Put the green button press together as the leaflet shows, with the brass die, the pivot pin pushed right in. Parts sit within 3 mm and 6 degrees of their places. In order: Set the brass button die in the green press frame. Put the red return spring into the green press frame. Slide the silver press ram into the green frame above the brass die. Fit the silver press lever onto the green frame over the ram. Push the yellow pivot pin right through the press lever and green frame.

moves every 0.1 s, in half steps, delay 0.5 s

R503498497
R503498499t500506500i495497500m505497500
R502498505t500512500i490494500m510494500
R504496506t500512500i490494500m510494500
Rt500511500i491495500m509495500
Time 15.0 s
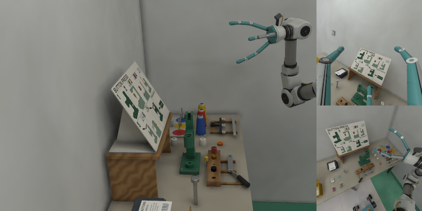C520 R577576632404507473476526593175t500404700i583548700m417548700e653656673

Rt500511500i490495500m510495500
Rt500511500i491495500m509495500
Rt500511500i491495500m509495500
Rt500511500i491494500m509494500
Rt500511500i491494500m509494500
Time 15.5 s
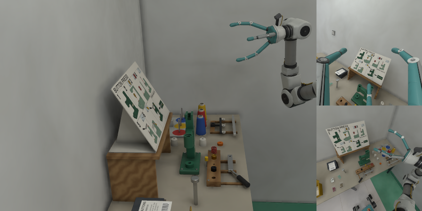C520 R577576632404507473476526593157t500415700i574542700m426542700e653656673

Rt500511500i490494500m510494500
Rt500511500i490495500m510495500
R504494495t500511500i490495500m510495500
Rt500511500i490494500m510494500
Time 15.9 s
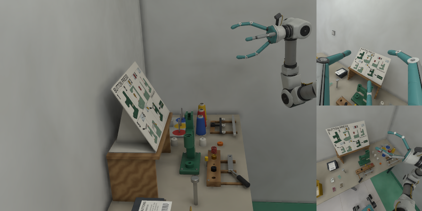C520 R578576633404507473476526593130t500429700i562536700m438536700e653656673

Rt500512500i490494500m510494500
Rt500512500i490494500m510494500
Rt500512500i490494500m510494500
Rt500512500i489494500m511494500
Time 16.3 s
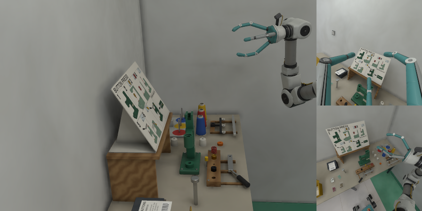C520 R578576633404507473476526593101t500444700i550529700m450529700e653656673

Rt500506500i489494500m511494500
Rt500505500i495497500m505497500 B500497500
B499488500
Rt500510498i491495497m509495497 B497476500
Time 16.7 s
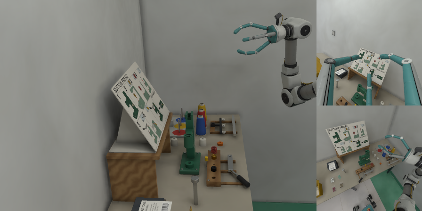C520 R578575633404507473476526593072t500459700i537522700m463522700e654655673

Rt500501500i498499500m502499500 B495464500
B494454500
B493446500
B492441500
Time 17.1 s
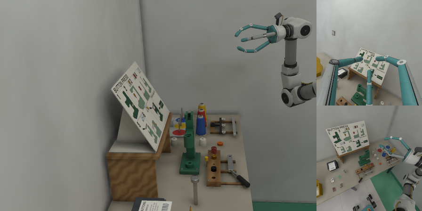C520 R578575632404507473476526593046t500470700i525515700m475515700e654655673

B492438500
B492439499
B493442499
B493447500
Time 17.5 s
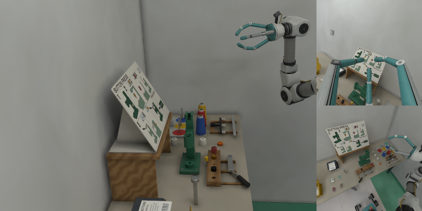C520 R580575645404507473476526594039t500474700i522513699m478513699e655657686

B494453500
B495462500
B497473500
B498486500
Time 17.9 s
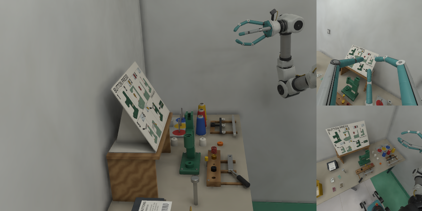C520 R584576672404507473476527593041t500473700i523514700m477514700e659656711

hold
hold
hold
hold
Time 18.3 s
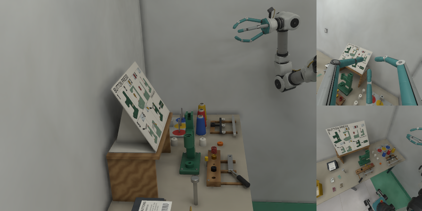C520 R587576692404507473476527593041t500473700i523514700m477514700e663655732

hold
hold
hold
hold
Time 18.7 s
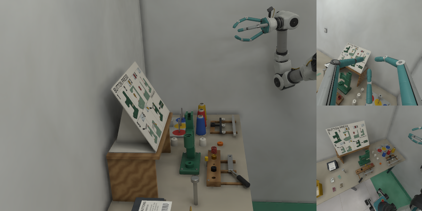C520 R587575694404507473476526593041t500473700i523514700m477514700e663654736

hold
hold
hold
R499498496500498500500
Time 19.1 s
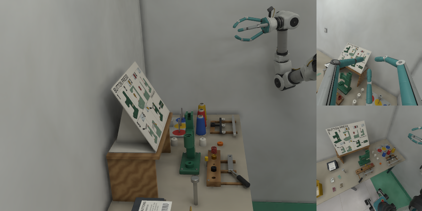C520 R587575694404507473476526593041t500473700i523514700m477514700e663655735

R496500492499498497500
R492502487497494497500e488508492
R486504480496492494500e482508492
R479506474494488494500e474510489
R475508468494486492500e470508490
R471510462492484491500e467508486
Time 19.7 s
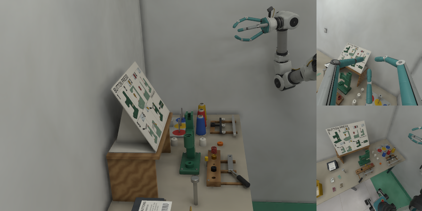C520 R587575695404507473476526593041t500473700i523514700m477514700e663656735

R467512455491482489500e461506484
R461514446492480487500e457504483
R458516439491478484500e453500484
R456518432491476482500e447498482
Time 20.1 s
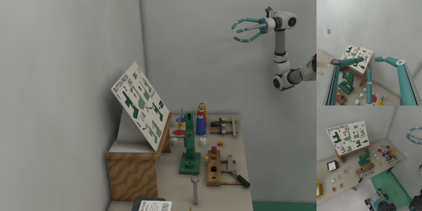C520 R585577692405509469473529592041t500473700i523514700m477514700e661655734

R455520423492474480500e443496480
R455520415493472478500e440492477
R454522406493470477500e438488477
R457524398496470475500e434486475
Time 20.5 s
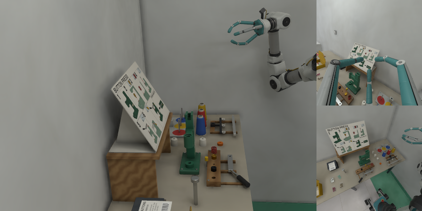C520 R580579685409513460466535587041t500473700i523514700m477514700e655655733

R457528392498468474500e433482473
R461530387501470473500
R465532380502470471500
R468536377505470468500e436464472
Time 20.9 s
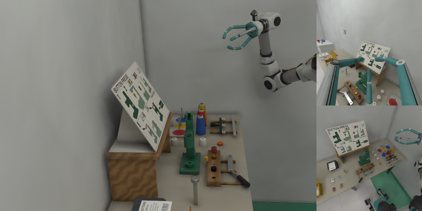C520 R572583673418521447459543580041t500473700i523514700m477514700e646653730

R473540375509472467500e436460472
R477546376513474469500e438454472
R483550378515476467500e440450471
R488556382520478467500e444446472
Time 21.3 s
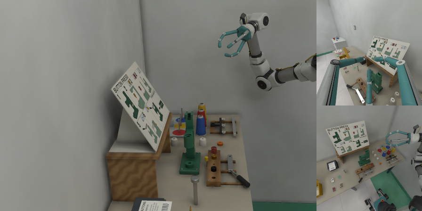C520 R566589655433531433453551571041t500473700i523514700m477514700e634649726

R490560389522482467500e448440472
R493566396526484469500e451438470
R495570410527488469500e457434472
R496576420531492471500e460432474
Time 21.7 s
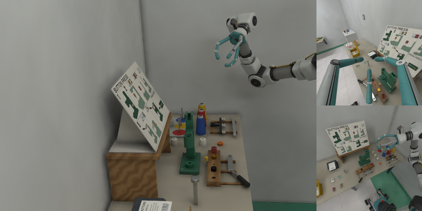C520 R561597635451545425452558566041t500473700i523514700m477514700e623642721

R496578433533496471500e465428473
R495580447534498474500e471428475
R492578461536502476500e473426474
R489578475536506476500e480428478
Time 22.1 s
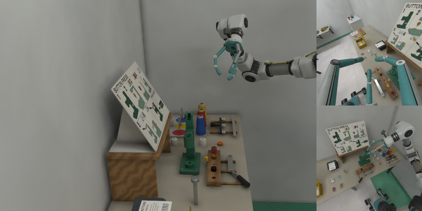C520 R560608616470561427455559567041t500473700i523514700m477514700e613632716

R487576489537508479500e483428477
R485572501536512483500e485428476
R484566516537514485500e490432480
R483560526536516487500e495434484
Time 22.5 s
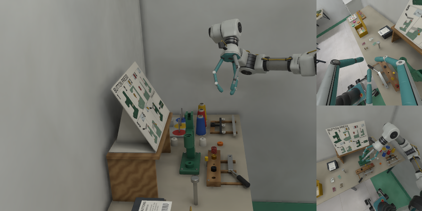C520 R560622605484577438462553576041t500473700i523514700m477514700e606620710

R480554533534516488500e499436485
R478548539532516492500e501440485
R479540543530518493500e503442486
R477534547527518495500e504450489
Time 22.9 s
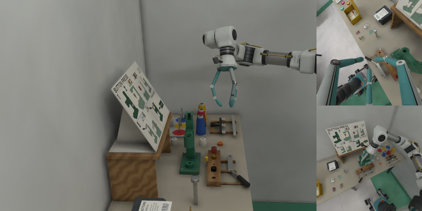C520 R558636604493590456471540587041t500473700i523514700m477514700e602607706

R479526548525518496500e505454491
R481520549522516497500e507458492
R484516545520514498500e506460489
R486512540518512498500e505468491
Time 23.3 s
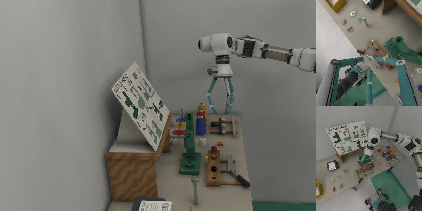C520 R555646610497597475481524595041t500473700i523514700m477514700e601596703

R488508534515510499500e504474493
R491504526513508500500e502484494
R495500520508506501500e503490499
R498500512e502496501
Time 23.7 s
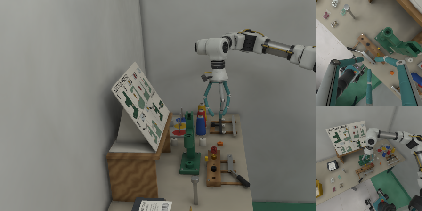C520 R551652619498599489492511599041t500473700i523514700m477514700e602588701

hold
R500498500502502501500
hold
hold
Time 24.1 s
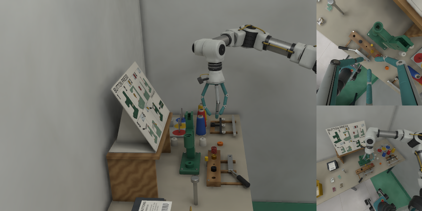C520 R549654626499600498498502600041t500473700i523514700m477514700e602583699

hold
hold
R503498499
R503500499
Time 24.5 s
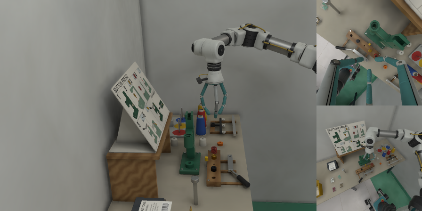C520 R548654628499600500500500600041t500473700i523514700m477514700e603582699

R502500501
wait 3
R503502499t500501500i499499500m501499500
R503528499t500502500
R500560500
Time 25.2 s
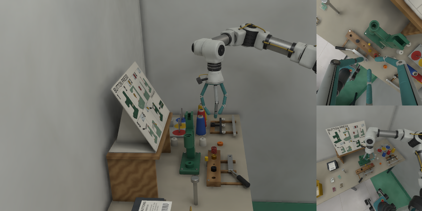C520 R548654628499600501500499600041t500473700i523514700m477514700e603582699

R497600501
R497626501500498500500
R497642501e485568506
R499644502e485568501
R499630502e486560497
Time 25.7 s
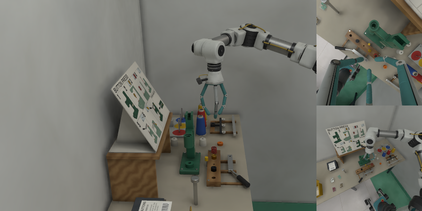C520 R548655628499600501500499600039t500474700i523513700m477513700e603582699

R500610500e490554499
R500584500e492542497
R503564499
R503538499
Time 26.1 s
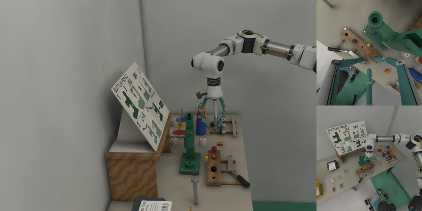C520 R548674629499600501499499600038t500475700i522513700m478513700e600591700

hold
R501504496
hold
hold
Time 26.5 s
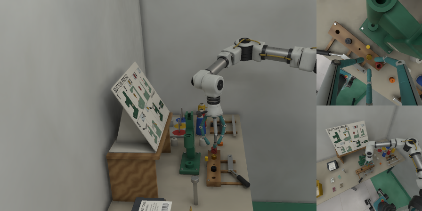C520 R547694629499600501499499600038t500475700i522513700m478513700e598600699

hold
hold
hold
hold
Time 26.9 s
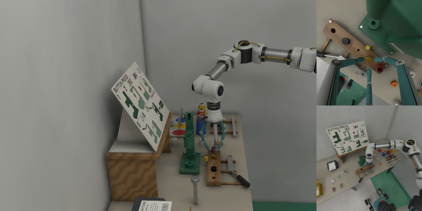C520 R547699629499600501499499600038t500475700i522513700m478513700e598602699

R503510499
R502522501499500497500
R502532501
R500534500
R501532498
R501530496
hold
R503508499
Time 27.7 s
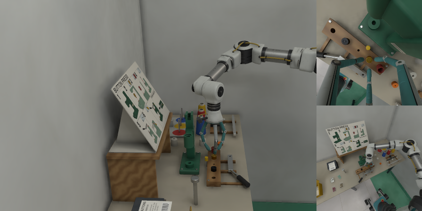C520 R547700629499600500499500600038t500475700i522513700m478513700e598603699

hold
hold
hold
hold
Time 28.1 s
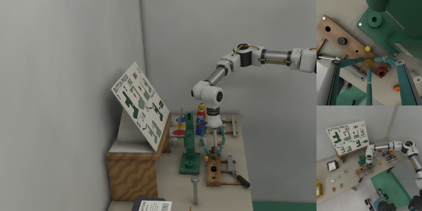C520 R547706629500600500499500600038t500475700i522513700m478513700e597607698

Rt500506500i495497500m505497500
Rt500512500i490494500m510494500
R501498498t500508500i493496500m507496500
Rt500508498i490494497m510494497
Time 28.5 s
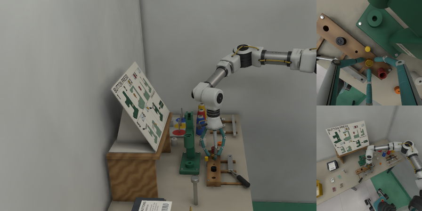C520 R547708630500600500499500600038t500475700i522513700m478513700e597607698

Rt500515493i480489491m518490491
Rt500524490i470483485m529484486
Rt500518493i476486489m522487490
Ri477485489
hold
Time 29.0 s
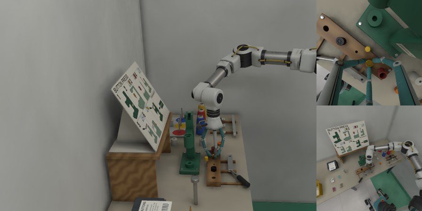C520 R547708629500600500499500600022t500483700i516509700m485508700e597607698

Rm522488490
hold
hold
R503476499
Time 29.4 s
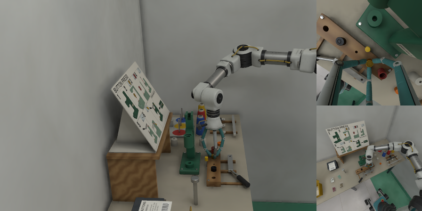C520 R547708629500600500499500600019t500485698i514509699m486507698e597607698

R503454497
R502432494
R500422487
R495422465t500520493i473483487m526486489
R488428437t500523491i470481484m529484486e480468455
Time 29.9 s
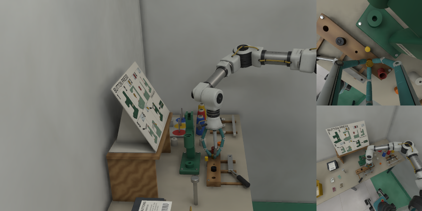C520 R547708630500600500499500600019t500485698i514509699m487507698e597607698

R478440404t500525490i467479482m532482484e465474423
R466454383e457486398
R453470374e454500381
R440486374500502500500m532483484e458512371
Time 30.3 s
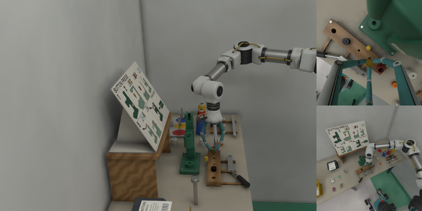C520 R547698629500600500499500600019t500485698i514509699m487507698e598604699

R423504387
R410516406
R404528440
R407534474
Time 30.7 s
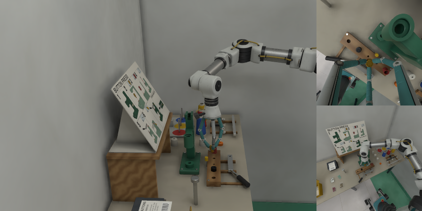C520 R543688614500600500499500600018t500485698i514509699m487507698e593599688

R427532511
R451526538
R474518557
R491512564
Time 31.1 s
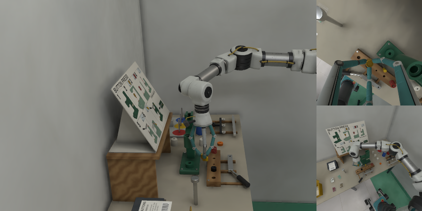C520 R530689596501600500500500600018t500485698i514509699m487508698e586602666

R499508563
R503508558
R503506552
R503504547i467478481
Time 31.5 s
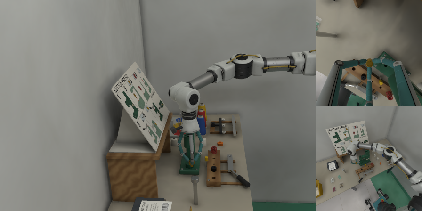C520 R518695597501600500500500600018t500485698i514509699m487508698e585609655

R503504541
R502502537
R504500527
hold
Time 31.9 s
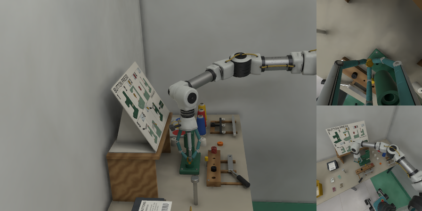C520 R517697608500600500500500600018t500485698i514509699m487508698e585609663

R503498503
hold
hold
hold
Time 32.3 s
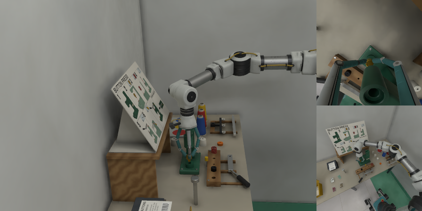C520 R517698615500600500500500600018t500485698i515508699m487508698e586609669

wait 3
R503500497503500499500t500529488i461475477m537479480
R504504495506500496500t500530487i460474476m539478479
Ri459474476
R504502495505500498500
R503504499
R503510499
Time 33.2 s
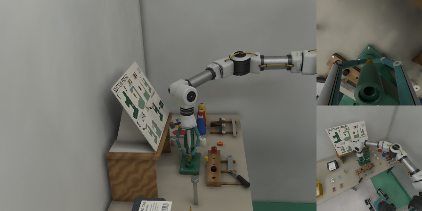C520 R517698616500600500500500600018t500485698i515508699m487508698e587609671

R503516499
R503520499
R503522499
R503526499
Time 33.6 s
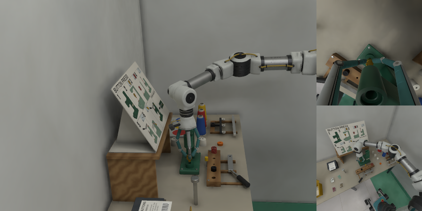C520 R517699616502600502500498600018t500485698i514508699m487507698e586610668

R503534499
R503538499
R503528497
hold
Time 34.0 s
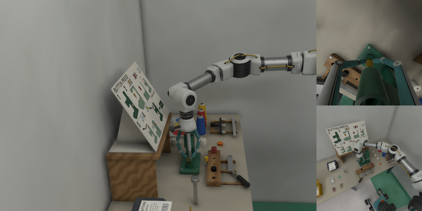C520 R517702616502600503500497600018t500485698i515508699m487508698e586611667

hold
R503516499t500530487i459476478m539477478
R503504499
R503492499
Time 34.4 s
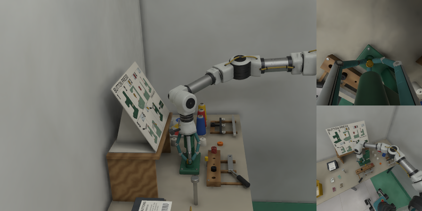C520 R517705616502600503500497600018t500486697i514509698m487508698e586613666

R503490499
hold
hold
hold
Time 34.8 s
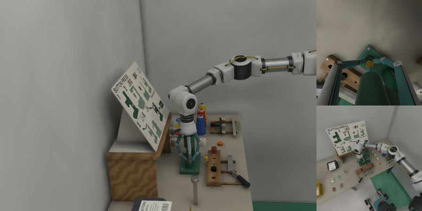C520 R517705616502600503500497600018t500486697i514509698m487508698e586614666

Rt500516494i478487491m521488491
R503496497t500499500i499500500m500500501
Ri501500500m499500500
Rt500499500i501501500m499500500
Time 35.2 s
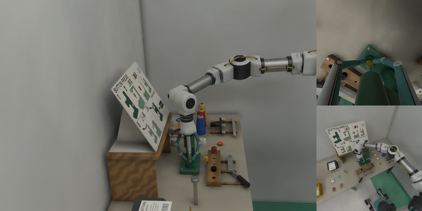C520 R517704616502600503500497600018t500486697i514509699m487508698e586613666

Rt500499500i501500500m499500499
Rt500498500i501501500m499501500
Rt500491501i506503500m492504500
R503496499i507503499
R503482499t500493501i505502500
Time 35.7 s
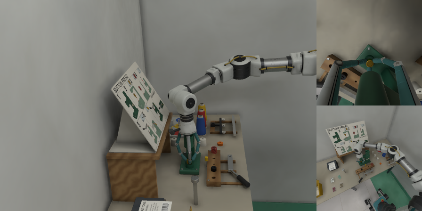C520 R517704616502600503500497600022t500484698i516510699m485509699e586613667

R502466494t500497501i502500500
R503458480
R503460461
R503468437
R501476422
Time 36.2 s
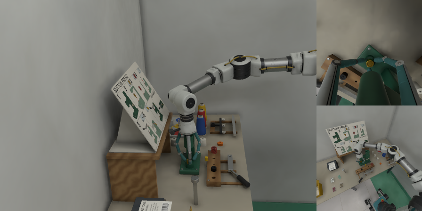C520 R517704616502600503500497600036t500476698i522513699m479513699e586613666

R504480415
R512480417
R533472429501500503500
R558462448501500504500e503460510
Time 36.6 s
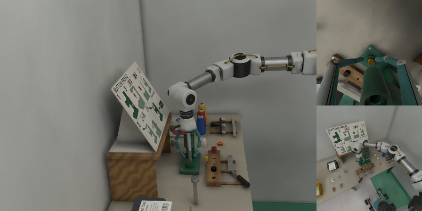C520 R517699613502600503500497600041t500473699i524514699m477513699e586610665

R583454480500498513500e508440568
R600454516499498521500
R608462556497496527500
R605472589497496528500
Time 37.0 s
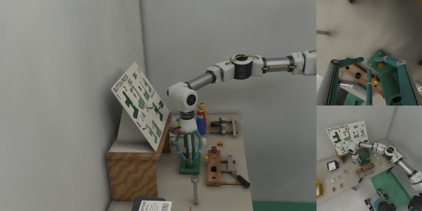C520 R518696601502600503500497600041t500473699i524514699m477513699e585610655

R594484613497494528500
R584494624495494526500
R571504630497494522500
R562512633495496520500
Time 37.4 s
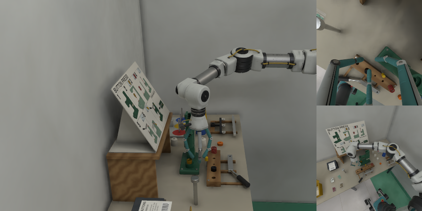C520 R528689595496600504500496600041t500473699i524514699m477513699e586601662

R550518631497496516500
R539522626497498514500
R525526600499498510500e571516588
R514530570e549510555
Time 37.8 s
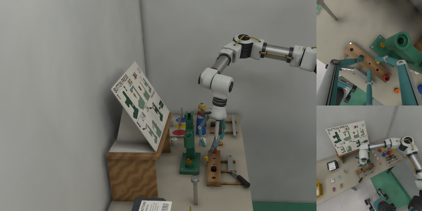C520 R542686612479598501497498600041t500473699i524514699m477513699e594592689

R504536537e521512524
R497542514
R499534504
hold
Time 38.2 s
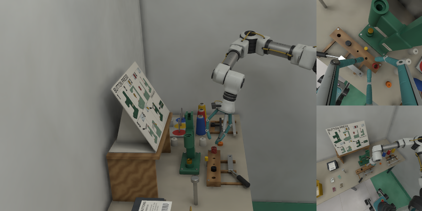C520 R550688634468595498495501600041t500473699i524514699m477513699e609593712

R501504498
hold
hold
hold
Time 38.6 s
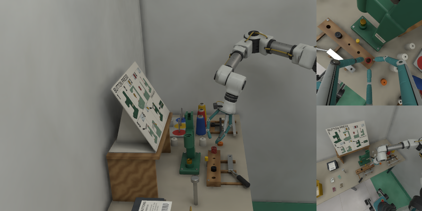C520 R551694643466594497495501600041t500473699i524514699m477513699e614595719

hold
hold
hold
R499510497
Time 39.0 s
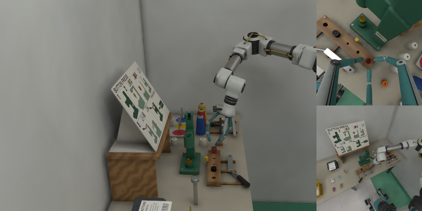C520 R551697643466594498495501600041t500473699i524514699m477513699e614596718

R496524499
R494534498501500498500
R494536498
R494532498
R497528497
R499518497
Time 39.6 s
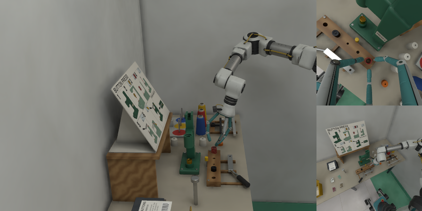C520 R551697643466594498495501600041t500473699i524514699m477513699e614597718

hold
hold
hold
hold
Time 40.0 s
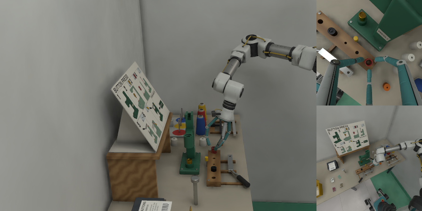C520 R550703643467594498495501600041t500473699i524514699m477513699e612600717

Rt500505500i496497500m504498500
Rt500510500i491495500m509495500
Rt500505498i493496498m507496498
Rt500501500i499500500m500500501
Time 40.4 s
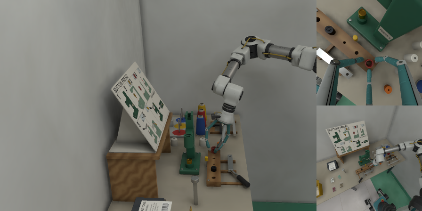C520 R549706643467594498495501600041t500473699i524514699m477513699e611601717

Rt500499500i500500501m499500500
Rt500509498i489494497m510494497
Rt500518495i478487492m522487492
Rt500522492i474485488m527485488
Rt500520493m525485489
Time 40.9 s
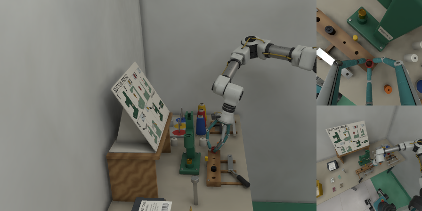C520 R549706643467594498495501600026t500480698i517509699m483510698e611601717

hold
Rm525485489
Ri476485489
hold
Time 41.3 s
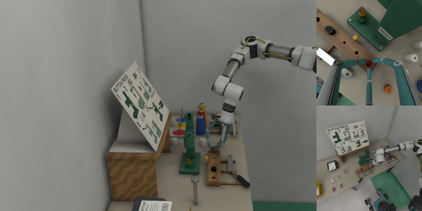C520 R549706643467594498495501600021t500483698i514509699m485509698e611601717

hold
R503476499
R501452498
R499426496
R497410490e514458507
R488390481501500498500
R477374469
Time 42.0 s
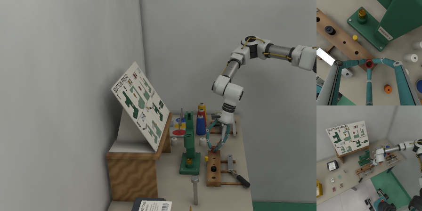C520 R549706643467594498495501600020t500484698i514509698m485509698e611601717

R466364457499500496500
R457364447500500494500
R446370441e470450445
R435378435502500494500e461452429
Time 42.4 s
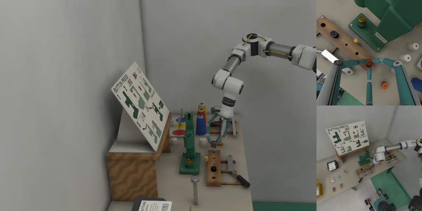C520 R549697643467594498495501600020t500484698i514509698m485509698e613597718

R421394428502500494500e453458414
R410412423500500494500
R403446424500500494500
R403478431500500494500
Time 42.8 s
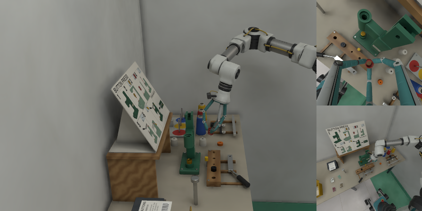C520 R544676637469595498495501600020t500484698i514509698m485509698e611588713

R425514447
R448538465501500498500
R476550483500500500500
R491550495
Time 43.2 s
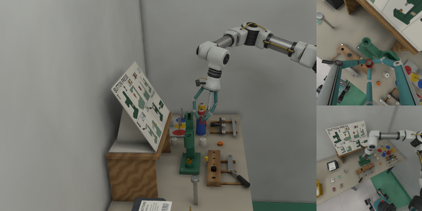C520 R532658626473596498495500600020t500484698i514509698m485509698e604581700

R499534497
hold
hold
hold
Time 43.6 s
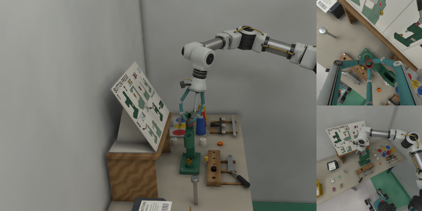C520 R519658617476597498495500600020t500484698i514509698m485509698e595583685

R503498497
hold
hold
hold
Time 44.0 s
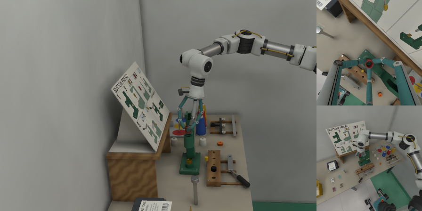C520 R517665616476597498495501600020t500484698i514509698m485509698e594587684

hold
R503502497499500497500
R501504496500500494500
R501504496
R501504496
R503506499
R503510499
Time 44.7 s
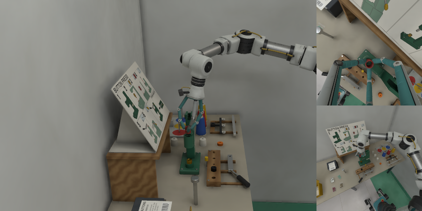C520 R517665616476597498495501600020t500484698i514509698m485509698e594587684

R503514499
R503516499
R503510499t500518494m525484489
hold
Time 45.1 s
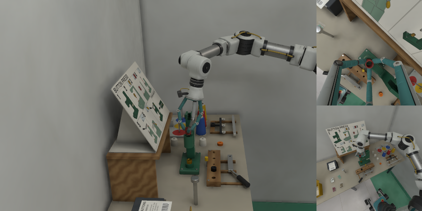C520 R517666616479598498495501600020t500484698i514509698m485509698e593588683

hold
hold
hold
Rt500509497i488492496m513492495
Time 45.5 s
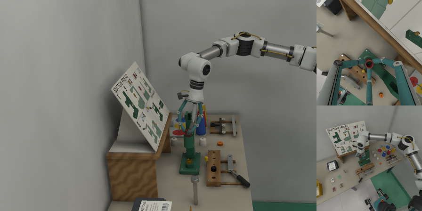C520 R517669616479598498495501600020t500484698i514509698m485509698e593589683

Rt500501500i500500501m500500501
Rt500499500i501500500m499500500
Rt500499500i501501500m499501500
Rt500498499i501501499m499501499
Rt500498500i502501500m498501500
Rt500491501i508505500m492504500
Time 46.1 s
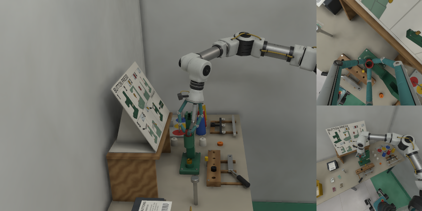C520 R517669616479598498495501600021t500483698i514508698m485509698e593589683

Ri508505501m492504501
Rt500493501
hold
R503488497i501500500m499501500
R505468498t500499500i501500500
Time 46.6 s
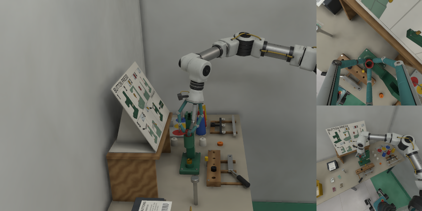C520 R517669616479598498495501600027t500480698i517510699m483510698e593589683

R508448496
R509436492497500501500
R509434474495500502500
R509434444492500504500e501470477
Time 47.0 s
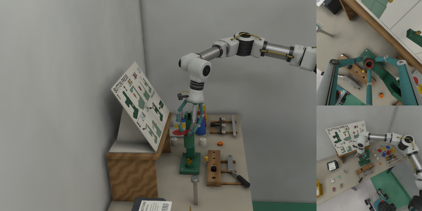C520 R517669616479598498495501600044t500471699i525515699m475514699e593589683

R508440410489500507500
R508454384489500507500
R509478370489500507500
R506498365489500507500
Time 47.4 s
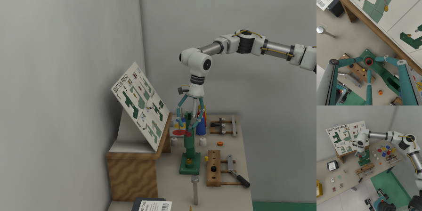C520 R518661615478598497495502600046t500470699i525515699m475515699e594586683

R509518363490500505500
R510532366490502505500
R511548370490500503500
R509558376490500503500
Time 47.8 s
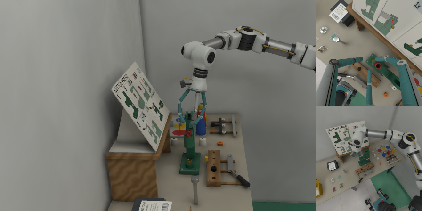C520 R519652601475597492495507600046t500470699i525515699m475515699e593582678

R509568382492500504500
R509574389492500504500
R507576405
R505572430
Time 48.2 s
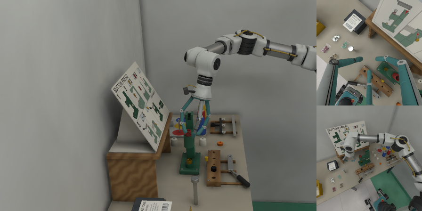C520 R520656579473595487495512599046t500470699i525515699m475515699e590583664

R501562454497500501500
R500554477
R498540489
R499526496
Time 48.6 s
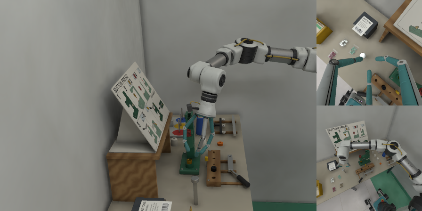C520 R520667560472594483495516599046t500470699i525515699m475515699e587590650

hold
hold
hold
hold
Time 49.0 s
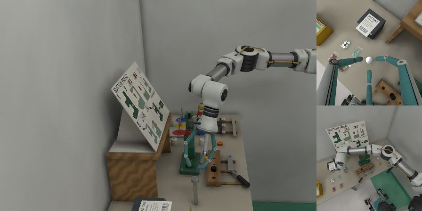C520 R520678552471594482495517598046t500470699i525515699m475515699e586597642

hold
hold
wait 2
R499510497
R497524497502502501500
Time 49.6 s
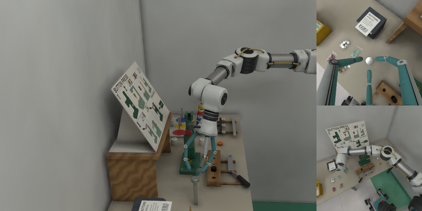C520 R520680552471594482495518598046t500470699i525515699m475515699e586599642

R498534495
R496536494
R498532495
R497528497
R499520497
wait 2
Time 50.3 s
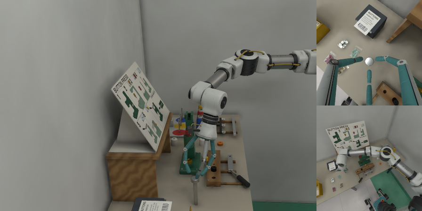C520 R519684552471594482495517598046t500470699i525515699m475515699e586601640

hold
Rt500502500i498499500m502499500
Rt500508500i493496500m507496500
Rt500507500i495497500m505497500
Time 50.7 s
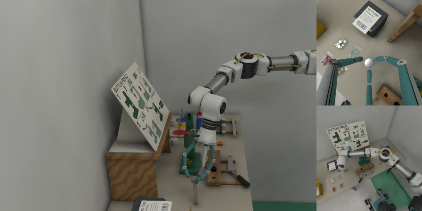C520 R518689551471594483496517598046t500470699i525515699m475515699e586604639

Rt500507498i490494497m509495497
Rt500501500i499499500m501499500
Rt500499501i501500501m499501501
Rt500509498i488493497m511494497
Rt500521493i473485489m526485490
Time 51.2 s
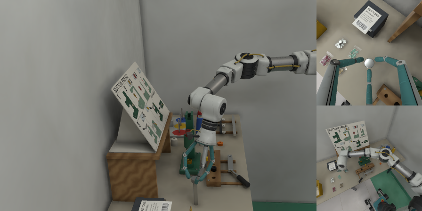C520 R518689551471594482495517598036t500476699i521512699m479512699e586604639

Rt500529489i464480483m535480484
hold
Rt500526490i467479483m533480484
hold
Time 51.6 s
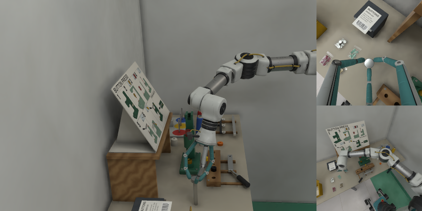C520 R518689551471594482495517598032t500477699i520511700m481511699e586604639

hold
R504474499
R507450504e501470509
R509414518e501448522
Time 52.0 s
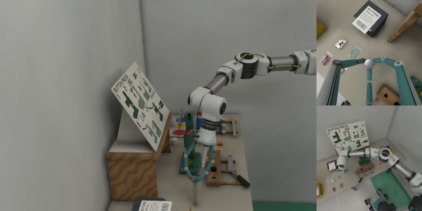C520 R518689551471594483496517598026t500481698i516511699m483511698e586604639

R511388536501502498500
R512374553501502496500
R511370567501502496500
R510372575502502494500t500525491i468477484m534480484
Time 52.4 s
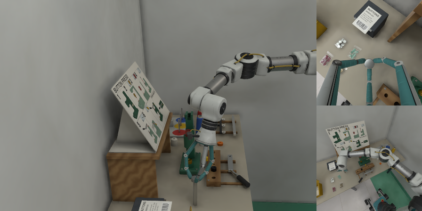C520 R519688551471594483495517598026t500481698i516511699m483510698e586604639

R508376581
R506380587504504495500
R505384590
R503388596504504495500
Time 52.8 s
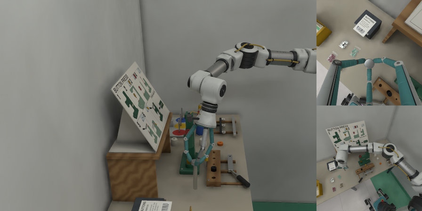C520 R520671557472594483497517599026t500481698i516511699m483510698e586594645

R502392600504502495500
R499400608504504495500
R495408613504504495500
R493420620502504494500
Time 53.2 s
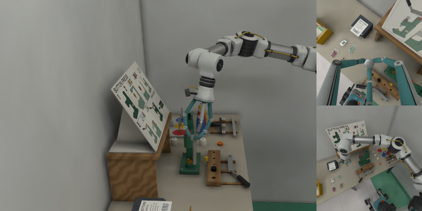C520 R521651571474595484498516599026t500481698i517510699m484510698e589584656

R489434623502504494500e524478559
R487462616504502495500
R486490601504502495500
R490520571
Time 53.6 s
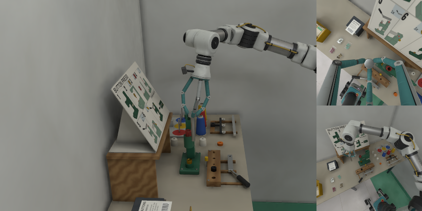C520 R521634588476596486500514599026t500481698i517510699m484511698e593576667

R494544542
R498552518
R502550505
R503532499
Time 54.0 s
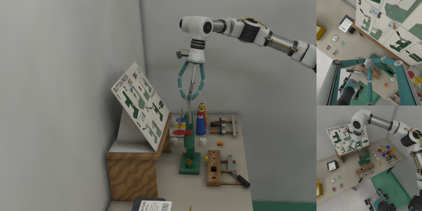C520 R519625609478597488503513599026t500481698i517510699m484511698e597572678

R503516497
hold
Ri466478483m532479484
hold
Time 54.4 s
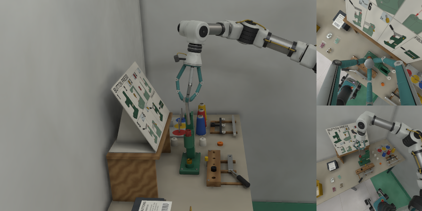C520 R517632616480597489503512599026t500481698i517510699m484511698e598575683

hold
hold
hold
hold
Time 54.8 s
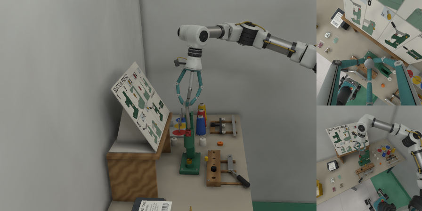C520 R517635616480597489503512599026t500481698i517510699m484511698e597577685

R503502497502500505500
R506506496503500510500
R506506496
R506502496
R503508497
R501518496
R503532499
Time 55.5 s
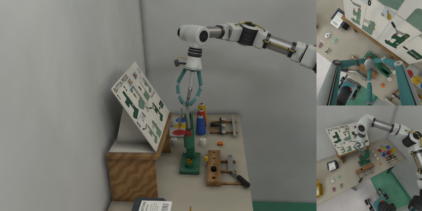C520 R517635616479597489503512599026t500481698i517510699m483510698e597577685

R503542499t500524492i467477483m533479483
R504546499
R503542497
R503528497
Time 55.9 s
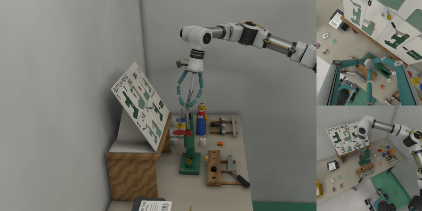C520 R517637616476596490503511599026t500481698i517510699m483510698e598577686

hold
hold
hold
hold
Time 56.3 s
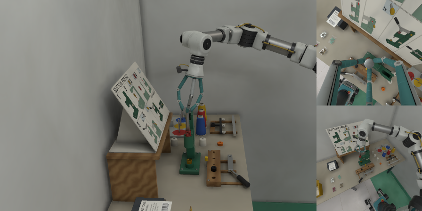C520 R517644616476597490503511599026t500480698i517510699m484510698e597580687

R503516499
R503536499
R503558499
R503566499
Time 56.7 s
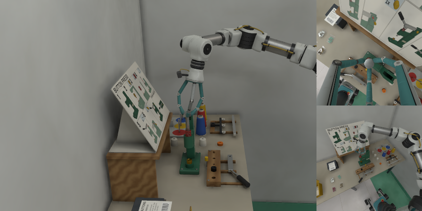C520 R517648616476596490503511599026t500480698i517510699m484510698e597582688

R503562499
R503552497
R503540497e496516501
R503532497
hold
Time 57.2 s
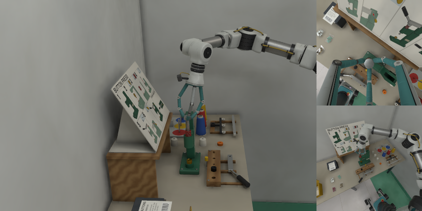C520 R517653616476596490503511599026t500480698i517510699m484510698e596584688

R503506497
hold
hold
Rt500513496i483488493m517489493
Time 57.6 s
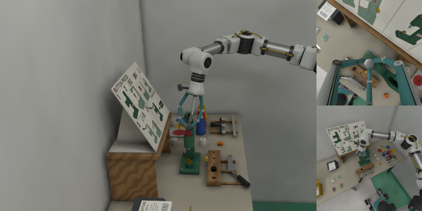C520 R517663616476596490503511599026t500480698i517510699m484510698e595589689

R503498499t500499500i500500501m500500501
Ri501500500m499500500
Rt500499500i501501500m499501500
Rt500499500i501501499m499501499
R503494497t500498500i502501500m498501500
R504476499t500496500i503502500m497502500
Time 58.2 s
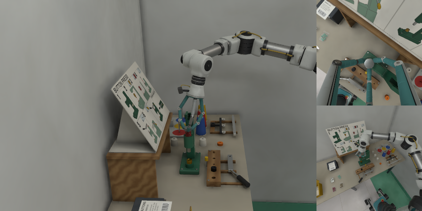C520 R517665616475596490503511599026t500480698i517510699m484510698e595589689

R508454501500502500500t500497500i504502500m497502500
R514438503498510499500i503502500m497502500
R527434503494522498500t500498501m497501501
R551446505489544494500
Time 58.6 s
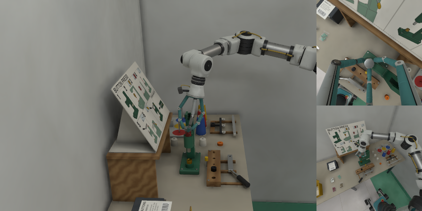C520 R518665616476596490503511599032t500477698i520511699m481511698e595589689

R576462505484566490500
R599488507481582487500i501500500
R611512504479588487500e534484550
R616540502477590486500e533494552
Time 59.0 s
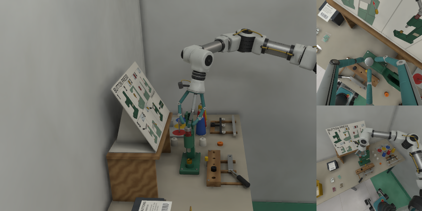C520 R519658617476596490506511599040t500474698i523513699m478513699e596586690

R615562497477592486500e529500546
R610584493478590484500
R603598491480588485500
R592610490482584485500
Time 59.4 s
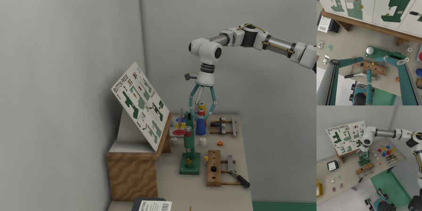C520 R531653618477597490541519589042t500472699i524514699m476514699e601582695

R582618488484580486500
R570624486484576486500
R560626487486572487500e480546491
R543616487487564489500
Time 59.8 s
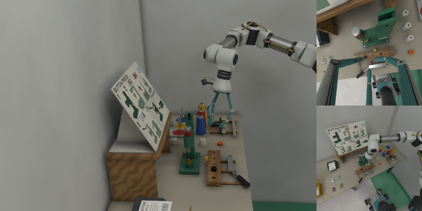C520 R549664618479597489580524555043t500472699i524514699m476514699e606580703

R527600488490550492500
R511578491493532496500
R504560495
R501538498
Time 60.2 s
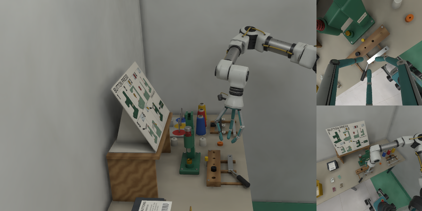C520 R562683616481598489597520512043t500472699i524514699m476514699e605586704

hold
hold
hold
R501498496
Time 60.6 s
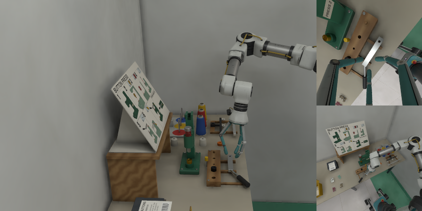C520 R566700614483598488598516484043t500472699i524514699m476514699e601593702

hold
hold
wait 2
R501510498502500501500
R499522496
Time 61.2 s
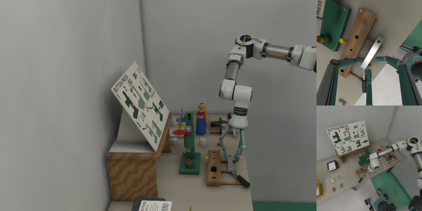C520 R566704614483598488597515483043t500472699i524514699m476514699e600596701

R498532495
R498534495
R499532497
R499530497
hold
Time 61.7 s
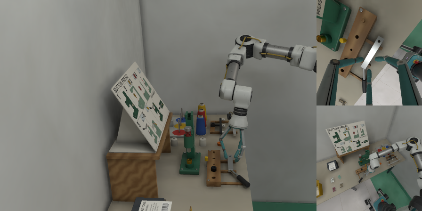C520 R566704614482598488597515483043t500472699i524514699m476514699e600596701

R501510496
hold
hold
hold
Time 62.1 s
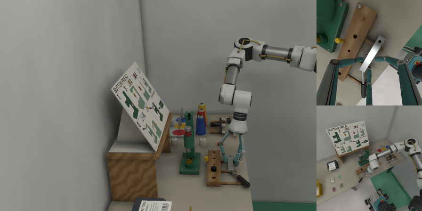C520 R566710614482598489597516483043t500472699i524514699m476514699e598600699

Rt500505500i496498500m505497500
Rt500511500i491495500m510494500
Rt500512500i490495500m510494500
Rt500499500i491495500m504497500
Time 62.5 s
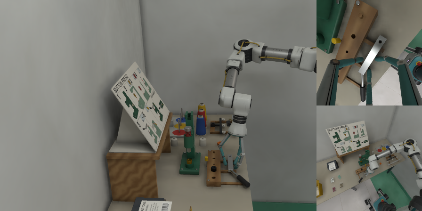C520 R565712614482598489597516483043t500472699i524514699m476514699e598601698

Ri496497500m505496499
Ri496496500
Rt500519494i483489492m519488492
Rt500536487i465479481m536478481
Rt500547479i454472469m547472469
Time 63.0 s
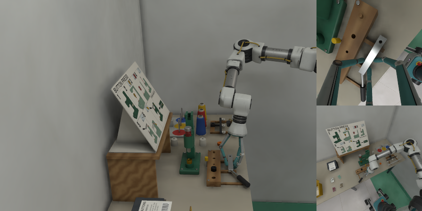C520 R565712614482598489597516483028t500479700i517511699m483511700e598601698

Ri461472472m540472471
Ri462472473m539472472
hold
hold
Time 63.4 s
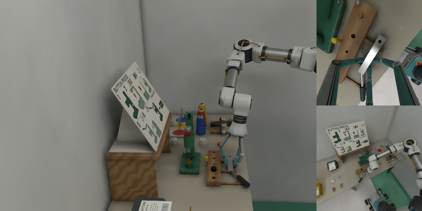C520 R565712614482598489597516483020t500477699i511508699m489508699e598601698

R503478499e504484506
R503456499501498503500
R501432496507482511500t500542481
R503418497516464520500
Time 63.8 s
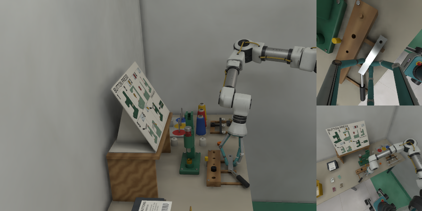C520 R565712614482598489597516483013t500480698i503509696m497509696e598601698

R503410497526444528500
R501408496533432533500e508418475
R497408497540426533500e509412467
R492412497544424532500e510414463
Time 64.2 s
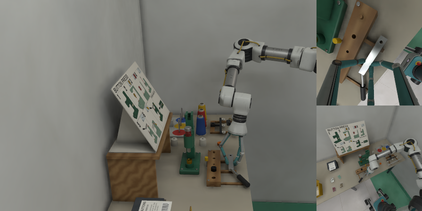C520 R565710614482598489597516483013t500481697i504509696m497510696e598599699

R488414498547424531500e513420462
R485416499551426530500e516420461
R483418500553428529500e519420458
R480418502557430526500e522422455
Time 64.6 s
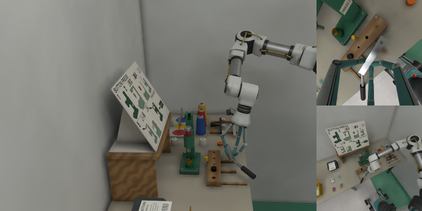C520 R565697614472596494595529511013t500481697i503510696m497510696e599589697

R476420502561432525500e523426453
R472424503564436524500e522432448
R469428504566438523500e523434445
R467432503569440522500e526436443
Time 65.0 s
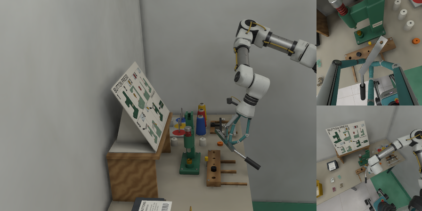C520 R561683614455589502574536557013t500481697i503510696m497510696e601574690

R463434504572442518500e527440441
R462438506574444517500e528444436
R456440504577448516500
R456446506579452517500
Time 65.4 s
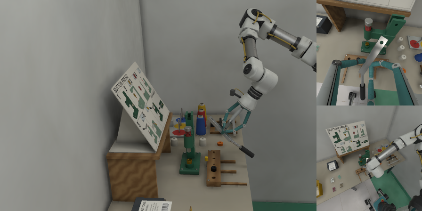C520 R556670616440580510540519590013t500481697i503510696m497510696e604562682

R451450506581454515500
R449456508584458514500
R444464508585462512500e500494439
R442470508587464511500e482516454
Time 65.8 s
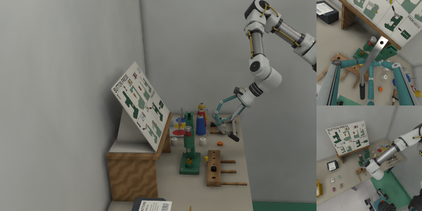C520 R549659617427567517507483598013t500481697i503510696m496509696e608551671

R440484509588468509500e461542478
R439496511586474508500e453552477
R442510508570480507500e451560483
R447522505551486507500e455558491
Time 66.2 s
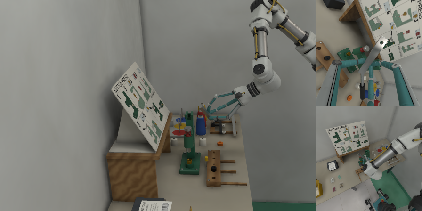C520 R540650619417551523486441580013t500481697i503509696m496509696e612545659

R456528504e461556497
R462530506512498502500
R476520502504500501500
hold
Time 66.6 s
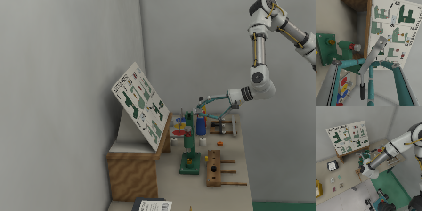C520 R530646621410534527478411539013t500481697i503509696m497509696e608549653

hold
hold
hold
hold
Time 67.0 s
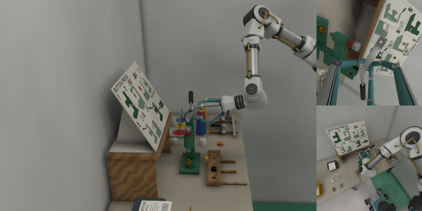C520 R521650623408526529478404517013t500481697i503509696m497509696e601557652

hold
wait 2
R503502499504498512500
R504508499507498523500
R505510498507498523500
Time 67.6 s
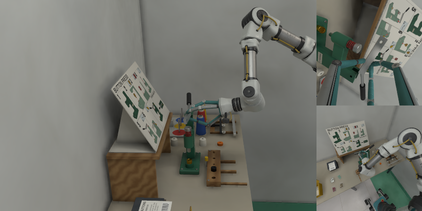C520 R519651623408525529479404516013t500481697i503509696m497509696e600559651

hold
R503504497501500509500
R504510499502500505500
R503520499
R503522497501500503500
R503522497
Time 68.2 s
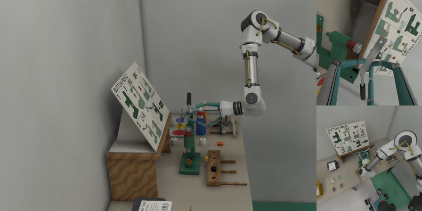C520 R519652623406517528487402514013t500481697i503509696m497509696e598563647

R504522499
R503522499
R503520499
hold
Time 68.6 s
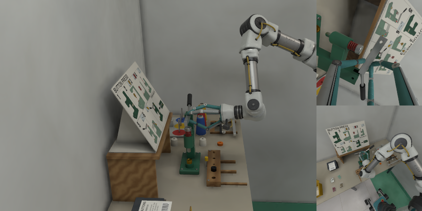C520 R519654623405513528490401513013t500481697i503509696m497509696e596566645

hold
hold
hold
Rt500522493i479484489m521484489
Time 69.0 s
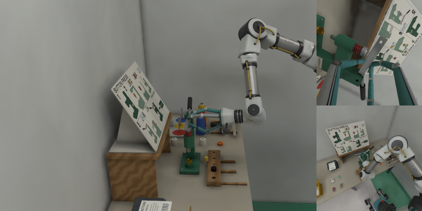C520 R519658623405512529491401513013t500481697i503509696m497509696e595569643

R503498499t500499500i500499500m500499500
Ri501500500m499500500
Rt500498500i501500500m499500500
Rt500499500i501500500m499500500
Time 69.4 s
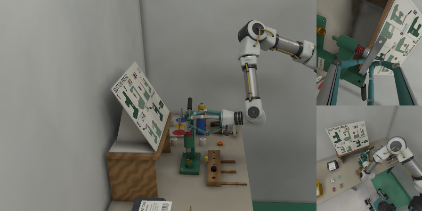C520 R519660623405512529492401512013t500481697i504510696m497510696e594571643

Rt500498500i502500500m498500500
Rt500492501i513504501m487504501
R503496497t500492501i518504502m481504502
R518494491i516502502m483503502
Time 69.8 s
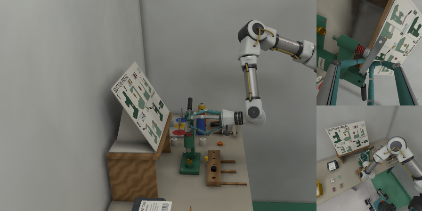C520 R520660623405512529491401513018t500479698i505511697m495511697e594571643

R536490487501500498500t500500501i507500502m493500501
R555482483498498489500t500502501i501499501
R563468484496498475500t500503500m501499500
R558442490492498455500
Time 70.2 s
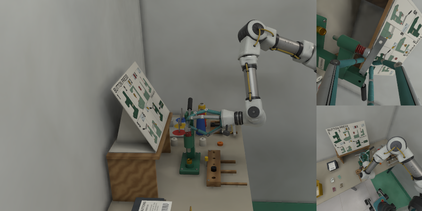C520 R519660623405512529491401513030t500473698i513513697m487513698e594571643

R546418497491496435500t500501500
R525404502487494421500
R505402504482490416500
R481410506479486413500
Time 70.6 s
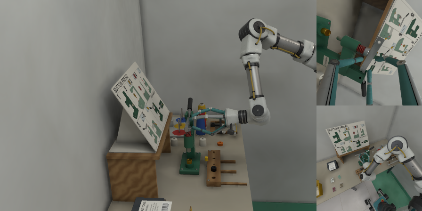C520 R525659621405515528488402513043t500472700i524514700m476515699e595569642

R459420507477484414500
R440438513475484413500
R426456517474482415500
R423484520474482417500
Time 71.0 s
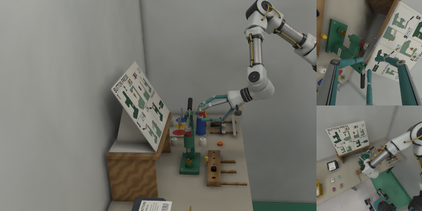C520 R533649622416549526455413517042t500473699i524514700m477514699e606551659

R424504518474482423500
R440526513478484435500
R455542508481488451500
R476552502488492468500
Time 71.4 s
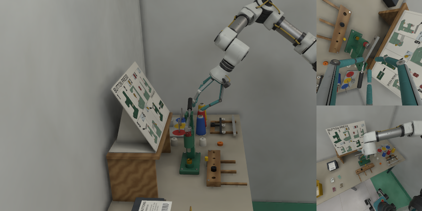C520 R528640623448585513418447521041t500473699i524514700m477514699e613551683

R489552501
R499538497498498495500
hold
hold
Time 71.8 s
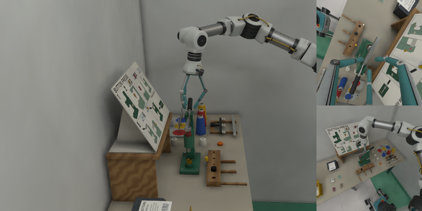C520 R519642625489599496402489518041t500473699i524514700m477514699e601568682

hold
hold
hold
hold
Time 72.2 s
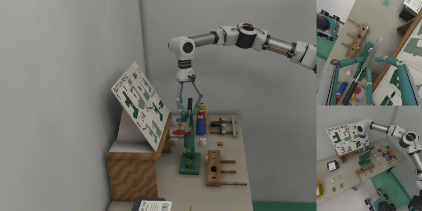C520 R517650625499600492401501515041t500473699i524514700m477514699e595578678

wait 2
R503510499t500504500i497498500m503498500
R502524501t500505500i496497500
R502534501m503497500
R502536501t500508498i489494497m510494497
R503532497t500500501i499500500m501499500
R503528497t500498501
R503518497t500496501
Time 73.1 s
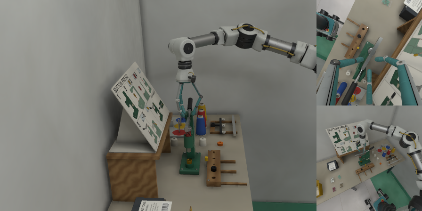C520 R517651625499600492401500515040t500474699i523513700m477514699e595579678

hold
R503502499
hold
hold
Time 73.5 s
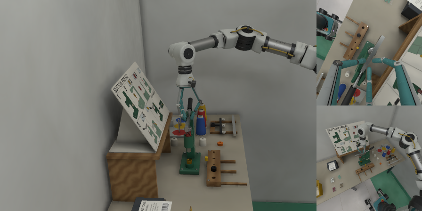C520 R517657625499600492401500515022t500481699i514508698m485509698e594581679

Rt500506500i495497500m504498500
Rt500512500i491494500m509495500
Rt500511500i491494500m510495500
Rt500505498i494497498m505497498
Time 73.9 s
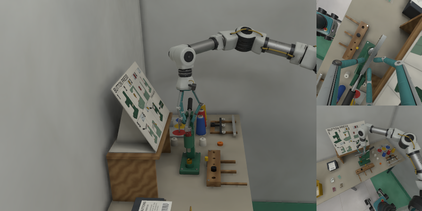C520 R517659625499600492401500515031t500477700i519511699m481511699e594582680

Rt500519491i478486488m520487489
Rt500533483i462476476m535477478
Rt500539480i461473474m539474475
Ri462473473m538474474
Rt500539480i461471472m540473473
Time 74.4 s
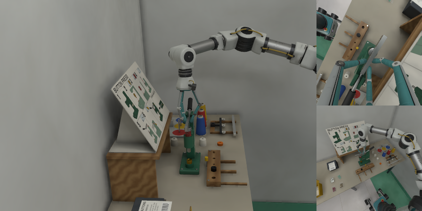C520 R517659625499600492401500515016t500485701i512508700m488508699e594583680

Rt500539481i461472472
hold
hold
hold
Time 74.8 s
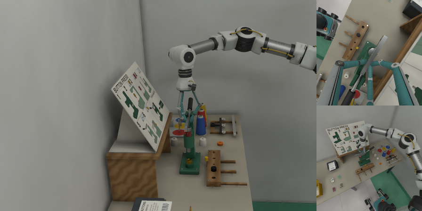C520 R517660625499600492401500515006t500487698i503507696m495507695e594583680

hold
R503492497
hold
hold
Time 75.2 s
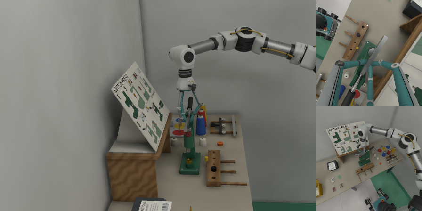C520 R517660625499600492401500515006t500488697i503508696m496507695e594583680

R503472497
R503452499
R503436499500508500500e505474487
R505434498500522500500
R503446497501546498500
R503460497501568498500
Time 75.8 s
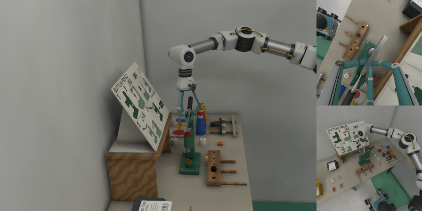C520 R517659625499600492401500515006t500488697i503508696m496507695e594582680

R503472497499584496500
R506478496499592497500
R506480496499594497500
R506482496499596497500e508482496
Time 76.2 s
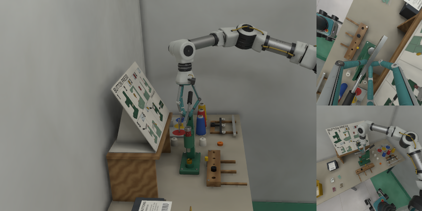C520 R517652625499600492402500519006t500488697i503508696m496507695e595579679

R504484495497596497500e507480492
R504484493496596499500e503488497
R504486493496596499500e503498503
R507488492496596499500
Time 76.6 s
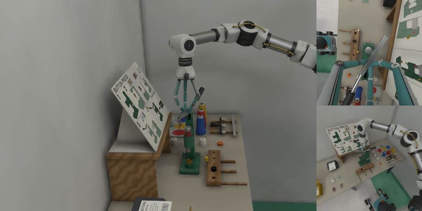C520 R517647625497600493418502558006t500488697i503508696m496507695e596575678

R504490493494596498500
R505488491494596498500
R506488489494594498500e499500497
R508490490494594498500
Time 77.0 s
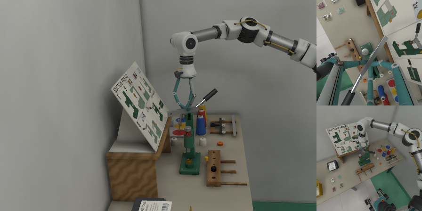C520 R517645625495600493460504592006t500488697i502508696m496507695e597571677

R507494492494596498500
R507496492492596497500
R508496490492596497500e496506499
R508496490492596497500
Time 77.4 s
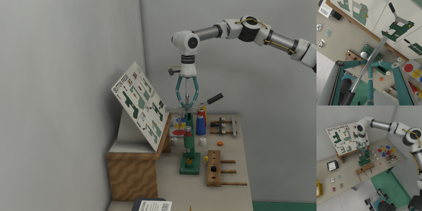C520 R517644624493600494513507599006t500488697i503508696m496507695e598570678

R506500489492596497500
R506500489492596497500
R506502489492594499500
R507506492492590499500e495510502
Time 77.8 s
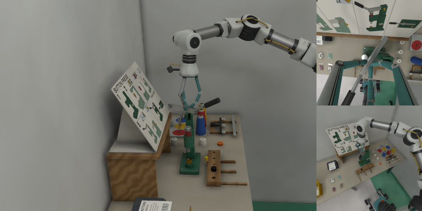C520 R518643623491599495562509578006t500488697i503508696m496507695e599569677

R506514494494572500500
R506520496496550499500
R503518497498528499500
hold
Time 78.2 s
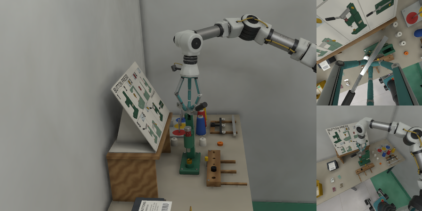C520 R518644621490599496593511534006t500488697i503508696m496507695e599569677

hold
hold
hold
hold
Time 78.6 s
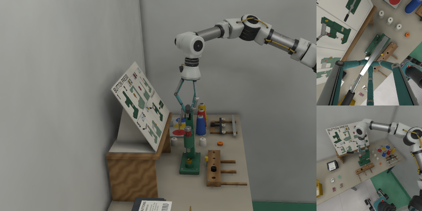C520 R519646620489599496599511491006t500488697i502508696m496507695e598569678

hold
hold
hold
hold
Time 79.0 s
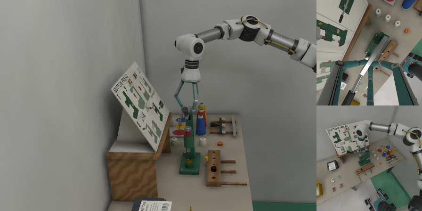C520 R519648620489599496598510485006t500488697i503508696m496507695e598570678

hold
R503496497
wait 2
R503500499503498499500
R501504498505498498500
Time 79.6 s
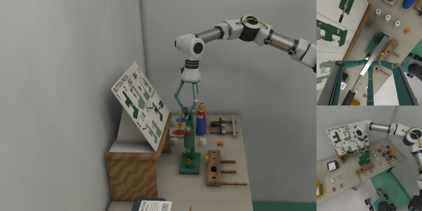C520 R519648620489599496598510485006t500488697i503508696m496507695e598570678

R499506497507496498500
R498508495507496498500
R499508496
R503510499
R503510499
R504508499
R505506498501500498500
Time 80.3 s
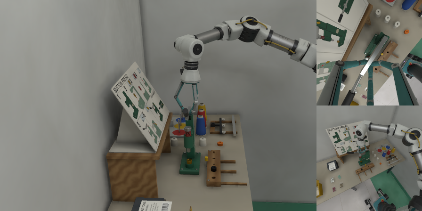C520 R519649621490600498599509486006t500488697i503508696m496507695e597571676

R507504498
R508502496501500496500
R505502498499500496500
R501504498495500490500
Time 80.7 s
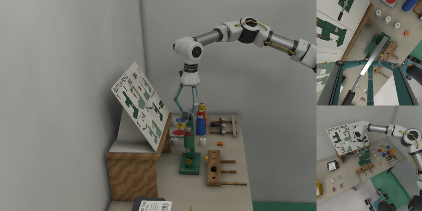C520 R518652620491600500599509488006t500488697i503508696m496507695e596572675

R496510501494500485500
R494516500497500484500
R496520499
R501518498
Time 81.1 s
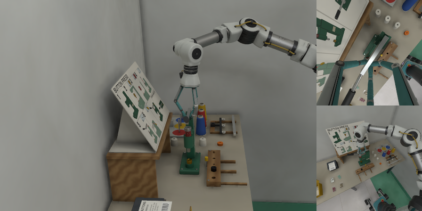C520 R519653620492600500599508488006t500488697i502508696m496507695e596572675

R504516499503500499500
R504510501504500499500
R503508503
R503502503504500499500
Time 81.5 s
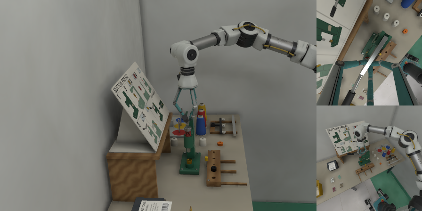C520 R519656621499600498599501488006t500488697i503508696m496507695e594576673

hold
hold
hold
hold
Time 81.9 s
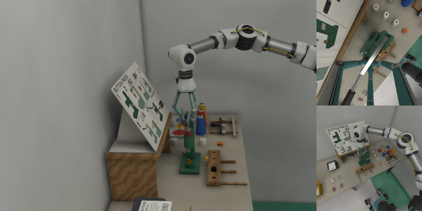C520 R518659621501600499599498488006t500488697i502508696m496507695e592579671

R504502501502498501500
hold
hold
hold
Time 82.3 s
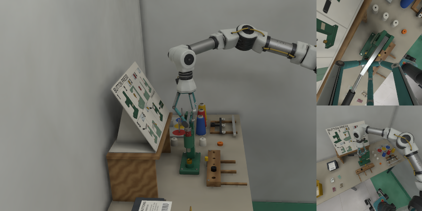C520 R518659621502600500599498488006t500488697i502508696m496507695e592579670

R504500501500500500500t500520492i479485489m521485489
R503498499t500499500i500500501m500500501
Ri501500500m499500500
Rt500499500i501501500m499501500
Rt500499499i501500499m499500499
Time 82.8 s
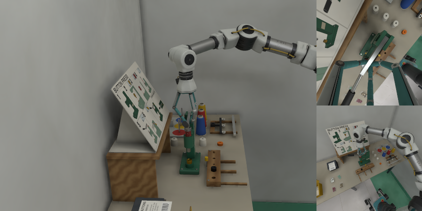C520 R519659621501600501599499489006t500488697i502508695m496507695e592579670

Rt500498500i502501500m499501500
Rt500494500i510502501m494502501
R503494499t500493502i514502503m491502503
R503478499t500495502m491501503
R504458499m494501502
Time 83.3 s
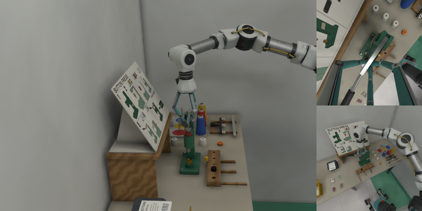C520 R519659621501600500599499489011t500485698i504509696m493509696e592579671

R513444500499508504500m497500501
R527442501497518508500m498500500
R550456502495532515500
R570474505493544519500
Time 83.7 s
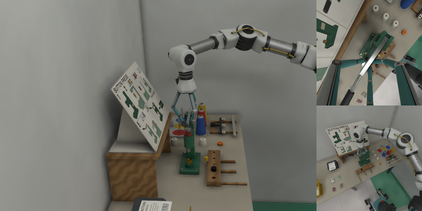C520 R519659621501600501599499489026t500478699i516511698m486511698e592579670

R585510506490552522500
R587542505488556523500e550478593
R581580505486554523500e536504584
R568604504485550520500i501500500e519534574
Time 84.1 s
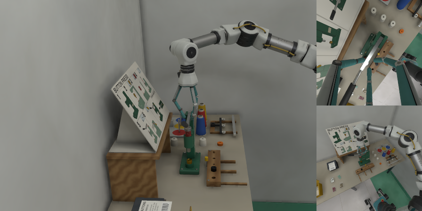C520 R520651621499600500599501483031t500478700i518511699m481511699e594575672

R554622504486544516500e505546554
R539630503487538514500e491566544
R525630500487532513500e483572530
R515626499488528511500
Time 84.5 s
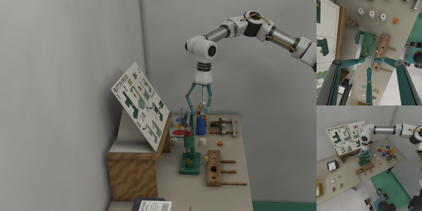C520 R532654623485599497589512456031t500478700i518512699m481511699e603566686

R507610498491522508500
R501592498494516506500e481558506
R497570497e482560504
R495554496
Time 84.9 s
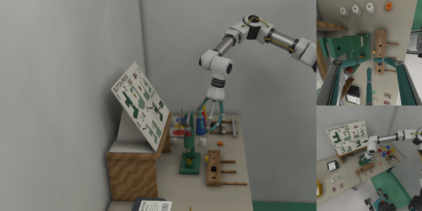C520 R540673623474596495574516434031t500478700i519512699m481511699e606572696

R497534497
R499516497
hold
hold
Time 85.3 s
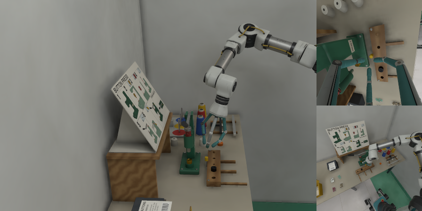C520 R540691623469595493564516425031t500478700i519512699m481511699e602582698

hold
hold
hold
hold
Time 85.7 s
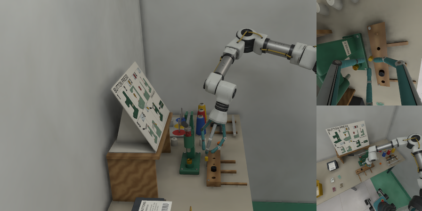C520 R539697623468595493564516424031t500478700i519512699m481511699e600588698

hold
R501510496
R499522496499500502500
R498532495
R497534497
R497532497
R497528497
R499520497
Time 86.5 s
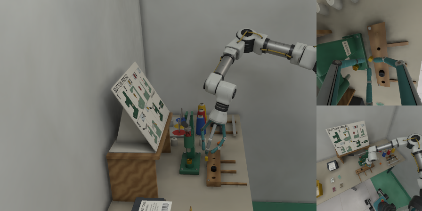C520 R539698623468595493564516425031t500478700i519512699m481511699e600588698

hold
hold
hold
Rt500503500i499499500m502499500
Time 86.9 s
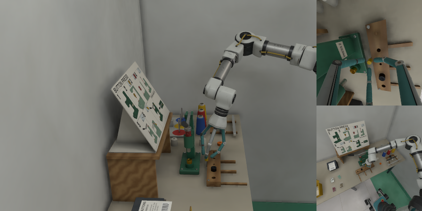C520 R538704623468594493564516424031t500478700i519512699m481511699e599591697

Rt500505500i497498500m504498500
Rt500505500
Rt500505500i497498500m504498500
Rt500505500i497498500m504498500
Rt500505500i497498500
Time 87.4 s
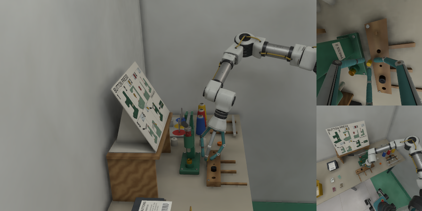C520 R538706623468594493564516424031t500478700i519512699m481511699e598593696

Rt500505500i497498500m504498500
Rt500500499i497498500m499500500
Ri497498501m499500500
Rt500499500i497498501
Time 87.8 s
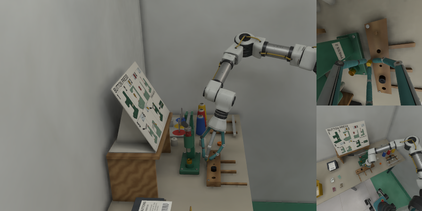C520 R538706623468594493564516424021t500484700i516509699m486508699e598593696

Rt500499500i496498500
Ri495497500
Ri498499499
Rt500508498i490495496m510494497
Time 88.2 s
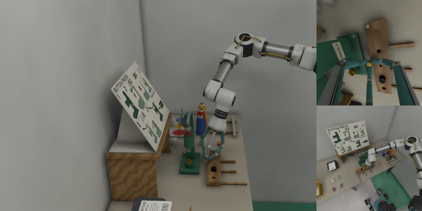C520 R538706623468594493564516424015t500487699i512507699m487508700e598593696

Rt500514495i484491492m517490493
Rt500511496i486492494m515491494
Rt500512496i484491493m517490493
Rm518489493
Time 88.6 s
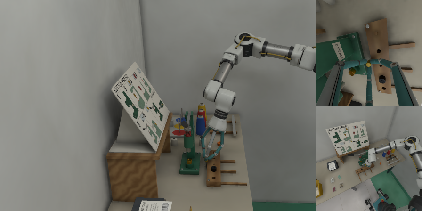C520 R538706623468594493564516424014t500486699i509505700m486508700e598593696

Ri483491492m518489492
Rt500512496m519489492
Rt500513496m519488492
Ri482491492
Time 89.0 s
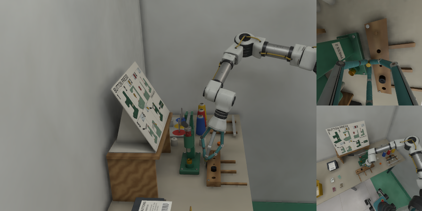C520 R538706623468594493564516424010t500489698i507504699m487508699e598593696

Rt500513495m520487491
R501486496t500514495i481491492
R501466496i481490491m521487490
R503446497501496503500i480490491m522486490
R505430498504490506500t500515495
R510426497513476513500e520452511
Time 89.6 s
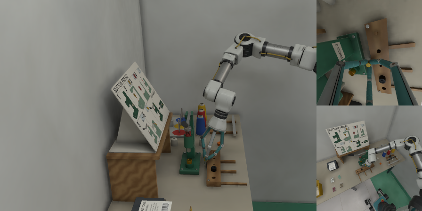C520 R538706623468594493564516424009t500489698i507503699m488508699e598593696

R518430498522456522500t500516494i479489490m523485489e520442503
R527438496534440531500
R534446499541432535500i478489490m524484489
R536450500547430535500e516452495
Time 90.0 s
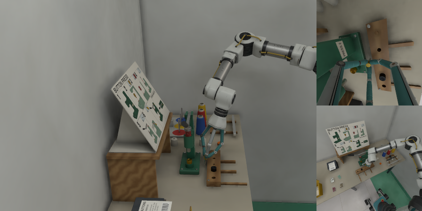C520 R538702622467594493564516425009t500489698i507504699m488508699e599591697

R535454502550432534500e515466501
R535458503554434533500e510468491
R532460507556436534500e510456478
R531460509559438533500e510446465
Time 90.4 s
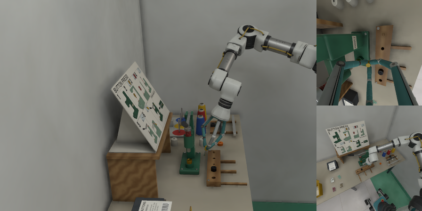C520 R539691622459591494575530441009t500489698i506504699m488508699e602582698

R528460510561442532500e506458470
R527462514565444531500e501474473
R523464514568446530500e499472466
R519466517571450529500e499460449
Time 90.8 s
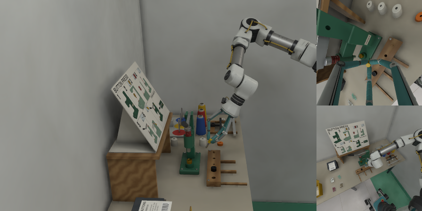C520 R544683623443582499581556485009t500489698i506503699m488508699e604575697

R518464517572452529500e499452430
R514464520575456528500e499450417
R511466523578458527500e499454411
R506468525578462527500e498460402
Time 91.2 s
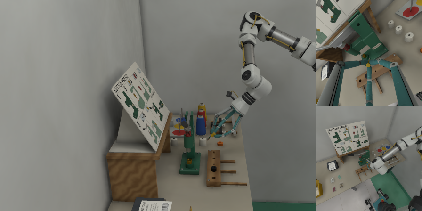C520 R548676625429570502567567533009t500489698i506503699m488508699e605567691

R502468526580464525500e498468396
R496470524582468526500e494478388
R490472524583472524500e492492383
R482478521577478522500e485510414
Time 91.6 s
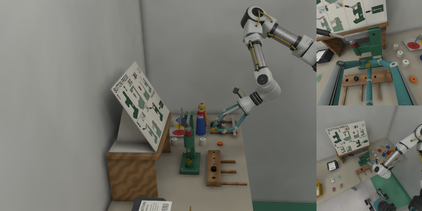C520 R549670629417556506541554574009t500489698i506503699m488508699e605560681

R473484518563484520500e478526465
R463492515544490513500e478534516
R456496510t500517494i479490490m524483488e485528543
R461496508e493516544
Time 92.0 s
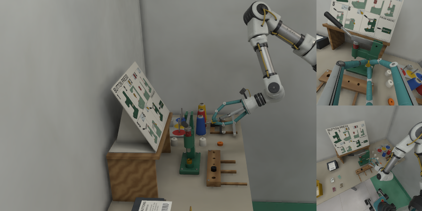C520 R549664634408539508517518597009t500489698i506503699m488508699e605554664

Re498510531
hold
hold
hold
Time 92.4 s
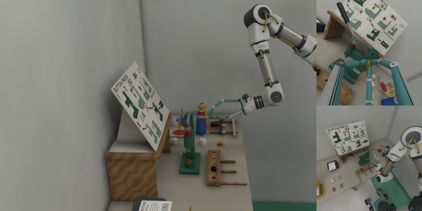C520 R545660637404525510506482598009t500489698i506503699m488508699e602556655

hold
hold
hold
hold
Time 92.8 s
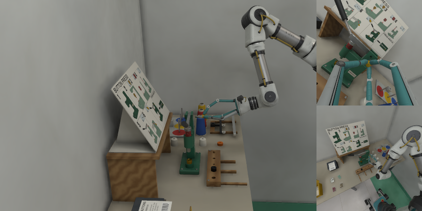C520 R539660638403524511505478597009t500489698i506504698m487507699e601558660

hold
R499496497
R495494496
R494492498
Rm524485489
R499494497
R496494499
R492496497i480490491m525484488
R492496499
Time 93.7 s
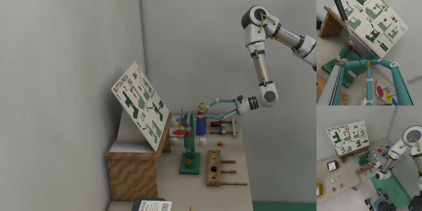C520 R539660638403524511505478597009t500489698i506504698m487507699e601558661

R492498499
R492498499e499504515
hold
hold
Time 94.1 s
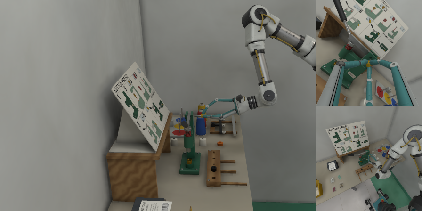C520 R538659638403524511505478597009t500489698i506504698m487507699e602557661

R498498499
hold
hold
R494500500
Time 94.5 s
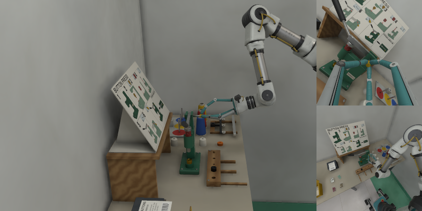C520 R537659638403524511505478597009t500489698i506504699m487507699e602557662

R485502499e495512513
R478502501e495514521
R472502503e496514524
R465500505e498512525
R458500505e499510527
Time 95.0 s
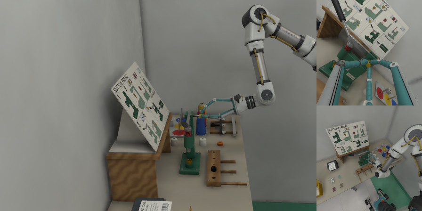C520 R536659639403524511505478597009t500489698i506504698m487507699e602557663

R458498505e500510525
R458498505e500510525
R470498502
R478498501
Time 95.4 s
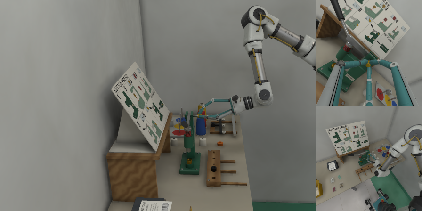C520 R533659639403524511505478597009t500489698i506504698m487507699e601559665

Ri482489491m525486489
R485502499
R492502497e497510509
R506504496e495516520
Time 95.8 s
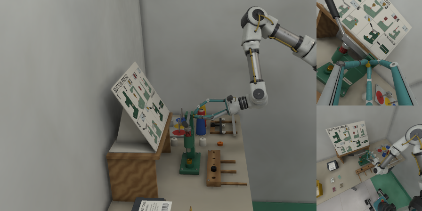C520 R528659640403524511505478597008t500489698i505503697m487507699e601560668

R514506496e495520528
R518506496500498500500t500514495i484492494e495520526
R518506496t500494502i508506505m492498504e496516518
R516504497m494496504e498510512
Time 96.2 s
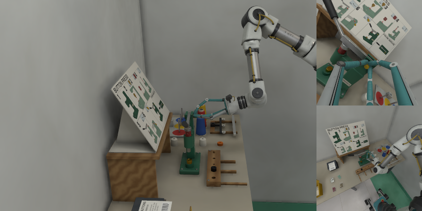C520 R527658640403523511505478597001t500491697i501501695m495509697e602560670

hold
Rm497493502
Rm499493501
Rt500507498i489495496m503490497
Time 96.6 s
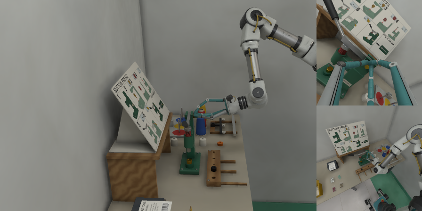C520 R528658639403523510505478597000t500492697i502499695m500507695e601562673

R497502497t500514495i480490491m512486492
R488502498t500519492i474487487m518482488
R484502499t500517493i479492490
R487502502t500516494i480494492
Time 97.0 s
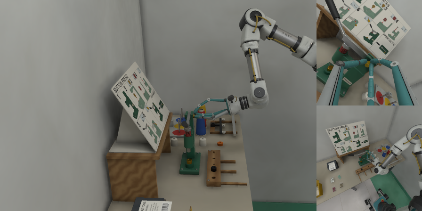C520 R529659640403523510505478597009t500486699i510505700m500508699e601562674

hold
Rt500497502i502507503m493495503
Rt500504499i493502499m502491499
Rt500512495i484497494m510486494
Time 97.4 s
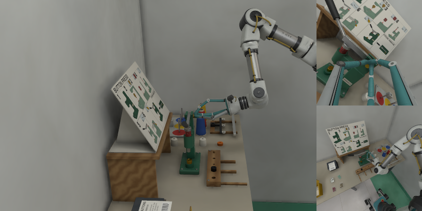C520 R528659639403523510505478597001t500491697i504497696m504506696e601562674

Rt500517493i480494491m515485491
R498500499t500511496i488499495m506490495
R503500499t500499500i502507501m490500501
Rt500491501i513513503m479506503
R507502498t500490502i513514504m479507504
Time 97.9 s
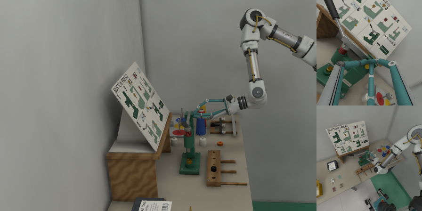C520 R528659640403523510505478597004t500489698i505496696m506505696e601563674

Rm482504503
Ri509508503m488500502
R503496497i508507503m496498501
R505496498i508507503m499498500
R520496496i501501501m502499500
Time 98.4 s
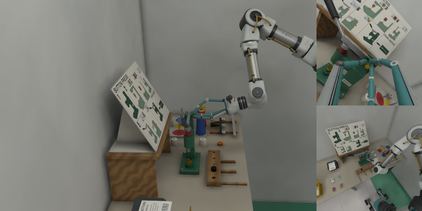C520 R528659640403523510505478597011t500484699i509502697m496510697e601563675

R537492492i498498499
R553480487500500494500m501500500
R561466483499502485500
R562446479497502472500e566434554
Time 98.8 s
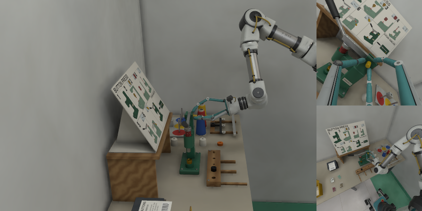C520 R528659640403523510505478597031t500479700i519512700m481511700e601563674

R562434475494502462500e585436591
R551434475494500462500e586454608
R541444478494498468500e569478596
R525464483496498480500e541494565
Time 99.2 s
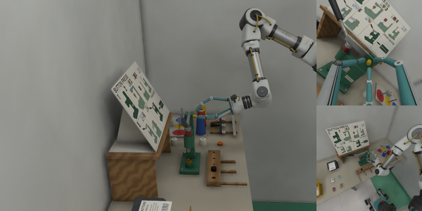C520 R534658639404525510504478597029t500479700i518511699m482510700e602562674

hold
hold
hold
hold
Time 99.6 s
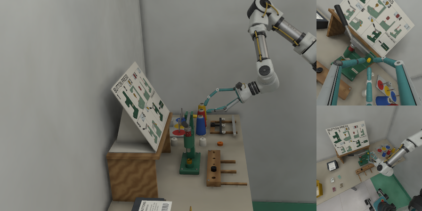C520 R544650635410543510502480598029t500479700i518510699m482510700e613552685

hold
hold
hold
hold
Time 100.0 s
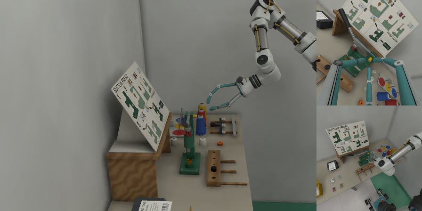C520 R546647634413549509500481598029t500479700i518510699m482510700e618551692

hold
hold
hold
hold
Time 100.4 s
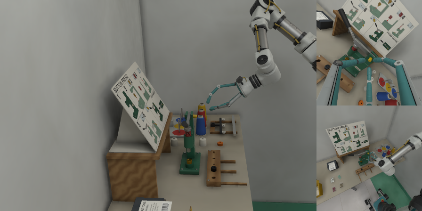C520 R546647634413549509500481598029t500479700i518510699m482510700e618551692

hold
hold
hold
hold
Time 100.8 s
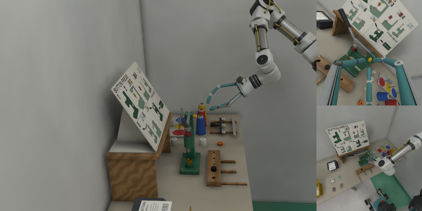C520 R546647634413549509500481598029t500479700i518510699m482510700e618551692

done
